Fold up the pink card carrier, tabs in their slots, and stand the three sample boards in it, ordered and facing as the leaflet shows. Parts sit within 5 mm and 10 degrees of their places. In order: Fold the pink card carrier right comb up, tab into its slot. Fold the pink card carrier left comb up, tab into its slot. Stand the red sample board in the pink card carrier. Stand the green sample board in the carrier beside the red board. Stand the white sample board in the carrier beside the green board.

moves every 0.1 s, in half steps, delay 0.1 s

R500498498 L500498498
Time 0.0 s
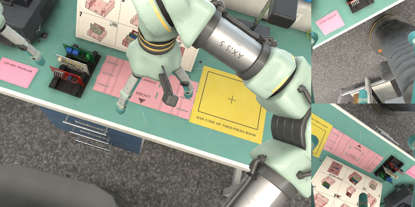C566 R514629313500600500403500524142t500418647i571541647m429541647e570590277 L437627328500600500597500476142t500582647i571459647m429459647e370586318

B501495494
B502484480
B502473467
B502470464
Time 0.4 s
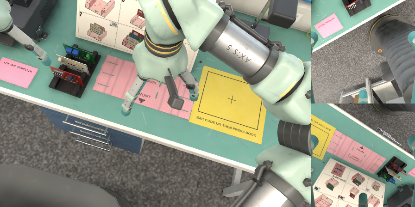C566 R522628310501600500404501529142t500418647i571541647m429541647e579590270 L447628329501600500596499471142t500582647i571459647m429459647e382586321

B502477474
hold
hold
hold
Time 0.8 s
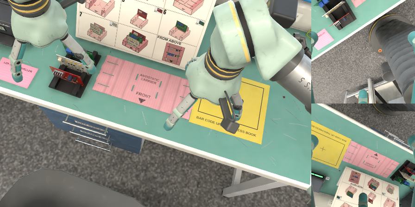C566 R537629304499600500406499534142t500418647i571541647m429541647e587590264 L462627326499600500594501467142t500582647i571459647m429459647e391586323

hold
hold
hold
hold
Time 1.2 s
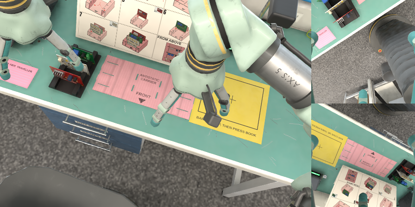C566 R534629305500600500406500533142t500418647i571541647m429541647e587590264 L459627327500600500594500467142t500582647i571459647m429459647e392586324

hold
hold
hold
hold
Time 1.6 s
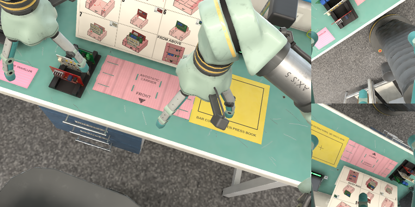C566 R534629305500600500406500533142t500418647i571541647m429541647e587590264 L459627327500600500594500467142t500582647i571459647m429459647e392586323

hold
hold
R506508500501500504500t500503500i497498500m503498500 L511508500495484498500t500497500i497502500m503502500
R510520505503500508500t500512500i490494500m510494500 L519520506488468496500t500488500i490506500m510506500
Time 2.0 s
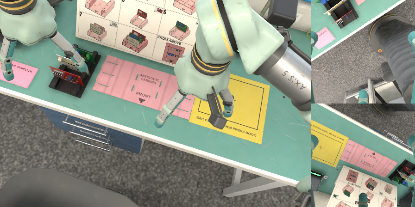C566 R534629305500600500406500533142t500419647i570540647m430540647e587591264 L460628327500600499595500468142t500581647i570459647m430459647e392586324

R514536510505500513500i490494500m510494500 L532534512481446494500t500488500i490506500m510506500
R520548514506500517500t500510499i491495499m509495499 L542544517476432492500t500490500i490505500m510505500
R523554515507498521500t500507499i491495499m509495499 L547550519473422491500t500493500i490505500m510505500
R525556516506498521500t500506500i490495500m510495500 L550552520471418489500t500494500i490506500m510506500
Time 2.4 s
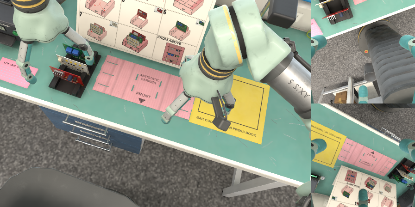C566 R537636308491600503406491533118t500432646i558533647m442533647e592599262 L466634329506599488600494501118t500568647i558466647m442466647e395595327

R523556515506498521500t500506500i489494500m511494500 L549554518471418489500t500495500i491506500m509506500
R523556517507500521500t500506500i489494500m511494500 L549554518471418489500t500494500i491506500m509506500
R523556517507500521500t500507500i490494500m510494500 L548554517471416489500t500493500i490506500m510506500
R523556517507500521500t500508500i490494500m510494500 L548554517469416490500t500492500i490506500m510505500
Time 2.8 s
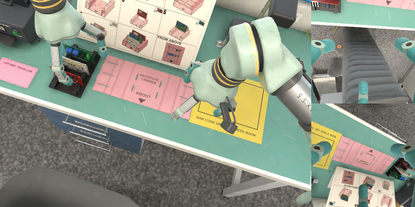C566 R540645311480598506407479532093t500440646i545526646m455526646e597610257 L474643332519596478588493546095t500560647i546474647m454474647e398608330

R523556515507500521500t500509500i490494500m510494500 L548554517469416490500t500492500i490506500m510506500
R523558515507498521500t500509500i490494500m510494500 L547554517469416490500t500492500i490506500m510506500e511594502
R523558515507498521500t500509500i490494500m510494500 L547554517469418492500t500492500i489506500m510506500e512598498
R523558515507500521500t500511500i490494500m510494500 L547556519466418493500t500492500i489506500m511506500e515598495
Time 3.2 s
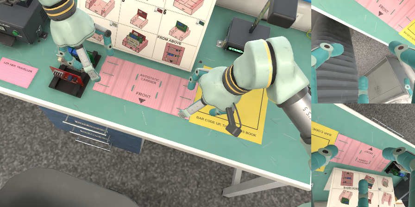C566 R544654314469594510410467530069t500451646i534520647m466520647e600620253 L483652335535590474558500581070t500550647i535480647m465480647e399623331

R521558516507500521500t500512500i490494500m510494500 L549556518463418492500t500489500i489506500m511506500e516592492
R521558516507500521500t500512500i490494500m510494500 L551558518459420493500t500488500i489506500m511506500e519590489
R521558516507500519500t500512500i490494500m510494500 L551558518456422495500t500488500i489506500m511506500
R521558516507500519500t500512500i491495500m509495500 L548560517454424495500t500487500i493504500m510506500
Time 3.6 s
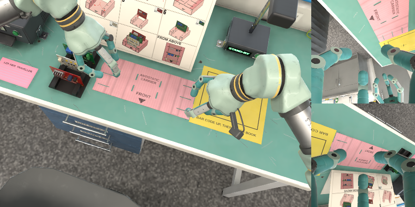C566 R547664317458590513415456528041t500465646i522513647m478513647e602629248 L491661339549583474519519596042t500537647i522487647m478487647e401637329

R520558514507500519500t500512500i495497500m505497500 L549560518450426497500t500487499i494503499m505503499
R520558514507498519500t500512500i496498500m504498500 L548562517446428498500t500487499i496502499m504502499
R520558514506498517500t500503499i494497498m506497498 L549562518442432498500t500497499i495503498m505503498
R518560515506500517500t500511495i483490491m517490491 L549562518439434496500t500490496i484510492m516509492
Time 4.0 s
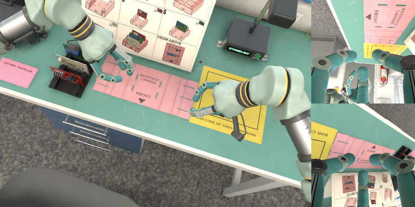C566 R550673319449585516419447526023t500479646i516509647m484509647e602637244 L500671342560575473482546587023t500523646i516491646m484491646e406650326

R518560515506500517500t500502500i498498499m502498499 L549562518437438495500t500496500i500501500m500500501
R518560515506500517500t500510497i491494495m509494495 L548562517437438495500t500498501i503498502m496498502
R517560513506500517500t500497503i508505505m492505505 L548562517437440495500t500500502
R517558513506500517500t500499502 L546560515437442495500t500495498i494503497m506504496
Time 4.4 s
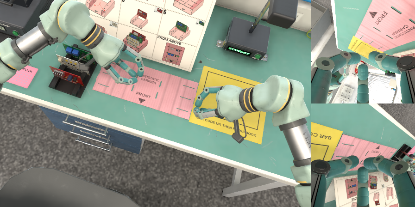C566 R553683322441579518425438524005t500486644i508504643m492504643e601644242 L508681345571564471458572555019t500519646i514492646m486492646e412662321

R514550510505500515500i508505504m492505504 L539552514446450496500t500498500i501499500m499499500
R512540509504500511500t500499501 L531542510456458497500t500500501i502499501
R506526506503500508500 L522528507470470498500
R501516504 L514516503480480499500
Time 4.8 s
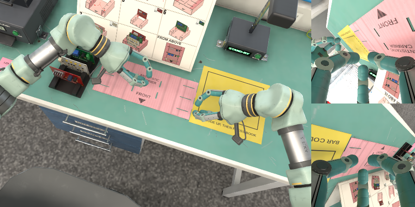C566 R556691324435574520430432522019t500482647i515509647m485509647e599649241 L515688347579555474449583522018t500518647i514492646m486492646e416670316

hold
hold
hold
L497498499
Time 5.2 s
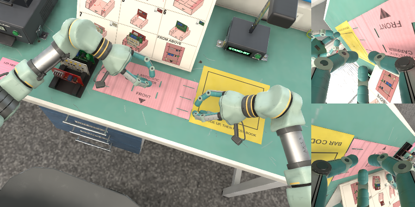C566 R556692324435573520430432522020t500482647i515509647m485509647e599649242 L516689347580554475448584516019t500518647i515491647m485491646e417672315

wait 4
R497494497 L496494495
hold
R497494497
hold
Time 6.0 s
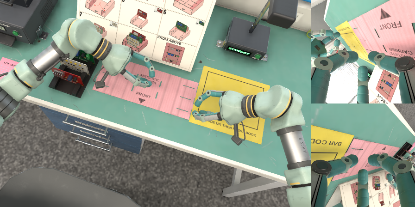C566 R556691324435573520430432522020t500482647i515509647m485509647e599649241 L515689347580554475448584516019t500518647i515491647m485491646e417672315

hold
L494516500
L490536502
L488554502
R497496497 L487558500
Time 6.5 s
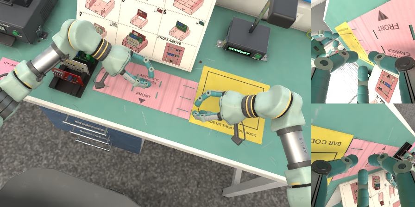C566 R556691324435573520430432522020t500482647i515509647m485509647e599649241 L515692347580554475448584516019t500518647i515491647m485491646e416673314

R494498489 L492550501e509520484
R491500480 L492540496
R487502469 L493524488
R484504461 L491510474
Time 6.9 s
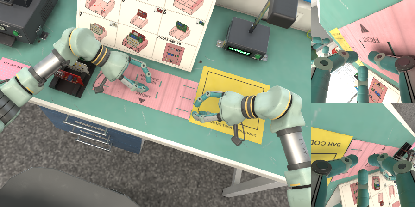C566 R555691322435573520430432522020t500482647i515509647m484509647e600650239 L513700347581554475449584516019t500518647i515491647m485491646e417676311

R484504457 L482508443
R484506455 L473508414t500502500
R481506454 L468506393
R481504454 L465506385497498497500
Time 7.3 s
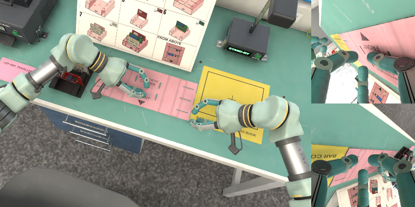C566 R553693316435573520430432522020t500482647i515509647m484509647e602651233 L511701339580555475448584517018t500516646i515491647m485491646e410681307

R481504454 L464506381t500504501
R481504454 L464506383t500504501
R481506454 L470506400497500497500t500505501
R481506454 L478504421
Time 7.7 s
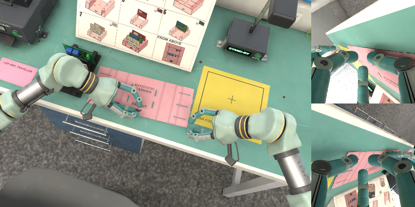C566 R550694309435573520430432522020t500482647i515509647m484509647e603651227 L505700322580555476448584517018t500516646i515491647m485491646e400687298

R481506454501498502500 L488500449498500505500t500505501
R483504453 L492494471500500513500
R483504453 L487490494505500526500t500504501
R484504455 L474488511510500535500
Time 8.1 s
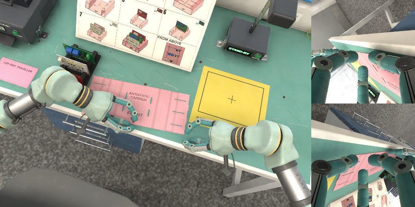C566 R547695302435573520430432521020t500482647i515509647m484509647e605652221 L503701314577559476444581517021t500520647i515491647m485491646e398686298

R484504461 L465496526512500540500t500498500
R486502467 L460510529513500542500
R489500476 L470526523510500535500t500497499
R492500484 L481534513508500527500
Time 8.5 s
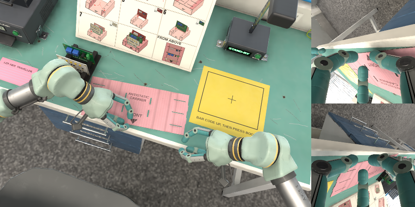C566 R545696296434573520430431521020t500482647i515509647m484509647e605651216 L498701318563575480429566523020t500519647i515491647m485491646e398678307

L491528505504498518500
Lt500506503
L498512501t500511506
Lt500514507
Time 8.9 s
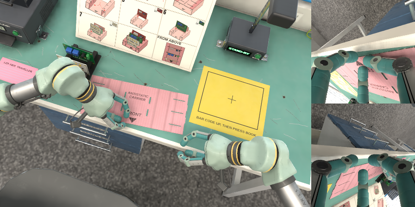C566 R544696294434573520430431521020t500482647i515509647m484509647e606651216 L496704319556581483422559524012t500508641i515491647m485491646e399676308

Lt500517508
Lt500520509
Lt500522509
Lt500524509
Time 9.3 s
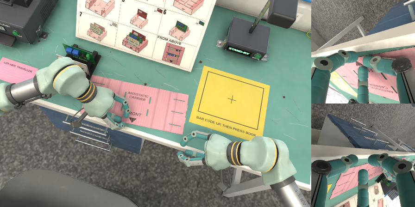C566 R544696294434573520430431521020t500482647i515509647m484509647e605652216 L496704319556581483422558524013t500508642i515491647m485491646e399676309

R499498503 Lt500525509
Lt500527509
Lt500529509
Lt500530509
Lt500532510
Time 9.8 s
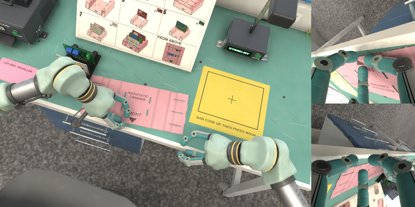C566 R544696294434573520430431521020t500482647i515509647m484509647e605652216 L497704319556581483422558524014t500511643i515491647m485491646e400676309

Lt500533510
Lt500534509
R497500510 L496512501t500534509
R493500528 L496500501t500535508
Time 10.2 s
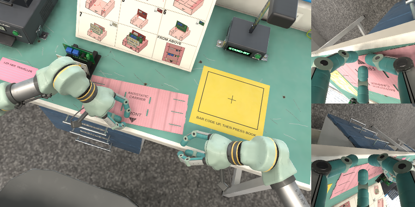C566 R545696294434573520430431521020t500482647i515509647m484509647e605652216 L497703319556581483423559524016t500513644i515491647m485491646e400676309

R489502553 L496486506t500535508
R483502576501500497500 L495472515
R481502590 L495470527t500530506
R480502597 L497480544t500523504
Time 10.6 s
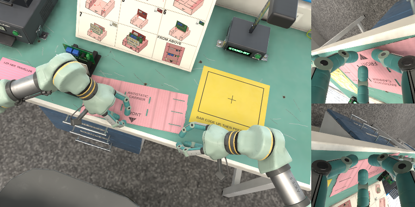C566 R543697305435573520430432521020t500482647i516509647m484509647e602654226 L497699321556581483422558524027t500530650i515491647m485491646e400674311

R480502599 L500494553t500514503
R478504599 L502506559t500506502
R482512585499502498500 L504516552t500501501
R486524560 L502526535t500498500
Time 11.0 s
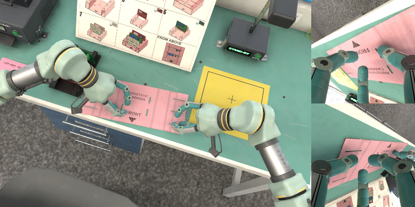C566 R540698320435573520430432521020t500482647i516509647m484509647e596656241 L497699329555581483422558523029t500533651i515491647m485491646e402671314

R493528534 L500530517t500497499
R497524514 L501526504t500498500
R498516501 L501520497t500501501
R497508492 L504514492t500502501
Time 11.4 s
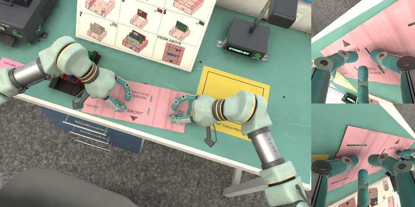C566 R539702325435574520430432522019t500484646i516509647m484509647e594658244 L497701332555582483422558524020t500520647i515491647m485491646e403671314

R496506482 L503512484
R493504469t500496502 L503510473
R493502456t500495502 L500506464t500505502
R492500448t500494502 L498506458
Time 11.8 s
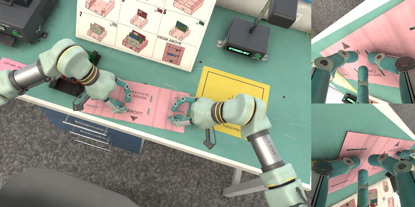C566 R539703322436574520429432522017t500486645i516509647m484509647e595658241 L497702330556582484422558524018t500516646i515491647m485491646e402672313

R493500445t500492503 L497504456t500507503
R493500445t500492503 L498504458
R493502445t500492503 L496504459
R492502448t500492503 L496504459
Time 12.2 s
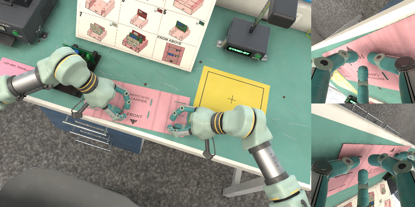C566 R538702314436574521429432521018t500485645i516509647m484509647e598658235 L497702324556581484422558524018t500516646i515491647m485491646e400674311

R493502451t500491503 L495504463t500508503
R494502460 L497504469
R495504470t500490504 L498504477
hold
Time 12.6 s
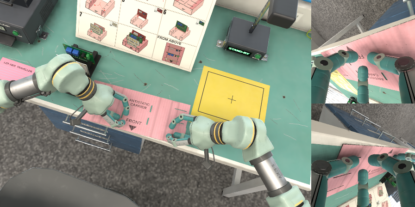C566 R537702308436574521430432521019t500484646i516509647m484509647e599658230 L496702320556581484422558524018t500516646i515491647m485491646e399675310

Lt500509504
R497504492t500490504
Rt500489504
hold
R497502492t500488504 L500502494t500510504
R497492492 L500492494t500510503
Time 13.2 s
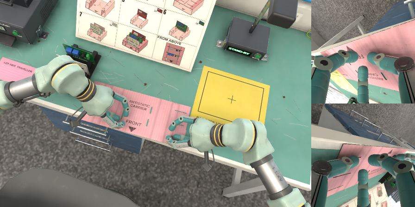C566 R537702307436574521430432521019t500484646i516509647m484509647e600658229 L496702320556581484422558524018t500516646i515491647m485491646e399675309

R499482496 L501480496
R506476517t500489503 L504474511t500510503
R513476542500500500500 L509474531
R519482572 L515484552t500499500
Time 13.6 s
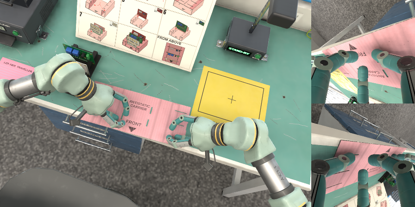C566 R538699309436574520430432522026t500473649i516509647m484509647e600657231 L497699321556581483422558524025t500526649i515491647m485491646e400674311

R522490584t500505499 L519494563t500493498
R519506572t500509498 L515510554
R513520548 L510520533t500495498
R506524523t500505498 L503522514
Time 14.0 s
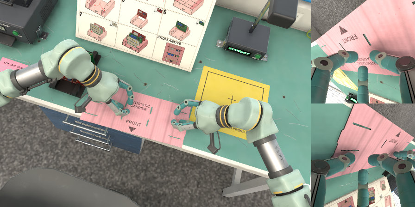C566 R541700321435573520430432522021t500480648i516509647m484509647e596656240 L500700330556581482422558523020t500519647i515491647m485491646e404671314

R501520508 L499516503
R498510494 L498510494
R494506483 L495506485
R488502466 L492504473
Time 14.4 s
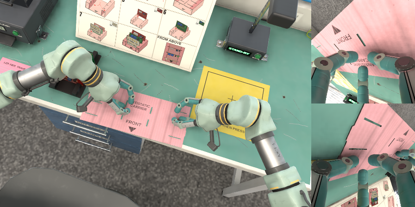C566 R541702322435573520430432521018t500484645i516509647m484509647e596657241 L500702330556581483422558524018t500516646i515491647m485491646e404672313

R484502450 L488502462
R482500438t500496502 L486500454t500504502e487518481
R481500437t500495502 L485500452
R482500445t500494503 L488500460t500505503
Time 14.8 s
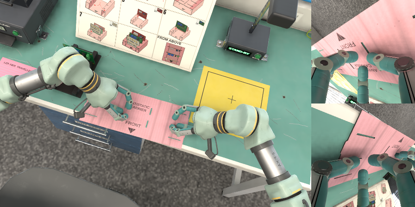C566 R539702314436574521429432521018t500485645i516509647m484509647e598658234 L498702324556581483422558524017t500515645i515491647m485491646e402675310

R487500458 L491500469
R491500474t500493503 L494500479t500506502
L496502489
L497502492t500507502
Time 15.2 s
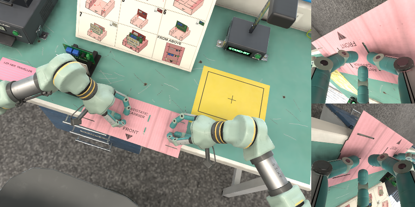C566 R538702309436574521430432521018t500484646i516509647m484509647e599658231 L497702320556581483422558524018t500516646i515491647m485491646e400676309

Rt500493503
Rt500492503 Lt500507503
Lt500508503
R498498494t500491503 L497504497
R498492494 L497510497
R500480489 L497516499t500508503
R506470481t500492502 L499520498t500509504
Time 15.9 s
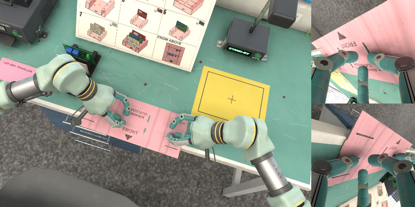C566 R537701309435573520430432521020t500481647i516509647m484509647e600658230 L497702320556581483422558524018t500515645i515491647m485491646e400676309

R516466462 L499522498t500511504
R526474442500502500500t500502499 L501520497t500513505
R532484429t500506498 L503520497t500515506
R531492432t500506498 Lt500517507
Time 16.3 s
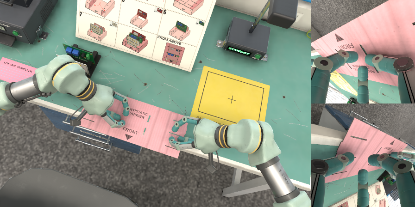C566 R540697302436574521430432522024t500476648i516509647m484509647e603654223 L496704321556581483422558524015t500511643i515491647m485491646e400676309

R523496447t500504499 Lt500519508
R515498465 Lt500521508
R508498480 Lt500522508
Lt500523509
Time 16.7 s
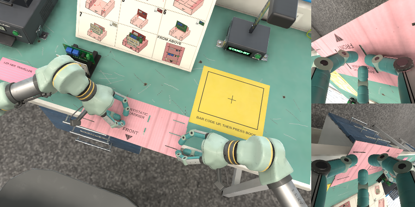C566 R543697294436574521430432522020t500482647i516509647m484509647e605652216 L496704321556581483422558524015t500511643i515491647m485491646e400676309

R503498497 Lt500525509
Lt500526509
Lt500527509
Lt500528509
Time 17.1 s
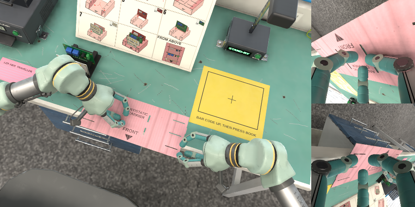C566 R544696293436574521430432522020t500482647i516509647m484509647e606651215 L496703321556581483422558524015t500512644i515491647m485491646e400676309

Lt500529509
hold
R498510501501500508500 Lt500530508
R499530503506500521500
R499546503509500531500 Lt500530508
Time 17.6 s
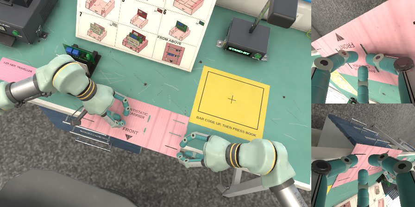C566 R544698293433571521432430522020t500482647i516509647m484509647e605653214 L496703320556581483422558524016t500514644i515491647m485491646e400676309

R501552502509502531500 Lt500531508
R494544502507502525500
R485530505506502517500 L501522497t500531508
R476516509503500509500
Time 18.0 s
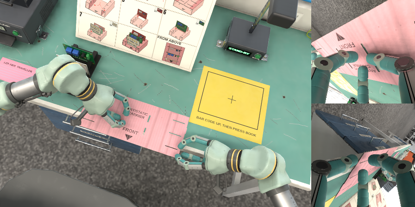C566 R543705294423559525444419518020t500482647i516509647m484509647e602659212 L497703320556581483422558524017t500514644i515491647m485491646e400676309

R469506509 Lt500531508
R471500508
hold
R491498503 Lt500532508
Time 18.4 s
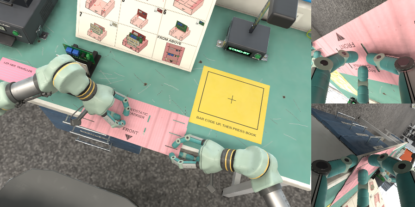C566 R539706295422558525445418518020t500482647i516509647m484509647e601662213 L497703320556581483422558524017t500514644i515491647m485491646e400676309

hold
hold
hold
R502486499501500502500t500505500i496498500m504498500 Lt500533508
R506474498501500504500i495497500m505497500
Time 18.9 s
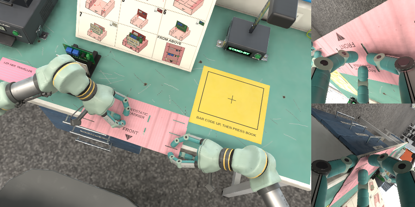C566 R538706295422557525445418518019t500482647i515509647m485509647e601662213 L497703320556581483422558524017t500515645i515491647m485491646e400676309

R504460499t500506500
R496454501500500500500t500506500i495497500m505497500
R484444504495500487500t500506500i495497500m505497500
R473440508489500470500t500500499i495497500m505497500 Lt500533508
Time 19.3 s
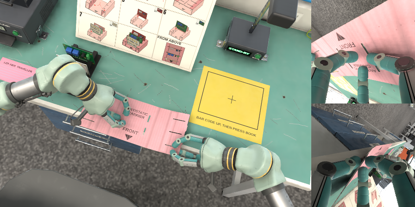C566 R538699295422558525445418518006t500489648i509505647m491505647e602659213 L497703320556581483422558524017t500515645i515491647m485491646e400676309

R457434511481498441500i494497499m506497499
R446434515474498416500t500506497i495497497m505497497
R435438521470500398500t500512495i491495493m510495493 Lt500533508
R429446528468502388500t500517493i485492489m515492489
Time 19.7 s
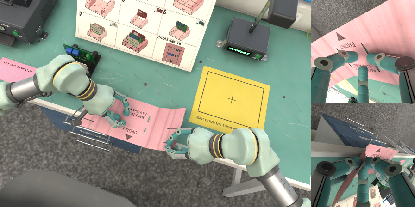C566 R531690297449585514419447525001t500490647i506504646m494504647e603649233 L497703320556581483422558524017t500515645i515491647m485491646e400676309

R425456529469502384500i485491489m515491489
R427470526468502382500t500514493
R438488522469502386500 Lt500534508
R461508516475502401500
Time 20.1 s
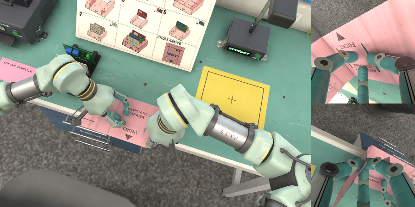C566 R521686300507600496405508530000t500491646i506504646m495504646e581629274 L497703320556581483423558524017t500515645i515491647m485491646e400676309

R486526507480500422500
R507542502487500445500
R518552498490500467500
R520548497
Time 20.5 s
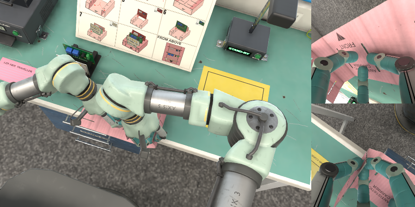C566 R521690301542590487415544528000t500491647i506504646m495504646e562622288 L497703320556581483423559524017t500515645i515491647m485491646e400676309

R519540495
R523530494
R529528492
R531528491
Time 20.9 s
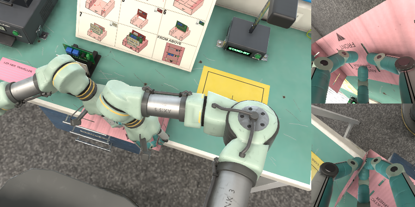C566 R525695300545588486416547528000t500491647i506505646m495505646e563625287 L497703320556581483423559524017t500515645i515491647m485491646e400676309

R528530490
R521528493 Lt500535508
R515524495
hold
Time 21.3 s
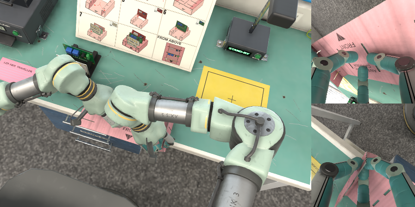C566 R528699299545588486416547528000t500491647i506504646m495504646e566627285 L497703320556581483423559524017t500515645i515491647m485491646e400676309

hold
hold
hold
hold
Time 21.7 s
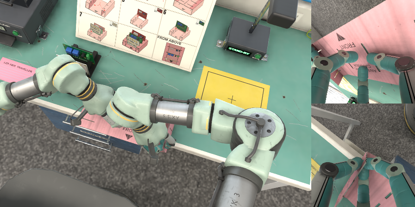C566 R529699299545588486416547528000t500491647i506504646m495504646e566627285 L497703320556581483423559524017t500515645i515491647m485491646e400676309

R503498497504498524500t500508496i492495495m508495495
R507490495512496551500t500501500i499499500m501499500
R514482491520486586500t500499500i501501500m499501500
R520476484528474607500t500497500i502501500m498501500
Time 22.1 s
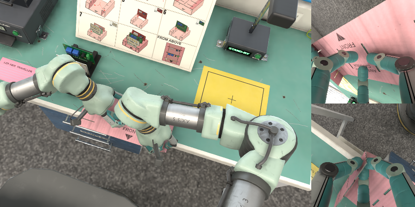C566 R529698299526596492408527528002t500489647i507505647m494505647e578630277 L497703321556581483423559524017t500515645i515491647m485491646e400676309

R526474472536454617500t500497499i503501499m497502499
R526474461545436613500t500493500i506503500m494503500
R524490460555420595500t500484499i516508500m486507500
R519510465565412574500i516509501m486507501e571528309 Lt500535508
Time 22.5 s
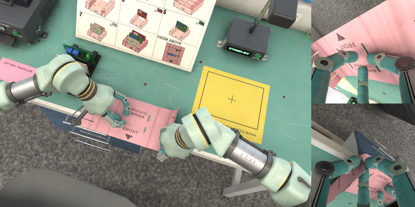C566 R530695294466593510406466497016t500481647i513508646m488508646e602643241 L497703320556581483422558524017t500515645i515491647m485491646e400676309

R512532474571414555500t500491500i511506501e543512359
R501546485573424544500t500498500e524510400
R491554493570436536500e507526432
R478548497563450528500
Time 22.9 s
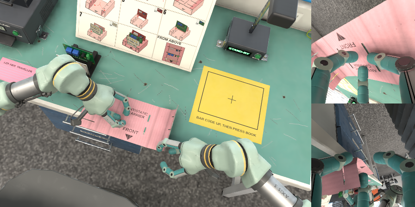C566 R530701291435573520431455443038t500473647i523514647m477513647e607645222 L497703320556581483423558524018t500516645i515491647m485491646e400676309

R467534503552462522500
R462508507537478519500
R461484510521488518500
R460466512510496516500
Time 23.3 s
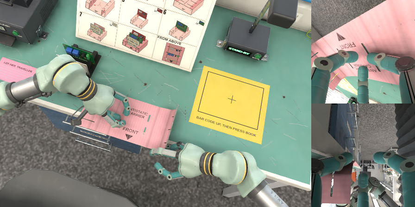C566 R524703292424560524447464423038t500473647i523514647m477513647e605651219 L497703320556581483423558524018t500515645i515491647m485491646e400676309

R454458514505500515500
R453464517496506518500
R455472516485514523500
R464480517466524529500
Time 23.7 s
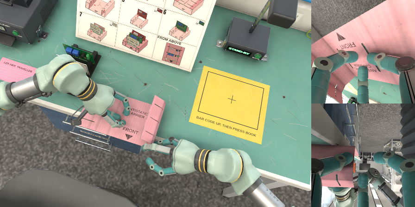C566 R518698294419553526449459425038t500473646i523514647m477513647e604654222 L497703320556581483422558524018t500515645i515491647m485491646e400676309

R476484517450532533500
R487484517435540526500t500501500
R492486518429540511500
R491488512441532483500 Lt500534508
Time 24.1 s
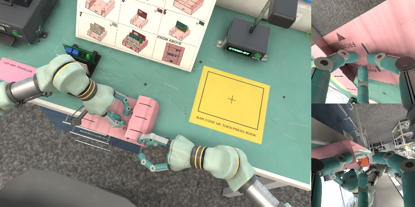C566 R515695297417549527445432452038t500473646i523514647m477513647e603654224 L497703320556581483422558524018t500516645i515491647m485491646e400676309

R492492507457520458500
R495498504469510439500
R501502502475504430500
R505510502478502427500
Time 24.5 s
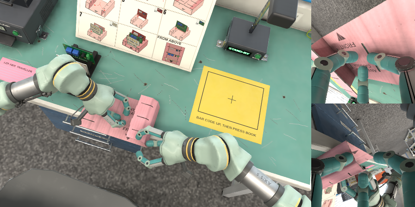C566 R514695297435573520425441471038t500473646i524514647m477513647e603645237 L497703320556581483422558524017t500515645i515491647m485491646e400676309

R509514501479502425500e455434624
R507518502479502425500e438430635
R505518502479500425500
R495516504478500427500
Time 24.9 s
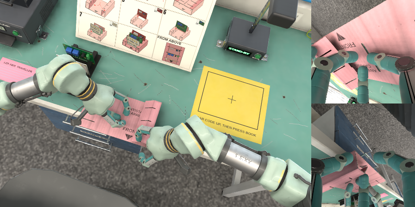C566 R516699297469595510407472477038t500473646i524514647m477515647e595634257 L497703321556581483423559524017t500515645i515491647m485491646e400676309

R486512507479500429500
R477510508480502433500m500498499
R476508509481500437500
R479506506487500452500
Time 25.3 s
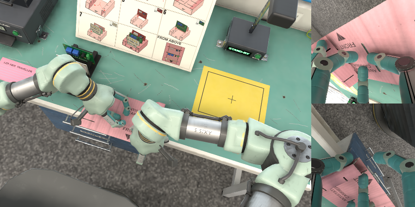C566 R514701298505600498402505479038t500473647i524514647m477513646e576625279 L497703321556581483423559524017t500515645i515491647m485491646e400676309

R484502504492500467500
R492500501496500482500
hold
R500500500m500499501
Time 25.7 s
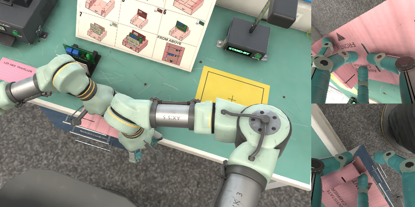C566 R513702298520598494404518479039t500472647i524514647m476513646e566623285 L497703321556581483423559524017t500515645i515491647m485491646e400676309

hold
hold
Rm501499500
Lt500534508
R502502499
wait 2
Ri495497500m501500500
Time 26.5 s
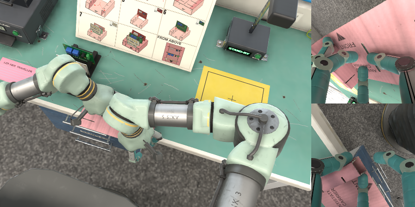C566 R513702298520598494404518478039t500472647i524514647m476514647e566623286 L497703321556581483423559524017t500515645i515491647m485491646e400676309

R502502499
Ri495497500
Rt500503499i498499498m504497498
Rt500506498i495497497m508495497
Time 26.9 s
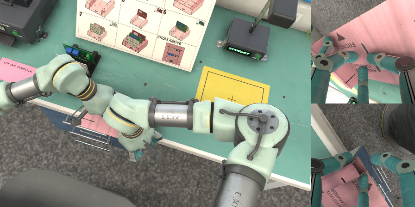C566 R513702298520598494404518478035t500473647i519511647m476514647e566623286 L497703321556581483423559524017t500515645i515491647m485491646e400676309

Rt500510497i492495495m512493495
R500500500t500508497i494496497m509494496
Rt500505499i499499500m503497499
Rt500504499i501501501
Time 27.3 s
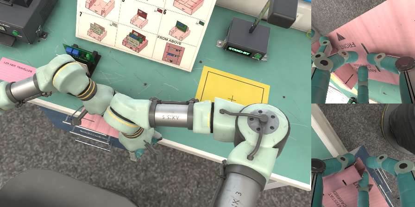C566 R513702298520598494404519478022t500477645i512507643m483511644e566623285 L497703321556581483423559524017t500515645i515491647m485491646e400676309

R499502498t500505499i500500501m501498500
Rt500506498i498499499m503497499
Rt500507497i497498498m505496498
R502504499i497498498m505495497
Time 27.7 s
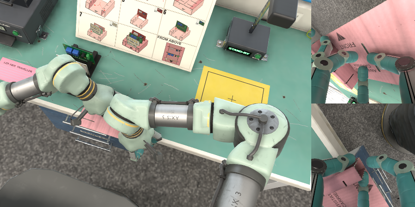C566 R513702298520598494404519478022t500477646i512507643m483511645e566623285 L497703321556581483423559524017t500515645i515491647m485491646e400676309

Rt500508497i496498498m507494497
R502504499i497499500
R501504497i498499500m506494498
R501506497
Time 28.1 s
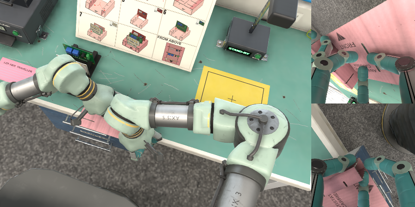C566 R513703298520598494404519478018t500478645i508505642m484511645e566623285 L497703321556581483423559524017t500515645i515491647m485491646e400676309

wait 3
R501502497t500504499m502497499
R501500497t500501500m500500501
R501498497t500498500i501501500m499501500
R502494499t500497500i503502500m498502500
R502484499500500506500t500496500i504502501m497502500
R502472499504502516500t500492500i513507502m492504500
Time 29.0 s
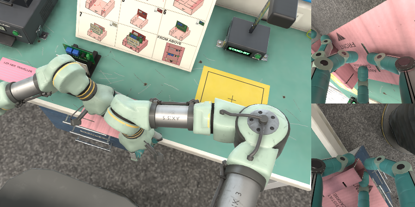C566 R513702298520598494404518478024t500475646i510506642m481512645e566623285 L497703321556581483423559524017t500515645i515491647m485491646e400676309

R504454499512514534500t500491501i517509504m489505501
R510442503518528549500i516509504 L499518496
R526440531517544560500t500496501i511506503 L499486496
R546446562514554563500i506504501 L490452495498500501500t500533508
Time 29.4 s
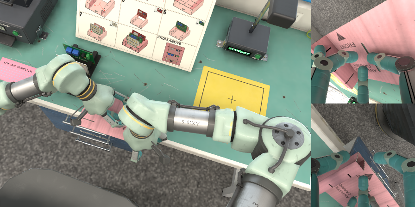C566 R514695299497600501400497490049t500467646i527515646m472517646e580625275 L497702320556581483423559524019t500517646i515491647m485491646e400676309

R553458577509556554500m498501500 L447438496497500497500
R549470572503552544500t500499500 L399446496497500491500t500522504
R536482557499544532500 L356470495496502484500t500506501
R524490542497536522500e518522472 L337494491496502482500t500481497
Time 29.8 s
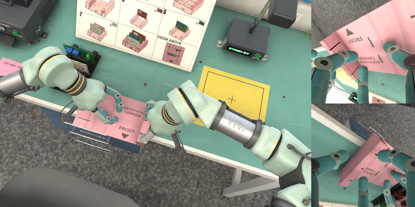C566 R521689311472596508406471519054t500465647i530517646m470518646e592631262 L485694320559579482425562523038t500546653i515491647m485491646e389672308

R514496527498524513500e508512487 L351508492496502484500t500474495
Re504502494 L379512495496502489500t500477494
L418510496497502492500t500488496
L448506497t500495498
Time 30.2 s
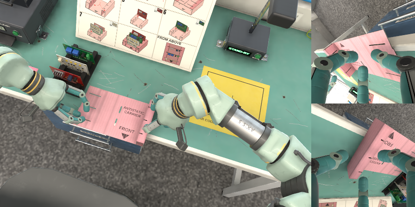C566 R523689314467594511410466528054t500465647i530517646m470518646e593632260 L464696320564574480430568522020t500520647i515491647m485491646e368670296

L473502497
L489500498499500498500
hold
hold
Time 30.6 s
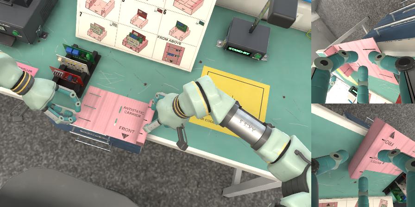C566 R523689315467594511410466528054t500465647i530517646m470518646e593632260 L461696320565573479431569522019t500518647i515491647m485491646e365669294

L499498498
hold
hold
hold
R499496496 L501498497
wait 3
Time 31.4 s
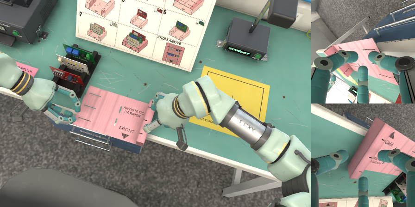C566 R523689315468594511410466528054t500465647i530517646m470518646e593632260 L461696320565573479431569522019t500518647i515491647m485491646e365669294

R491502503501500508500 L493518498498498488500
R483508511504498516500 L487536500494496477500
R483526511508498527500 L485550499492496471500
R489540504510498533500 L493548498492498471500
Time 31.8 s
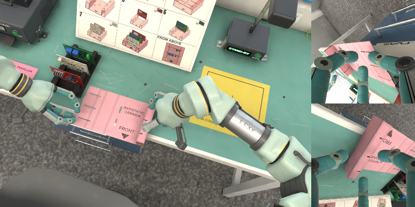C566 R521690316461591512413459527054t500465647i530517646m470518646e593635259 L460701320572566478437575519019t500518647i515491647m485491646e363672289

R497546499508500529500 L507536495494498479500
R503544497506500521500 L519520493497500486500
R503534497 L528508490
R501526497 L530502489
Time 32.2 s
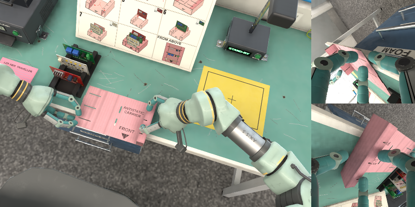C566 R520696316449585515419447525054t500465647i530518646m470519646e595644253 L462705319578558476445582517019t500518647i515491647m485491646e365676285

R501520497 L524498491
Rm499497501 L513498495
Ri500496501
Rm499495501
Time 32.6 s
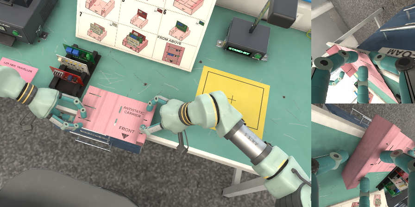C566 R520697316447584516420445524056t500465647i531520646m471521646e595645252 L465705318578558476445582517019t500518647i515491647m485491646e367678285

Ri499495501
Rm498494502 L500498500
Ri499494502
R497518497m497493502
Ri498493501 L501500502
Rm497493501
Ri498493500m496493500
Ri498493500m496493500 L500498500
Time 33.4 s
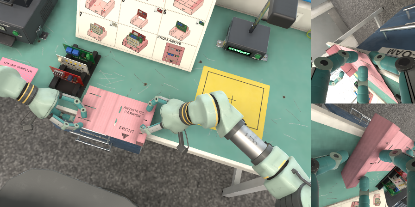C566 R520697317447583516420445524055t500465647i531519647m471519647e595645252 L465706318578558477445582517019t500518647i515491647m485491646e367678285

Ri498493500m495492500
Ri498493500
R499520496
Ri498492500 L498492501499500498500t500495500i495503500m503502501
Rm495492501 L494482502
L494470500499500496500t500495500m504503500
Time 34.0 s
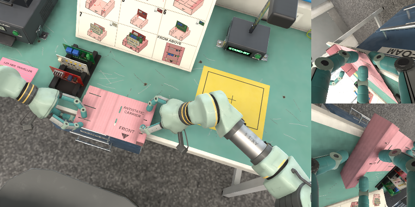C566 R520696316447583516420445524054t500465647i531518647m471518646e595645252 L464705318578557476445582517014t500515647i513493647m486492647e367678285

L497458499t500495500i495503500m505503500
L508448497502500506500t500494500i495503500m505503500
Rm494492501 L519442495506500521500t500500499i495503500m505503500
L531440491511500543500t500501499i495503499m505503499e535462581
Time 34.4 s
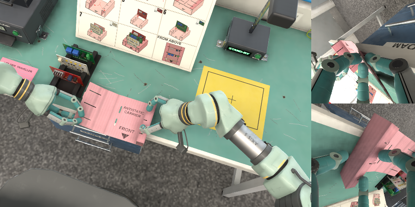C566 R520696316447583516420445524054t500465647i530518647m470518646e595645252 L465698318577559477443580517004t500511648i508495647m491495647e366675288

Ri498492500 L540440488516500562500t500497499i498502499m502501499e567450614
L548442487521500577500t500490497i493504495m507504495
L554446485526500584500t500485494i487507491m513507491
Rm494492501 L558454485527500588500t500484492i484509488m516509489
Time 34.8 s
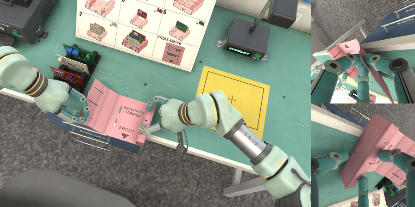C566 R520696316447583516420445524054t500465647i530518647m470518646e595645252 L471690316550585484419552525000t500510647i506496646m494496646e380665308

L562460484529498592500t500486492
L566470483530498600500
Rm493492501 L570482481533500609500
L554498485533500603500
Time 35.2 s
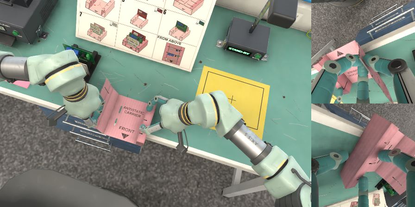C566 R520696316447583516420445524054t500465647i530518647m470518646e595645252 L480686313500600498404501529000t500509646i505496646m494496646e414644329

L530514494530500589500e704376512
L503532501521500565500e634420494
L485548505514500544500i485509490e579458491
L479550507507500525500e538488493
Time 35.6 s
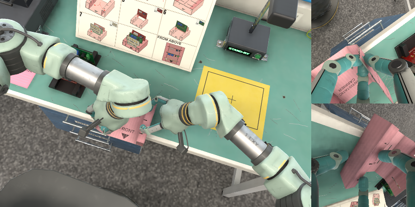C566 R520696316447583516420444524054t500465647i530518647m470518647e595645252 L482689313459590512414457526000t500509646i505497646m494496646e441627330

Ri499491500 L481544507e514500497
L481532507e496500501
L476526509
Rm493491500 L469524509
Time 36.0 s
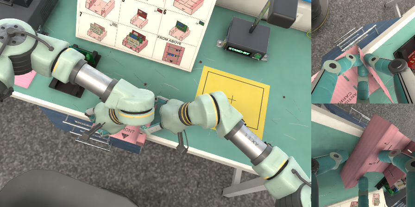C566 R520696316447583516420444524054t500465647i530518647m470518647e595645252 L479695314454588514416452526000t500509646i505496646m494496646e442627330

Ri500491499 L467526510
L471526508
Ri500490499 L479526506
hold
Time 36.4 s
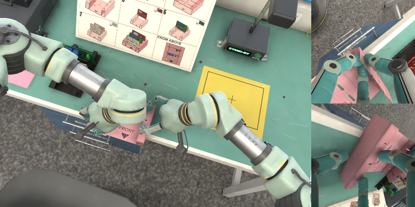C566 R520696316447583516420445524054t500465647i530518646m470517646e595645252 L475698315454588514416452525000t500509646i505497646m494497646e438629330

L494510500499500498500
hold
Rm493492501
hold
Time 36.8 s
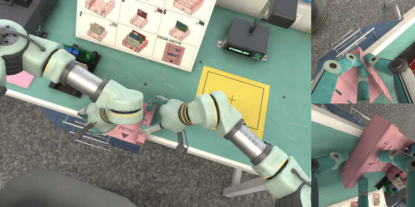C566 R520696316447583516420444524054t500465647i530518646m470517646e595645252 L474699316454588514416452525000t500509646i505497646m494497646e437630330

Ri500491500
L500500500497500492500t500491496i490506494m510506494
Ri501490500 L496492499492500471500t500498499i498501499m502501499
L490484502482504443500t500501500i501500500m499500500
Rm493492502 L481476500470516411500t500502500i502499500m498499500
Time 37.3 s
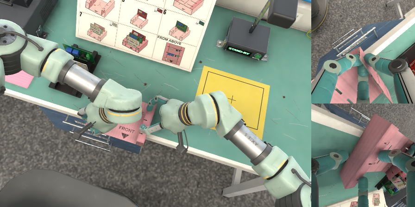C566 R520696316447583516420444524054t500465647i530518646m470517646e595645252 L474699315461591512413459526001t500510647i506496646m493496646e430631331

L471472498464534388500t500503499i503498499m497498499
L460470489469552377500t500505500i506497500m495497500
Rm492492501 L455474482482570379500t500514499i515492500m488493500
L459494481504584392500t500516500i515492501m486492501
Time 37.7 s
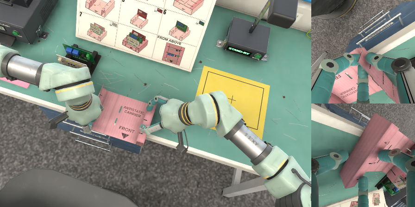C566 R520696317447583516420444524053t500465647i531517647m471517647e595645252 L472696314517598494413518546010t500515647i510494646m490494646e387645323

Rm491493501 L466514482523590405500t500510500
L481538483537586414500t500503500e378528397
L495552485542578421500e417526417
Ri501491500 L512552485541562432500e454526444
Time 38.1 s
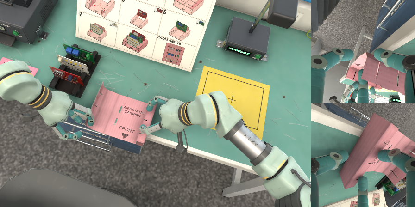C566 R520696316447583516420445524053t500465647i530517647m470517647e595645252 L469698310559579482463546581037t500528647i523487647m477487646e364651306

L526542484536546447500
Ri501492500m491494501 L533516486526528459500
L538490486513516470500
L540470488503506478500
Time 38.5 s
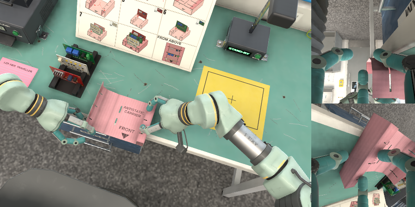C566 R520696316447583516420445524053t500465647i530517647m470517647e595645252 L473704308575562478498536593038t500527647i523486647m477487647e362656302

L546458486498502484500
Rm491495501 L548460487491496486500
L548470487480490490500
L540478494461480493500
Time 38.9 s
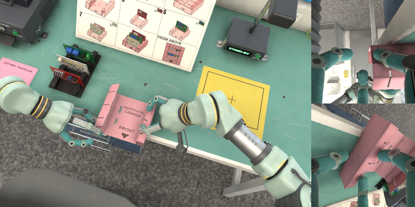C566 R520696316447583516420445524053t500465647i530517646m470517646e595645252 L479698306580554476502538592038t500528647i523486647m477487647e365658303

L532482499444470497500t500499500
L522484507433460509500
Ri502493500 L518486508432458524500t500499500
L515486507451464541500
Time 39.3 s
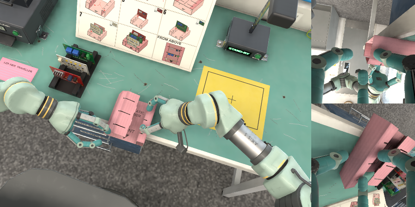C566 R520696316447583516420445524053t500465647i530517646m470517646e595645252 L484695306584548475487563576038t500527647i523486647m477487647e368661303

Rm491495502 L511490502480478556500
L506496500502488565500
Rm491495502 L503502501517494570500
L498508505520496574500e600436587
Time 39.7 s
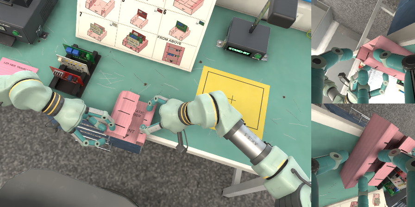C566 R520696317447583516420445524054t500465647i530517646m470517646e595645252 L485695306570568478459564565037t500527647i523486647m477487647e376655313

Rm490496502 L496512506523498575500e615424588
L493516505523500575500e630420583
L495518504523500575500
L503518501522500573500
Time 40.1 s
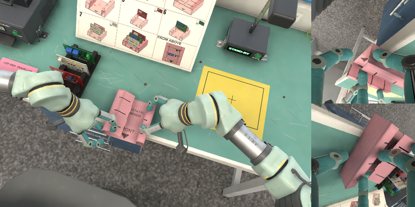C566 R520696316447583516420445524054t500465647i530518646m470518646e595645252 L484698307538592488439535571038t500527647i523486647m476485647e395643326

Ri502492501 L512514498521500571500m500502500
L519510495521500569500
L525508493519500565500m500502500
L523506494517500553500
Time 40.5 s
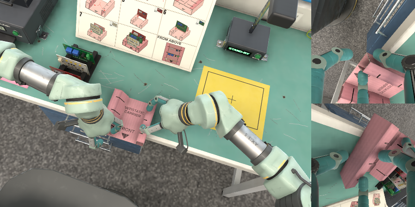C566 R520696316447583516420445524054t500465647i530518647m470518647e595645252 L485701307501600500432501573038t500527647i523486647m476486647e423633332

Rm490495501 L517504494512500538500m501502500
Rm490494501 L508502497508500523500
Ri503491500 L502500499m501501500
Lt500499500
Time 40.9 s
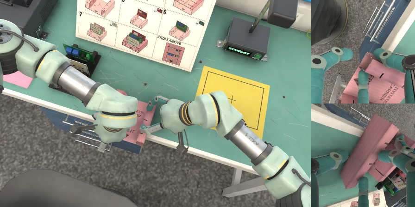C566 R520696316447583516420444524055t500465647i530518647m469518647e595645252 L487701306480598507434482572038t500528647i523486647m476487647e437629331

hold
Ri503490500
Rm492493501 Lt500499499
hold
Lt500498499
Rm493493501
Ri503490500m494493501 L497500499
Rm495493501
hold
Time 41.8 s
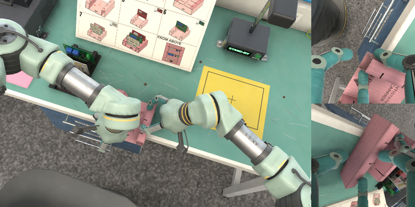C566 R520696317447583516420444524056t500465647i531518647m467518647e595645252 L487701306479598507434481572038t500528647i523486647m476487647e437629331

Rm496493501
Ri503489500
L498500501t500497499m502501499
Rm497493500 Lt500499500i495503500m501500500
hold
Rm497493500 Lt500501500
Lt500498499i498501499m503502499
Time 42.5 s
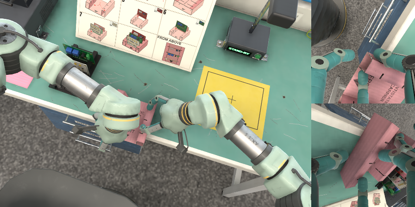C566 R520696317447583516420444524056t500465647i531518647m468518647e595645252 L487702306479598507434481572035t500528647i519489647m476486647e437629331

Rm498493500 Lt500494498i495503497m507505497
Ri502489499 Lt500491497i492505495m511507495
Rm499493500 L499500498m510506496
L499500498t500495499i498501500m504503499
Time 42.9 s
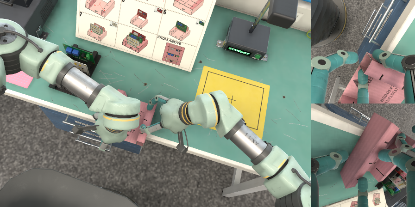C566 R520696317447583516420444524056t500465647i531517646m468518647e595645252 L487702306479598507434481572023t500524646i512493643m482489644e437629331

L499502498t500496499m501501500
Ri501490500m499493500 Lt500495499i501500501m501502500
L499502498t500494498i498501499m503503499
Rm500493500 L499504498t500493497i497502498m504504498
Ri500490500 L497504499i497502498m505504498
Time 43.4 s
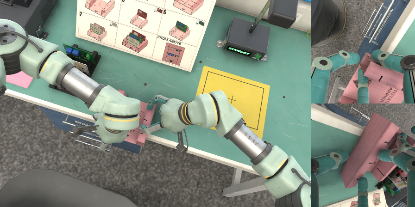C566 R520696317447583516420444524056t500465647i531517646m468518647e595645252 L487702306479598507434480572022t500523646i512493643m482490645e437630330

L497504499
Rm501492500 L498504501t500493498i497501499m505504498
Li498501500m505505498
L498504501t500494499
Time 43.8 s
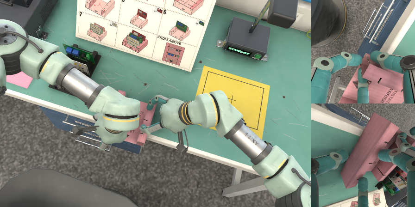C566 R520696317447583516420444524056t500465647i531517646m468518647e595645252 L487703306479598507434480572017t500521645i509495642m484490645e437630330

Ri500490501m502492500
Rm502492499
Ri499491501
Rm503492499
hold
Ri499491500
R498498494 L496502499
R500462494m504491498 L496498499
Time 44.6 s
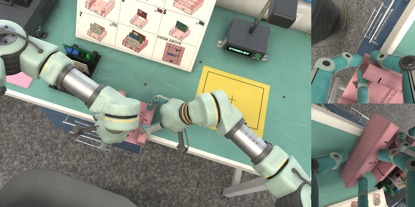C566 R520696317447583516420444524055t500465647i531517647m468518647e595645253 L487703306479598507434480572017t500521645i508495642m484490644e437630330

R516426498499502492500 L502498510m503506498
R543394506498502488500i499496499 L507498525
R578396515496500484500i500506500m500504500 L517496547t500492498i498501500m505508498
R609418520495500481500i500508500m498507501 L527496569
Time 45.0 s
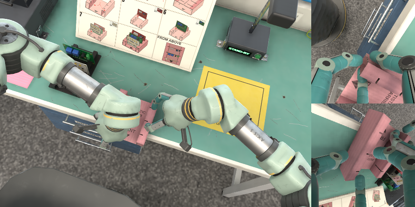C566 R524686317451586515418448526048t500465647i530509647m472510645e597636253 L488703309479598507434481572017t500521645i508495642m484490645e437629331

R635442526494500479500m498507501 L533496586
R644458529494500477500 L536498595
R633466527493500479500i500502500 L538500599t500495497i502499501m502507498
R610472522493500481500 L538500599t500496498i504498502m500506499
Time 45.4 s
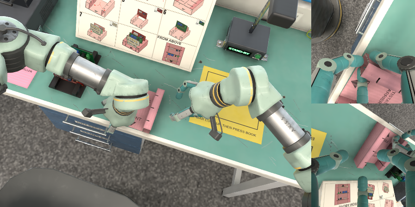C566 R546677321461591512413459527053t500465647i530517647m470517646e601625251 L493702322479597507434481572015t500520646i507496642m484489645e439627330

R572480512 L532500588t500498499i506497503m499504500
R538488505 L526498572t500496499i504498502m499505500
L515498548t500494497i499500499m502507498
L508500527t500493497i497502498
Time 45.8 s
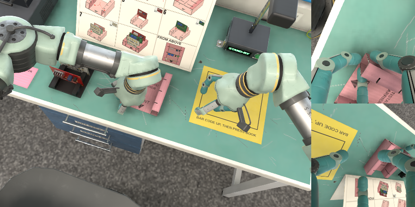C566 R558674323466594510411465528053t500465647i530518647m470517646e601621251 L499702335479598506434481572019t500521646i511494644m484489646e444626329

Lt500492497i496502498m504508498
Lt500491497i496502498m505509497
hold
Lt501492497
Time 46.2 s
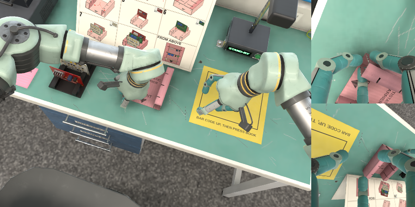C566 R558674323467594510411465528053t500465647i530518647m470517646e601621251 L500702338479598507434481572015t500520646i507496642m484490646e444626329

Lt501493498i501499501m503508498
Lt501495498i503499502m501507499
R496498501 Li504498502m501506499
Lt500497498i504498502m500504499
Lt500497499i504498502m500503500
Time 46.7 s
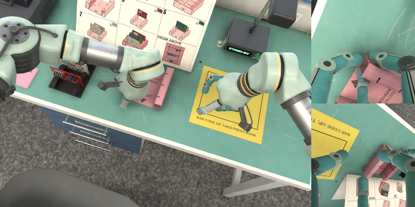C566 R558674323467594510411465528053t500465647i530518647m470517646e601621251 L500702338479598507434481572018t500521646i510495643m484489646e444626329

R496498499
Lt500494498i499501499m503506498
Li497501499
Li498501499
L497498497t500497499m501504499
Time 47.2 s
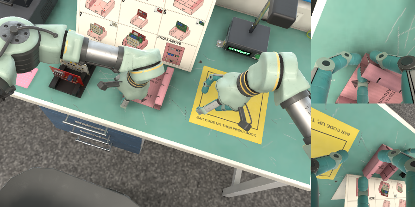C566 R558674323467594510411465528053t500465647i530518647m470517646e601621251 L500702338479598507434481572018t500521646i510494644m484489646e444626329

L497492497t500499500i501500501m500501500
L497478499498502501500t500501500i503499501m499499500
L497446499497510499500t500503500i504498501m498499500
L496412499495520498500t500504500i505497500m497499500
L485384501493538498500t500506500i507496500m495498500
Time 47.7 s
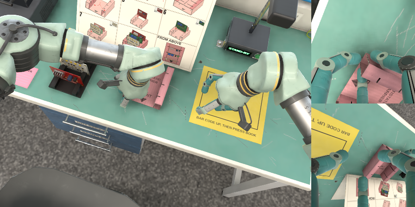C566 R558674323467594510411465528053t500465647i530518647m470517646e601621251 L500698338479598507436481574023t500523646i512493645m482488646e443621330

L472378504489556498500t500506500i511493501m493497500
L452400509486574497500i510494502
L444432510486578497500i508495502m496498501
L454464508489558498500
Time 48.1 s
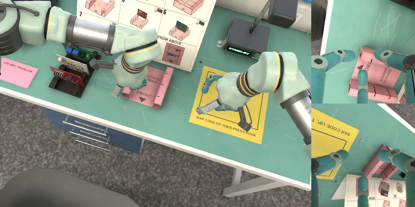C566 R558674323467594510411465528053t500465647i530518647m470517646e601621251 L496681339483598507461487591039t500529646i523487646m476486646e434608331

hold
hold
L497496497500504500500
hold
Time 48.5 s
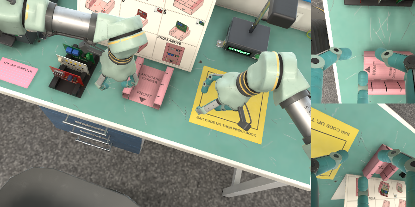C566 R557674323467594510410465528053t500465647i530518647m470517646e601621251 L491678340485599506480491598043t500530646i525485646m474485647e431606332

hold
hold
hold
hold
L497496499
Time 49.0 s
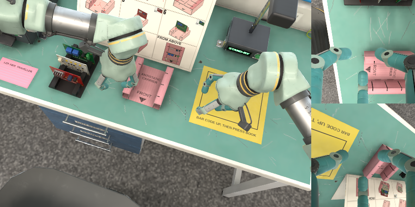C566 R558674323467594510411465528053t500465647i530518647m470517646e601621251 L491678340485599507480490598043t500530646i525485646m474485647e431606332

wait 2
L472494504495530498500t500494500i495503500m506504500
L446494509489562498500t500488500i490506500m511507500
L424494514486586497500t500488500i490506500m511507500
L417494517485596495500t500498499i497501499m503502498
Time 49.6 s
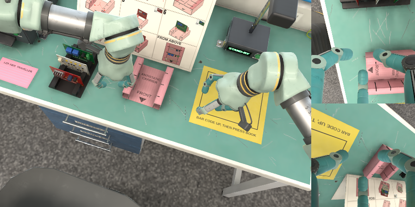C566 R558674323467594510411465528053t500465647i530518647m470517646e601621251 L487677341487599506499494600029t500522647i520489647m481489647e424605332

L415494518485598495500t500495498i493504497m508504496
L415496518487600494500t500499500i499501500m502501500
L417498517489602493500t500495499i495503498m506503498
L415500518491602493500t500494498i493504497m507504497
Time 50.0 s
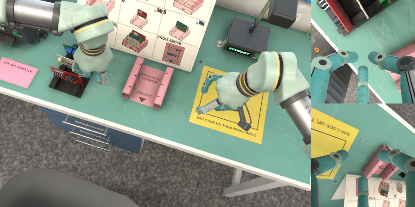C566 R557674323467594510411465528053t500465647i530518647m470517646e601621251 L474677344492600504550500587017t500517646i515492646m487492645e408603331

L415500518491602493500t500493497i491505495m509506495
L415500518493598492500t500502501i502498502m497499502
L426500514494586494500t500501501i501499501m499499501
L442500510496568495500t500504502i505497503m495497503
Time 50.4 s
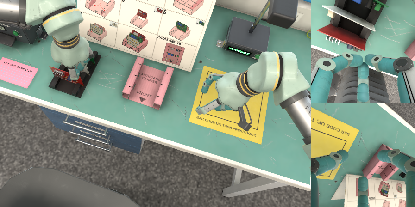C566 R557674323467594510411465528053t500465647i530518647m470517646e601621251 L461677347498600502588501547007t500513644i510494644m491495644e394602328

L460500506497548497500t500498500i498501500m502501500
L476498504497532499500t500501501i502499502m496498502
L485498501t500499500i499501500m501500500
Lt500502502i502499502m497498502
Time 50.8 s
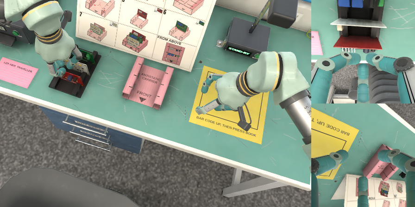C566 R557674323467594510410465528053t500465647i530518647m470517646e601621251 L455678349500600500598500522010t500514646i511493645m489494645e389602327

Lt500501501i502499501m498499501
hold
L499498498
hold
hold
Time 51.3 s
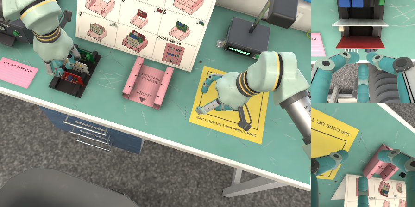C566 R557674323467594510410465528053t500465647i530518647m470517646e601621251 L454678349500600500598500520014t500515647i513492647m487493646e389601327

hold
L501498497
hold
hold
L501498497
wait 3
L498516505502502499500
L498532511
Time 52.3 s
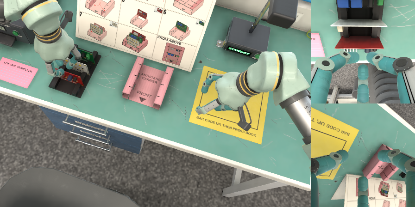C566 R557674323467594510410465528053t500465647i530518647m470517646e601621251 L455678349500600500598500520014t500515647i513492647m487493646e390602327

L498544511
L499544509
L499540503
L499532498
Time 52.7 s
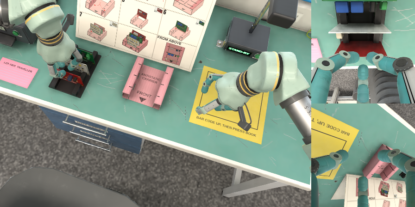C566 R557674323467594510410465528053t500465647i530518647m470517646e601621251 L455685351500600500598500520014t500515647i513492647m487493646e391606328

L499524496
L499514498
L499508498
hold
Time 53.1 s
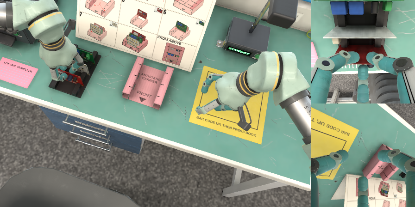C566 R557674323467594510410465528053t500465647i530518647m470517646e601621251 L455689351500600500598500519014t500515647i513492647m487493646e391608328

hold
hold
hold
Lt500495500i496503500m504502500
hold
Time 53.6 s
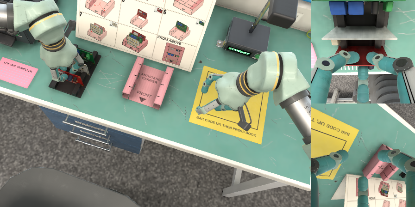C566 R557674323467594510410465528053t500465647i530518647m470517646e601621251 L455689351500600500598500519013t500514647i513492647m487493646e391608328

Lt500495500i496503500m504502500
Lt500495500i495503500m504503500
Lt500495500i495502500m504503500
Lt500494500i495502500m500500499
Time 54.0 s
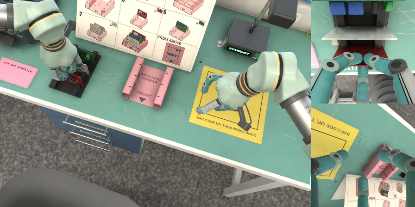C566 R557674323467594510410465528053t500465647i530518647m470517646e601621251 L455689351500600500598500519003t500509647i508496647m491495647e391608328

Lt500496498i495502497m505503497
Lt500491494i488507492m513507492
Lt500486490i482511486m520512487
Lt500485490i481511485m521512485
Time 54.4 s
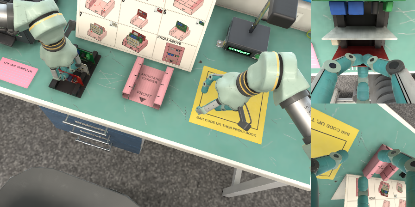C566 R557674323467594510410465528053t500465647i530518647m470517646e601621251 L455689351500600500598500520000t500507646i506497646m492495646e391608328

Lt500485491i481511486
Lm520512486
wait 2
L499488498
L499474498
L499448498
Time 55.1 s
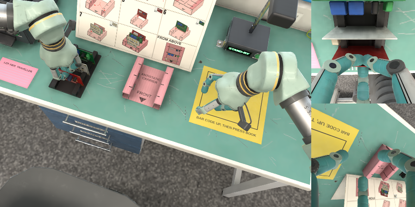C566 R557674323467594510410465528053t500465647i530518647m470517646e601621251 L455688351500600500598500519000t500506646i506497646m492496646e391608328

L501424497
L515394499
L535380502
L575398509
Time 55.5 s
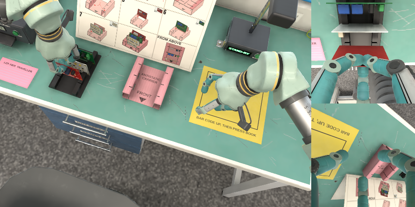C566 R557674323467594510410465528053t500465647i530518647m470517646e601621251 L456674351500600501598499520000t500506646i506497646m492496646e391600327

L614430516
L643464521
L655484523
L659494522
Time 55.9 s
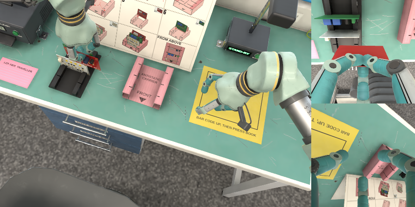C566 R557674324467594510410465528053t500465647i530518647m470517646e601621251 L476666354500600500598500519000t500506646i506497646m492496646e411595330

L658496520
L658496520
L656498520
L647508519
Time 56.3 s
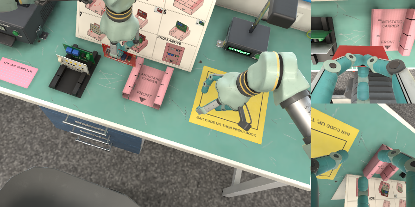C566 R558674323467594510410465528053t500465647i530518647m470517646e601621251 L502666358500600500598500520000t500506646i506497646m492496646e438598329

L635520520
L603536514
L562550507
L526550501
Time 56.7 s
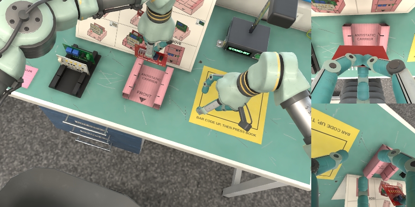C566 R558675323467594510411465528053t500465647i530518647m470517646e601621251 L521670360500600500598500519000t500506646i506497646m492496646e461605322

L504540501
L497524499
hold
hold
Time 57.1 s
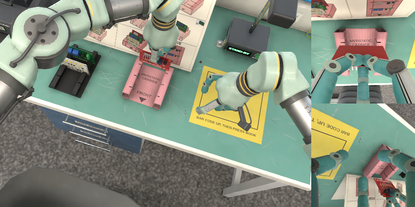C566 R557674323467594510410465528053t500465647i530518647m470517646e601621251 L522676361500600500598500520000t500506646i506497646m492496646e463609322

hold
hold
hold
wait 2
L492496496
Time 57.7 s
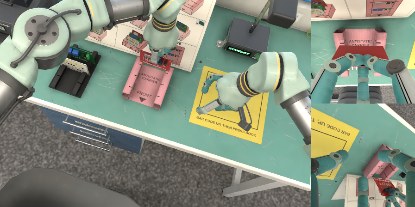C566 R558674323467594510411465528053t500465647i530518647m470517646e601621251 L522676361500600500598500519000t500506646i506497646m492496646e463609322

L490496495
hold
hold
hold
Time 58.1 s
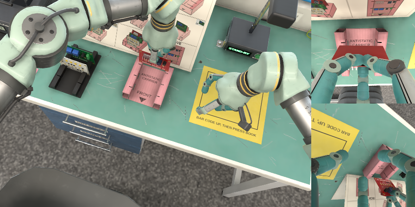C566 R558674323467594510411465528053t500465647i530518647m470517646e601621251 L522676361500600500598500520000t500506646i506497646m492496646e462609322

hold
L498502501500498500500
L501506502501496502500
L500510500
L497508499
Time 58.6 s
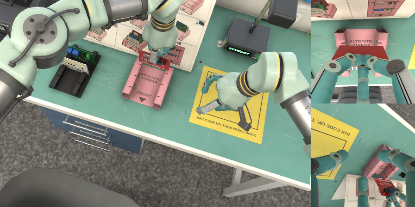C566 R558674323467594510411465528053t500465647i530518647m470517646e601621251 L522677361500600500598500521000t500506646i506497646m492496646e463610321

L496506495500498500500
hold
hold
hold
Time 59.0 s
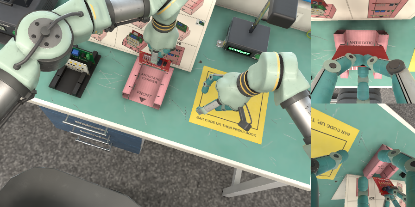C566 R558674323467594510411465528053t500465647i530518647m470517646e601621251 L522678361499600500598501522000t500506646i506497646m492496646e464610321

hold
L495502498
L495504498
L495506498
L497506497
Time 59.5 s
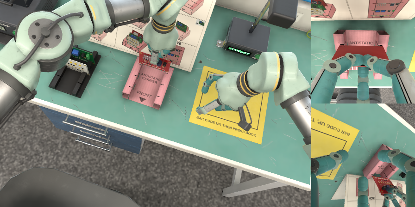C566 R558674323467594510411465528053t500465647i530518647m470517646e601621251 L522679361499600500598501522000t500506646i506497646m492496646e464611321

L496504495
L496504495
L495502493
L494504494
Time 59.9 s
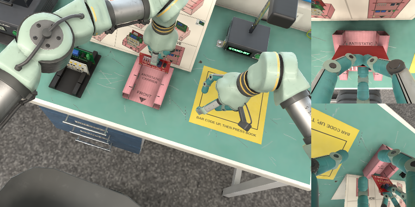C566 R558674323467594510411465528053t500465647i530518647m470517646e601621251 L522680361499600500598501522000t500506646i506497646m492496646e464612321

L494504494
L494506496
hold
hold
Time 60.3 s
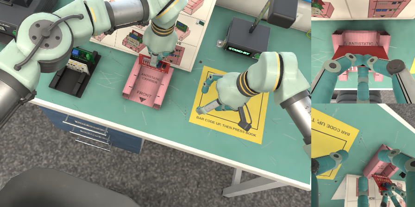C566 R558674323467594510411465528053t500465647i530518647m470517646e601621251 L522682361499600500598501522000t500506646i506497646m492496646e463612322

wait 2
L497504497
L497514497
L497522497
L495528498
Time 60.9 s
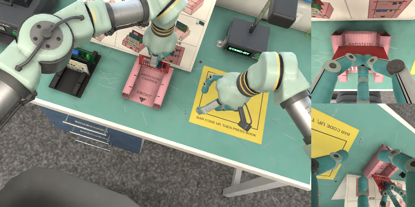C566 R558674323467594510411465528053t500465647i530518647m470517646e601621251 L522683361499600500598501522000t500506646i506497646m492496646e464614322

L495526498
L495520498
L497512497
L497506497
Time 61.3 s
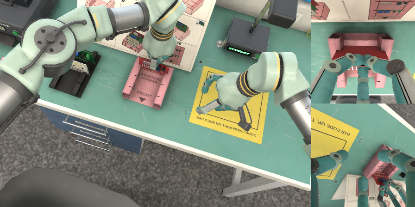C566 R558674323467594510411465528053t500465647i530518647m470517646e601621251 L522687361499600500598501522000t500506646i506497646m492496646e464616321

hold
hold
L494498496
hold
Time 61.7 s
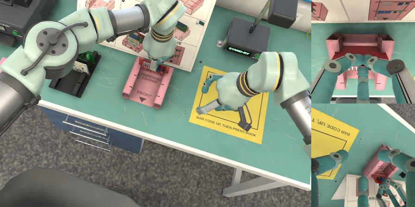C566 R558674323467594510411465528053t500465647i530518647m470517646e601621251 L522688361499600500598501522000t500506646i506497646m492496646e465617321

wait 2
Lt500492496i490506494m511506494
Lt500501500i499500500m501500500
Lt500501500i501499500m499499500
Lt500502500i502499500m498499500
Lt500503499i503498499m497498499
Lt500506500i505497500m496497500
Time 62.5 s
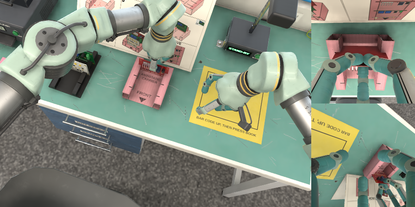C566 R558674323467594510411465528053t500465647i530518647m470517646e601621251 L522688361499600500598501522003t500509646i508496646m490494647e464617321

Lt500507500i505497500m496497500
Lt500505501m498499501
Lt500502500
Lm500501500
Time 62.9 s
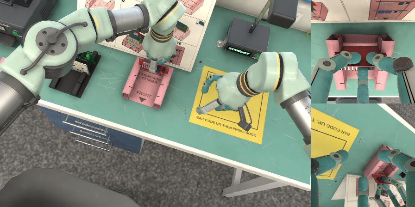C566 R558674323467594510411465528053t500465647i530518647m470517646e601621251 L522688361499600500598501522015t500516646i513493646m486492647e464617321

L497492497
L497484497
L495464498
L494438496
L468424499
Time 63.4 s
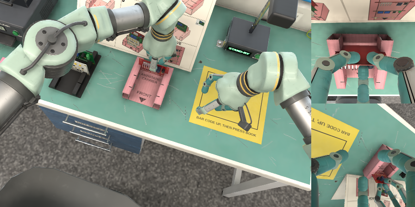C566 R558674323467594510411465528053t500465647i530518647m470517646e601621251 L522686361499600500598501522014t500515646i513493646m486493647e464614321

L427424503500502500500i500499500
L382444508
L351466511
L338486511
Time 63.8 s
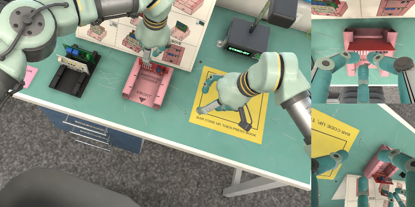C566 R558674323467594510411465528053t500465647i530518647m470517646e601621251 L511675363499600501598501521014t500515646i513492646m486493647e447604328

L334498511499500498500
L334506511
L334510511
L347510511498502501500
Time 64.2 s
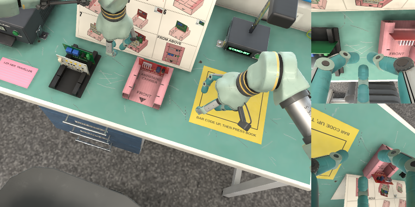C566 R557674323467594510411465528053t500465647i530518647m470517646e601621251 L485675365500600501598500521014t500515646i513492646m486493647e420602332

L372510510
L405506507
L436504504
L462500501500500500500
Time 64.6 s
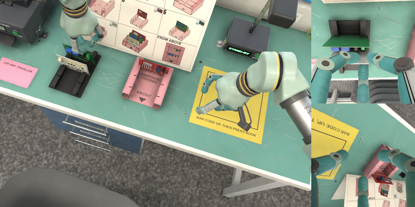C566 R557674323467594510410465528053t500465647i530518647m470517646e601621251 L465677367500600500598500520014t500515646i513492646m486493647e405602331

hold
hold
hold
hold
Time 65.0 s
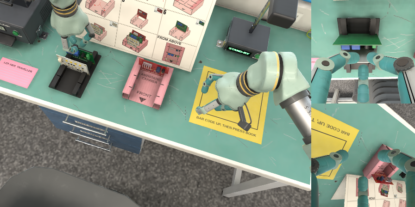C566 R557674323467594510410465528053t500465647i530518647m470517646e601621251 L462677368500600500598500520014t500515646i513492646m486493647e403602331

hold
hold
L502498499
hold
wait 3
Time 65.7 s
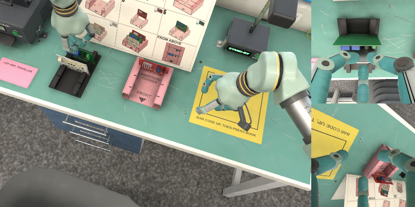C566 R557674323467594510410465528053t500465647i530518647m470517646e601621251 L463677368500600500598500520014t500515646i513492646m486493647e404602331

L503516509
L509534520
L509548520
L507546512
L501540504500500500500
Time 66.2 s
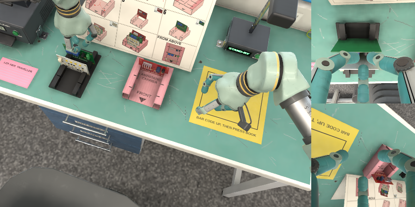C566 R557674323467594510410465528053t500465647i530518647m470517646e601621251 L464682371500600500598500520014t500515646i513492646m486493647e407606332

L497532499
L497524499
L497516499
L499508498
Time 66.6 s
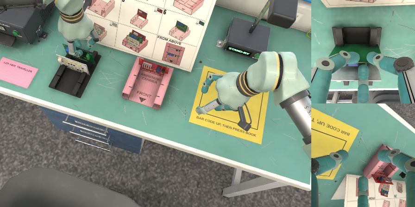C566 R557674323467594510410465528053t500465647i530518647m470517646e601621251 L464688371500600500598500520014t500515646i513492646m486493647e408610332

hold
hold
Lt500496500i497502500m503502500
hold
Lt500496500i497502500m503502500
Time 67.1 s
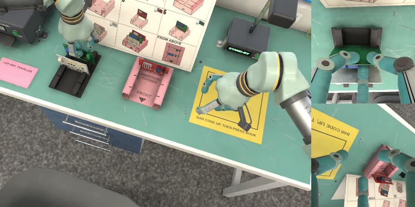C566 R557674323467594510410465528053t500465647i530518647m470517646e601621251 L464688371500600500598500520011t500514646i512493646m489493646e408610332

Lt500496500i496502500m503502501
Lt500496500i496502500
Lt500501500i496502500m503503501
Lt500501500i495503500m498500500
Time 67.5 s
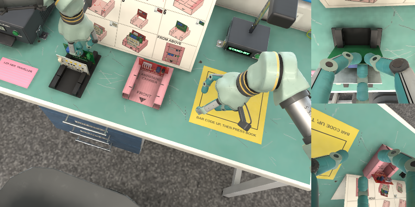C566 R557674323467594510410465528053t500465647i530518647m470517646e601621251 L464688371500600500598500520005t500510647i509495647m492494647e408610332

Li494503500
Lt500495498i494503497m505504497
Lt500489495i488506491m513509493
Lt500484491i482510485m520513487
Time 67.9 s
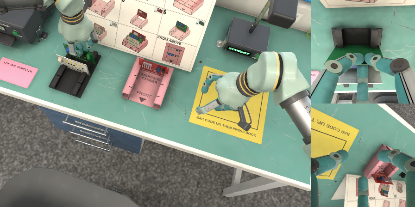C566 R557674323467594510410465528053t500465647i530518647m470517646e601621251 L464688371500600500598500520002t500510646i507497647m492494646e408610332

Lt500485491i481510485m520513486
Li481509486
hold
Lt500486492i482508487
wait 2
L499488498
L499476498
L499448498
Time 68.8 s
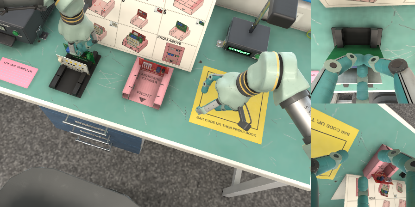C566 R557674323467594510410465528053t500465647i530518647m470517646e601621251 L464688371500600500598500520000t500508645i506498646m494495646e408609332

L501420497
L517392489
L544378480t500488494i485506490m516511489
L585400465t500491495i488504492m514509491
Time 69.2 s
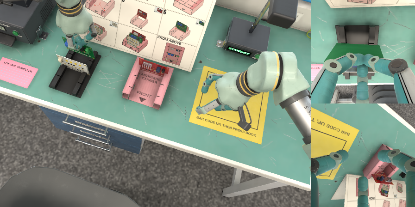C566 R557674323467594510410465528053t500465647i530518647m470517646e601621251 L465676371500600500598500520000t500508645i506498646m494495646e408601331

L620436450i488504493
L645472442
L654488438
L658494437m513510491
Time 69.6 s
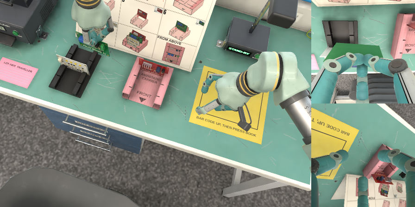C566 R558674323467594510410465528053t500465647i530518647m470517646e601621251 L484666363500600500598500520000t500508645i507498646m494495646e424596331

L657498435
L655508436
L646520439
L607538455
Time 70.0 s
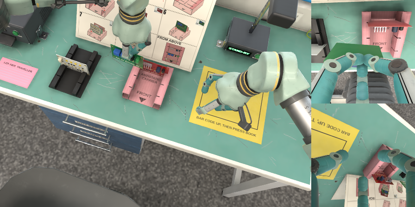C566 R558674323467594510411465528053t500465647i530518647m470517646e601621251 L509666353500600500598500520000t500508645i507498646m494495646e447598327

L564552471
L525548487
L504536494t500490495i487503493
hold
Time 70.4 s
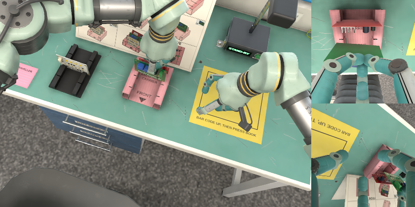C566 R558674323467594510411465528053t500465647i530518647m470517646e601621251 L521674349500600500598500520000t500508645i507498646m494495646e454604325

L497508497
hold
hold
hold
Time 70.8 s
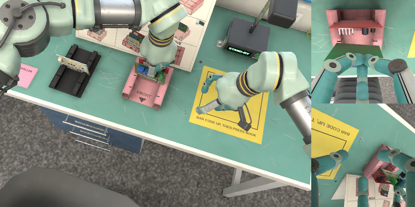C566 R558674323467594510410465528053t500465647i530518647m470517646e601621251 L521676349500600500598500520000t500508646i506498646m494495646e455605325

hold
hold
Lt501490494m514511490
L493496498t501490494i488502494
hold
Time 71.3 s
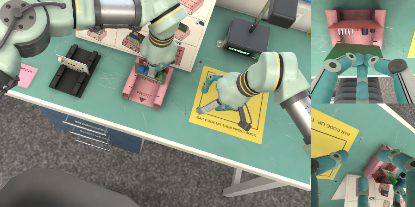C566 R558674323467594510411465528053t500465647i530518647m470517646e601621251 L520676349500600500598500520000t500508645i507498646m494495646e454605325

hold
hold
hold
L499500503501492504500
L500502506502486506500
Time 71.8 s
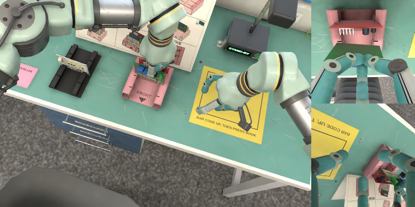C566 R558674323467594510411465528053t500465647i530518647m470517646e601621251 L520676349500600500598500520000t500508645i507498646m494494646e454604325

L502504506502486506500
L500506500501490504500
hold
hold
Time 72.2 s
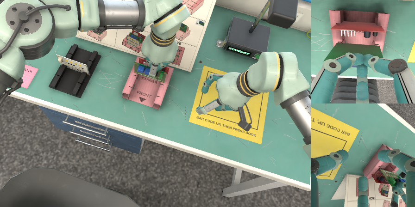C566 R558674323467594510411465528053t500465647i530518647m470517646e601621251 L521677350497600501596503527000t500508645i507498646m494494646e457605324

Lt501489494
L495498498
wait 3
L497498499t501489494
L497502499t501489494
L497504499t501489494
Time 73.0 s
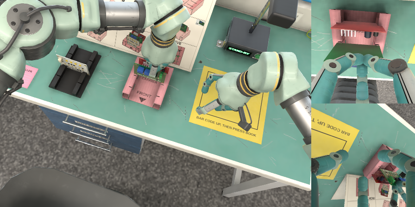C566 R558674323467594510411465528053t500465647i530518647m470517646e601621251 L520677350497600501596503527000t500507645i507497646m494494646e457606324

L497506497t501489494
L497504497t501489494
L497504497t501489494
L497504497t502489494
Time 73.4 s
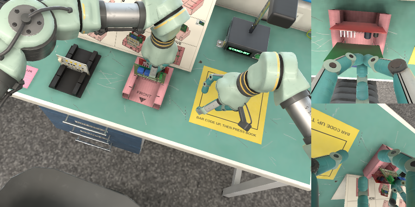C566 R558674323467594510411465528053t500465647i530518647m470517646e601621251 L521679350497600501596503527000t500507645i507497646m494494646e457606324

L496504495t502489494
L496504495t502489494
L496506495t502489494
Lt502489494
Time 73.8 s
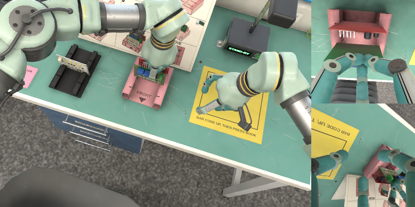C566 R558674323467594510411465528053t500465647i530518647m470517646e601621251 L520680350497600501596503527000t500507645i507497646m494494646e457607324

Lt502489494
Lt502489494
Lt502489494
Lt502489494
Lt502489494
L496500499t502489493
L496506499t502489493
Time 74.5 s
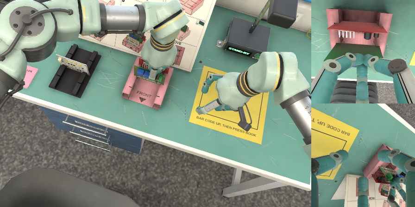C566 R558674323467594510411465528053t500465647i530518647m470517646e601621251 L520680349497600501596503527000t500507645i507497646m494494646e457607325

L496514499t502489493
L497522499t502489494
L497526499t502489494
L497524499t502489494
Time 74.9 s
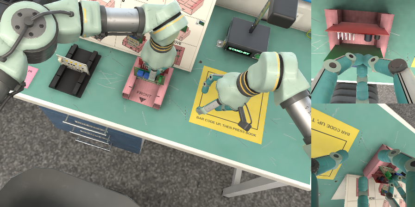C566 R558674323467594510411465528053t500465647i530518647m470517646e601621251 L520684350497600501596503527000t500507645i507497646m494494646e457610325

L497520499t502489494m515511489
L497514499t502489494
Lt502489494
Lt502489494
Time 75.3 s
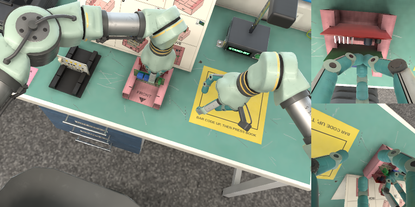C566 R558674323467594510411465528053t500465647i530518647m470517646e601621251 L521687350497600501596503527000t500507645i507497646m494494646e458612325

Lt502489494m515512489
L497498497t502489494
Lt502489494
Lt502489494
Lt502489494
Lt501494497i494501497m508506495
Lt500500499i499500500m501500500
Lt500502500i501499500m499499500
Lt500503500i502499500m498499500
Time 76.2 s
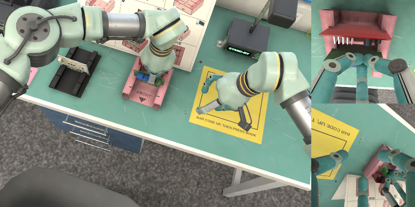C566 R558674323467594510411465528053t500465647i530518647m470517646e601621251 L521687350497600501596503527002t500509646i508497647m493493647e458612325

Lt500503500i503498500m497499500
Lt500505500i506496500m496499500
Lt500504501i505495500m495499500
Li503497500
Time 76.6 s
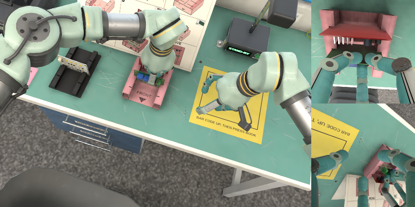C566 R558674323467594510411465528053t500465647i530518647m470517646e601621251 L521687350497600501596503527011t500514646i512494646m489492646e458612325

Li501498500m498500500
Lt500501500
L497492499
L497484499
L495464498
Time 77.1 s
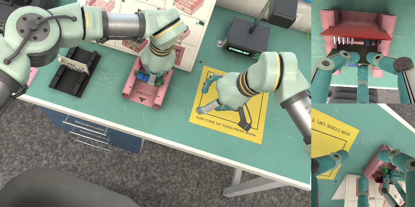C566 R558674323467594510411465528053t500465647i530518647m470517646e601621251 L521686350497600501596503527014t500515646i513492646m487492646e458611325

L491438499
L462426501500502500500
L417434506499504498500
L372454512
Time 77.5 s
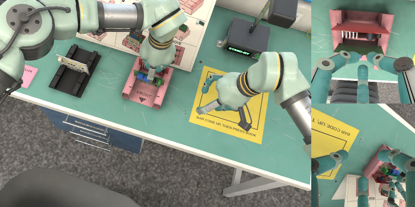C566 R558674323467594510411465528053t500465647i530518647m470517646e601621251 L516677350497600501596503526014t500515646i513492646m487492646e452604326

L342476516499504496500
L330492519499506496500
L326502518
L328506517499506498500
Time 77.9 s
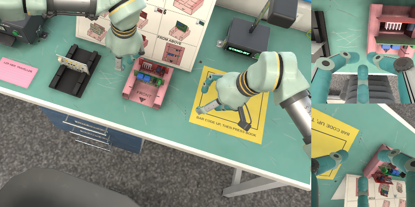C566 R557674324467594510410465528053t500465647i530518647m470517646e601621251 L491675354499600501597501524014t500515646i513492646m487492646e426600331

L328510517497506499500
L343512514
L366512512497504499500
L401508508
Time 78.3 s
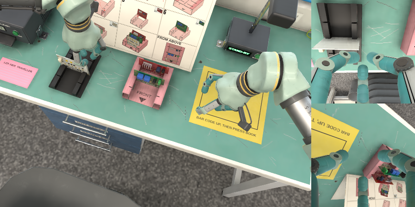C566 R557674323467594510411465528053t500465647i530518647m470517646e601621251 L466677357500600500598500521014t500515646i513492646m487492646e402600330

L434504507
L463502503500502500500
L481500500
hold
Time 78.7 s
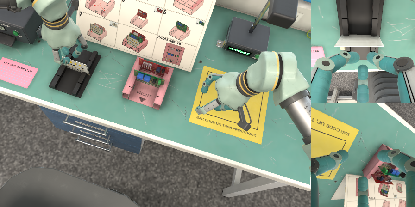C566 R557674323467594510410465528053t500465647i530518647m470517646e601621251 L457678358500600500598500520014t500515646i513492646m487492646e395601329

hold
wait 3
L501498497
L503498497
hold
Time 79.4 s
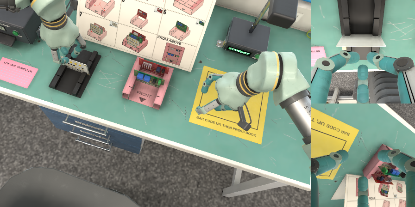C566 R557674323467594510410465528053t500465647i530518647m470517646e601621251 L457678358500600500598500520014t500515646i513492646m487492646e395601329

hold
hold
hold
L503516508
L506532517501502502500
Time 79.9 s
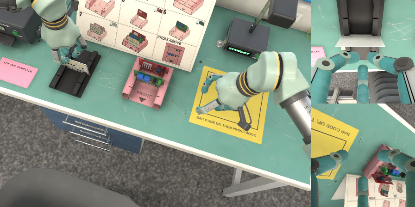C566 R557674323467594510410465528053t500465647i530518647m470517646e601621251 L458678358500600500598500520014t500515646i513492646m487492646e396601329

L505544519
L502544512
L499540504502502499500
L499532498
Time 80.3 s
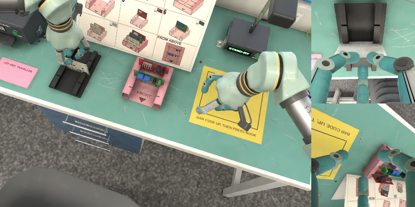C566 R558674324467594510411465528053t500465647i530518647m470517646e601621251 L459685361499600500598501519014t500515646i513492646m487492646e398606330

L499524496
L499514498
L499508498
hold
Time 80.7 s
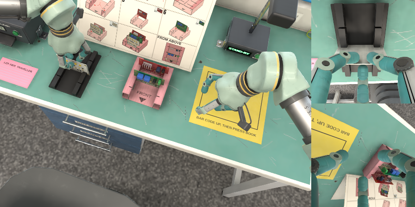C566 R557674323467594510410465528053t500465647i530518647m470517646e601621251 L459689361500600500598500518014t500515646i513492646m487492646e398608330

hold
hold
Lt500496500i497502500m503502500
Li496502500
Lt500496500i496502500m504503500
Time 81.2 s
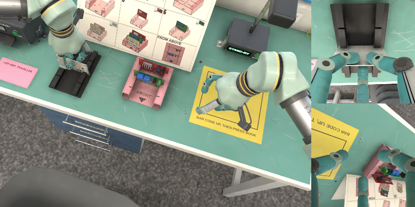C566 R557674323467594510410465528053t500465647i530518647m470517646e601621251 L459689361500600500598500518010t500513646i511493647m489493646e398608330

Lt500496500i496503500m504503500
Lt500496500i496503500m504503500
Lt500496500i496503500m502501500
Lt500495500i495503500m500500499
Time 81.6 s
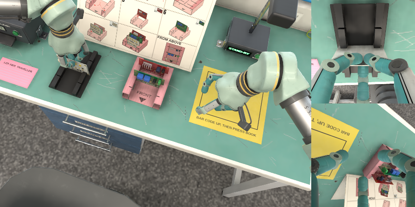C566 R557674323467594510410465528053t500465647i530518647m470517646e601621251 L459689361500600500598500518003t500509647i508496647m491495647e398608330

Lt500498499i498500499m502501499
Lt500494496i491504494m510506494
Lt500488492i484509488m518510489
Lt500484491i480511485m522513485
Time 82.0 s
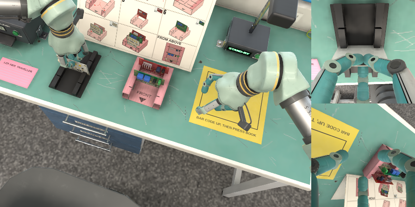C566 R557674323467594510410465528053t500465647i530518647m470517646e601621251 L459689361500600500598500518000t500507646i506497646m492495646e398608330

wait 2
L499488498
L499474498t500486491
L499446498
L501420497
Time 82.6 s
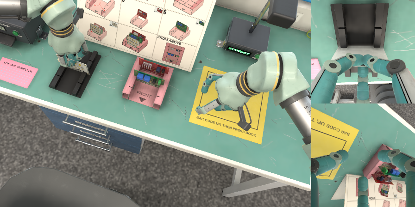C566 R557674323467594510410465528053t500465647i530518647m470517646e601621251 L459687361500600500598500518000t500507646i506497646m492495646e398606330

L518390491
L542376481
L583398466500498500500
L618434451
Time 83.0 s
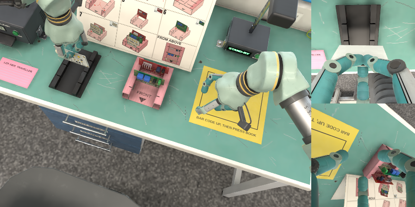C566 R557674323467594510410465528053t500465647i530518647m470517646e601621251 L462671360500600501598500518000t500507645i506497646m493495646e401596329

L645470442
L657488439
L660494436
L660498436500498500500
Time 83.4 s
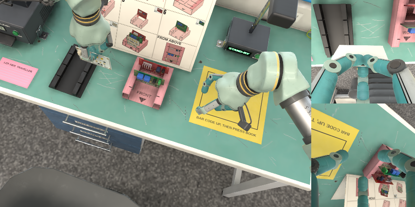C566 R558674323467594510411465528053t500465647i530518647m470517646e601621251 L485666351500600501598500519000t500507645i506497646m493495646e421594330

L657508435
L646522439
L607542455
L563554473
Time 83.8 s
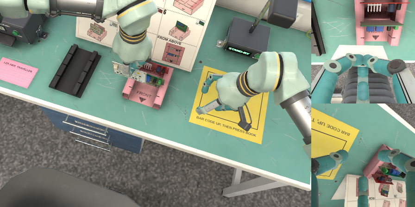C566 R558674323467594510411465528053t500465647i530518647m470517646e601621251 L509668341499600500598501520000t500507645i506497646m493495646e443597328

L523550487
L504536494
L499518498
hold
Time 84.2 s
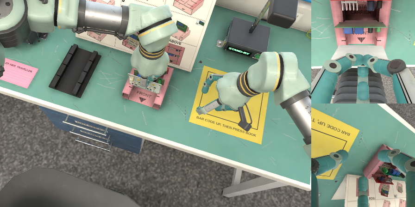C566 R558674323467594510411465528053t500465647i530518647m470517646e601621251 L515675339499600500598500520000t500507645i506497646m493495646e446602328

hold
hold
hold
L495498498
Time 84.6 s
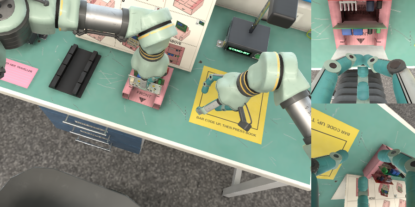C566 R558674323467594510411465528053t500465647i530518647m470517646e601621251 L515676339500600501598500520000t500507645i506497646m493495646e447602328

hold
hold
L499500503501500502500
L502502506
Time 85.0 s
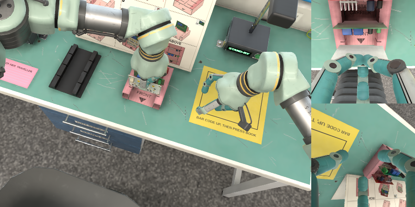C566 R558674323467594510411465528053t500465647i530518647m470517646e601621251 L515676339500600501598500520000t500507645i506497646m493495646e447602328

L502504506501502504500
L498504501
hold
L497502497500500500500
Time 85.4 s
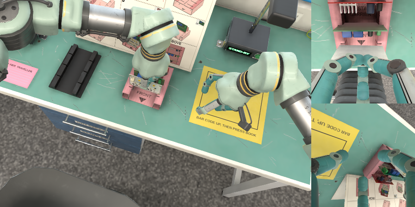C566 R558674323467594510411465528053t500465647i530518647m470517646e601621251 L515677340498600501598502519000t500507645i506497646m493495646e448603327

L497500497
hold
hold
hold
L497502499500498500500
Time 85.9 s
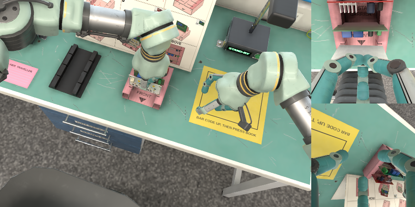C566 R558674323467594510411465528053t500465647i530518647m470517646e601621251 L515678340498600501598502519000t500507645i506497646m493495646e448603327

L498506501500496500500
L498510501
L498508501
L497506499
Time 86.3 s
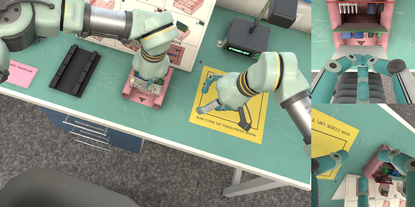C566 R558674323467594510411465528053t500465647i530518647m470517646e601621251 L515679340498600501598502521000t500507645i506497646m493495646e449604327

L497504497
L496504495
L496504495
L496504495
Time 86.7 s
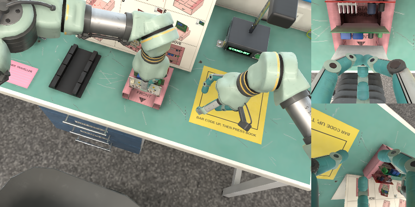C566 R558674323467594510411465528053t500465647i530518647m470517646e601621251 L515680340498600501598502521000t500507645i506497646m493495646e449605327

L497504497
L497504497
hold
hold
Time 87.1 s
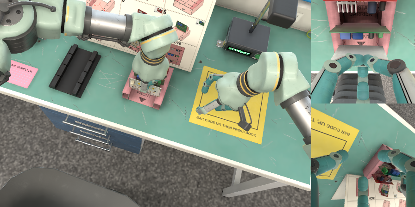C566 R558674323467594510411465528053t500465647i530518647m470517646e601621251 L515681340498600501598502521000t500507645i506497646m493495646e449605328

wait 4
L496496499
hold
hold
hold
L497498499
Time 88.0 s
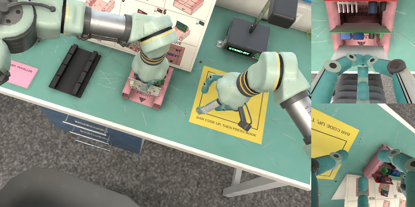C566 R558674323467594510411465528053t500465647i530518647m470517646e601621251 L515681340498600501598502521000t500507645i506497646m493495646e448605328

L497506499
L497514499
L497522499
L497526499
L497526499
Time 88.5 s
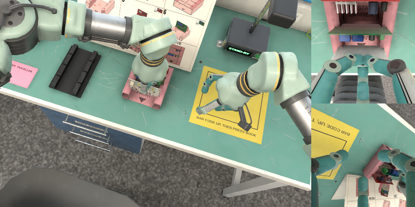C566 R558674323467594510411465528053t500465647i530518647m470517646e601621251 L515684340498600501598502521000t500507645i506497646m493495646e449607328

L497522499
L497514499
hold
L497502499
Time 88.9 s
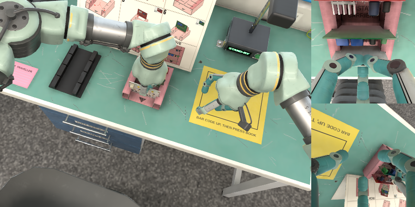C566 R558674323467594510411465528053t500465647i530518647m470517646e601621251 L515688340498600501598502521000t500507646i506497646m493495646e449610328

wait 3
Lt500489494i485508490m516509490
Lt500496498i495503497m506503497
Lt500501500i501500500m499500500
Lt500502500i502499500m498499500
Lt500503500i503498500m498499500
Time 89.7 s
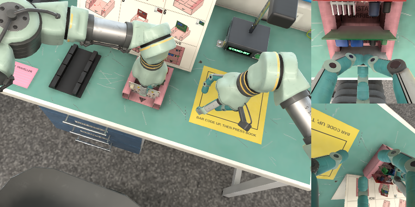C566 R558674323467594510411465528053t500465647i530518647m470517646e601621251 L515688340498600501598502521001t500508646i507497646m491495647e449610328

Lt500504499i503498499m497498499
Lt500514500i511493500m489494499
Lt500516501i513492501m488493500
Lt500512501
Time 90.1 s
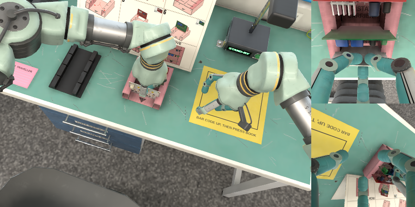C566 R558674323467594510411465528053t500465647i530518647m470517646e601621251 L515688340498600501598502521017t500517646i513493646m485491646e449610328

hold
Li503498500
hold
L497496499
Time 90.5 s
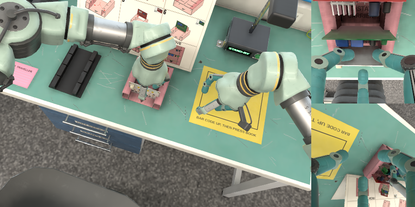C566 R558674323467594510411465528053t500465647i530518647m470517646e601621251 L515688340498600501598502521035t500526647i522488647m478487647e449610328

L497488499
L497476499
L497452497
L491426499
L470402498
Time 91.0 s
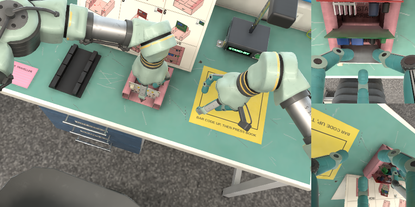C566 R558674323467594510411465528053t500465647i530518647m470517646e601621251 L515684340498600501598502521035t500526647i522487647m478487647e448606328

L441388500
L404396500
L378412504
L379436501
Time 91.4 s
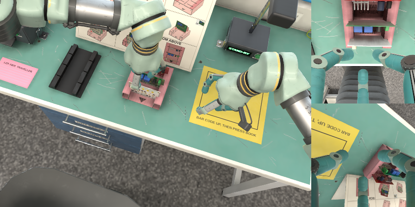C566 R558674323467594510411465528053t500465647i530518647m470517646e601621251 L506668341498600501598502521035t500526647i522487647m478487647e435594329

L400454500
L436472500
hold
hold
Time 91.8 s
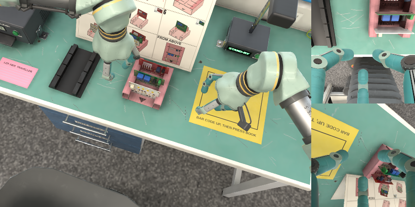C566 R557674323467594510410465528053t500465647i530518647m470517646e601621251 L491661341498600501598501521035t500526647i522487647m478487647e423590329

hold
hold
hold
hold
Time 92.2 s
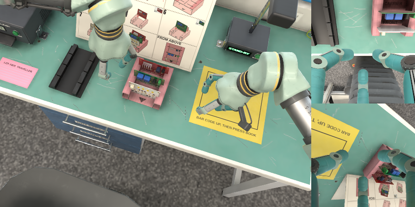C566 R558674323467594510411465528053t500465647i530518647m470517646e601621251 L490660341498600501598502521035t500526647i522487647m478487647e423590329

hold
hold
hold
hold
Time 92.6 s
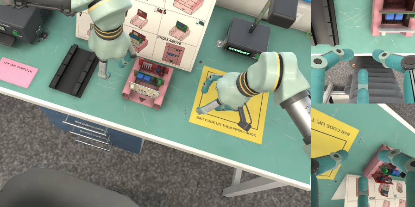C566 R558674323467594510411465528053t500465647i530518647m470517646e601621251 L490660341498600501598502521035t500526647i522487647m478487647e423590329

hold
L497498497
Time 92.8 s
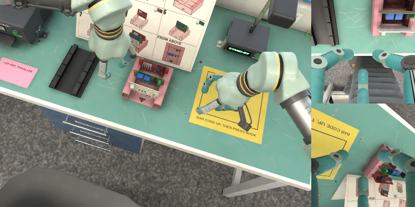C566 R558674323467594510411465528053t500465647i530518647m470517646e601621251 L490660341498600501598502521035t500526647i522487647m478487647e423590329

done
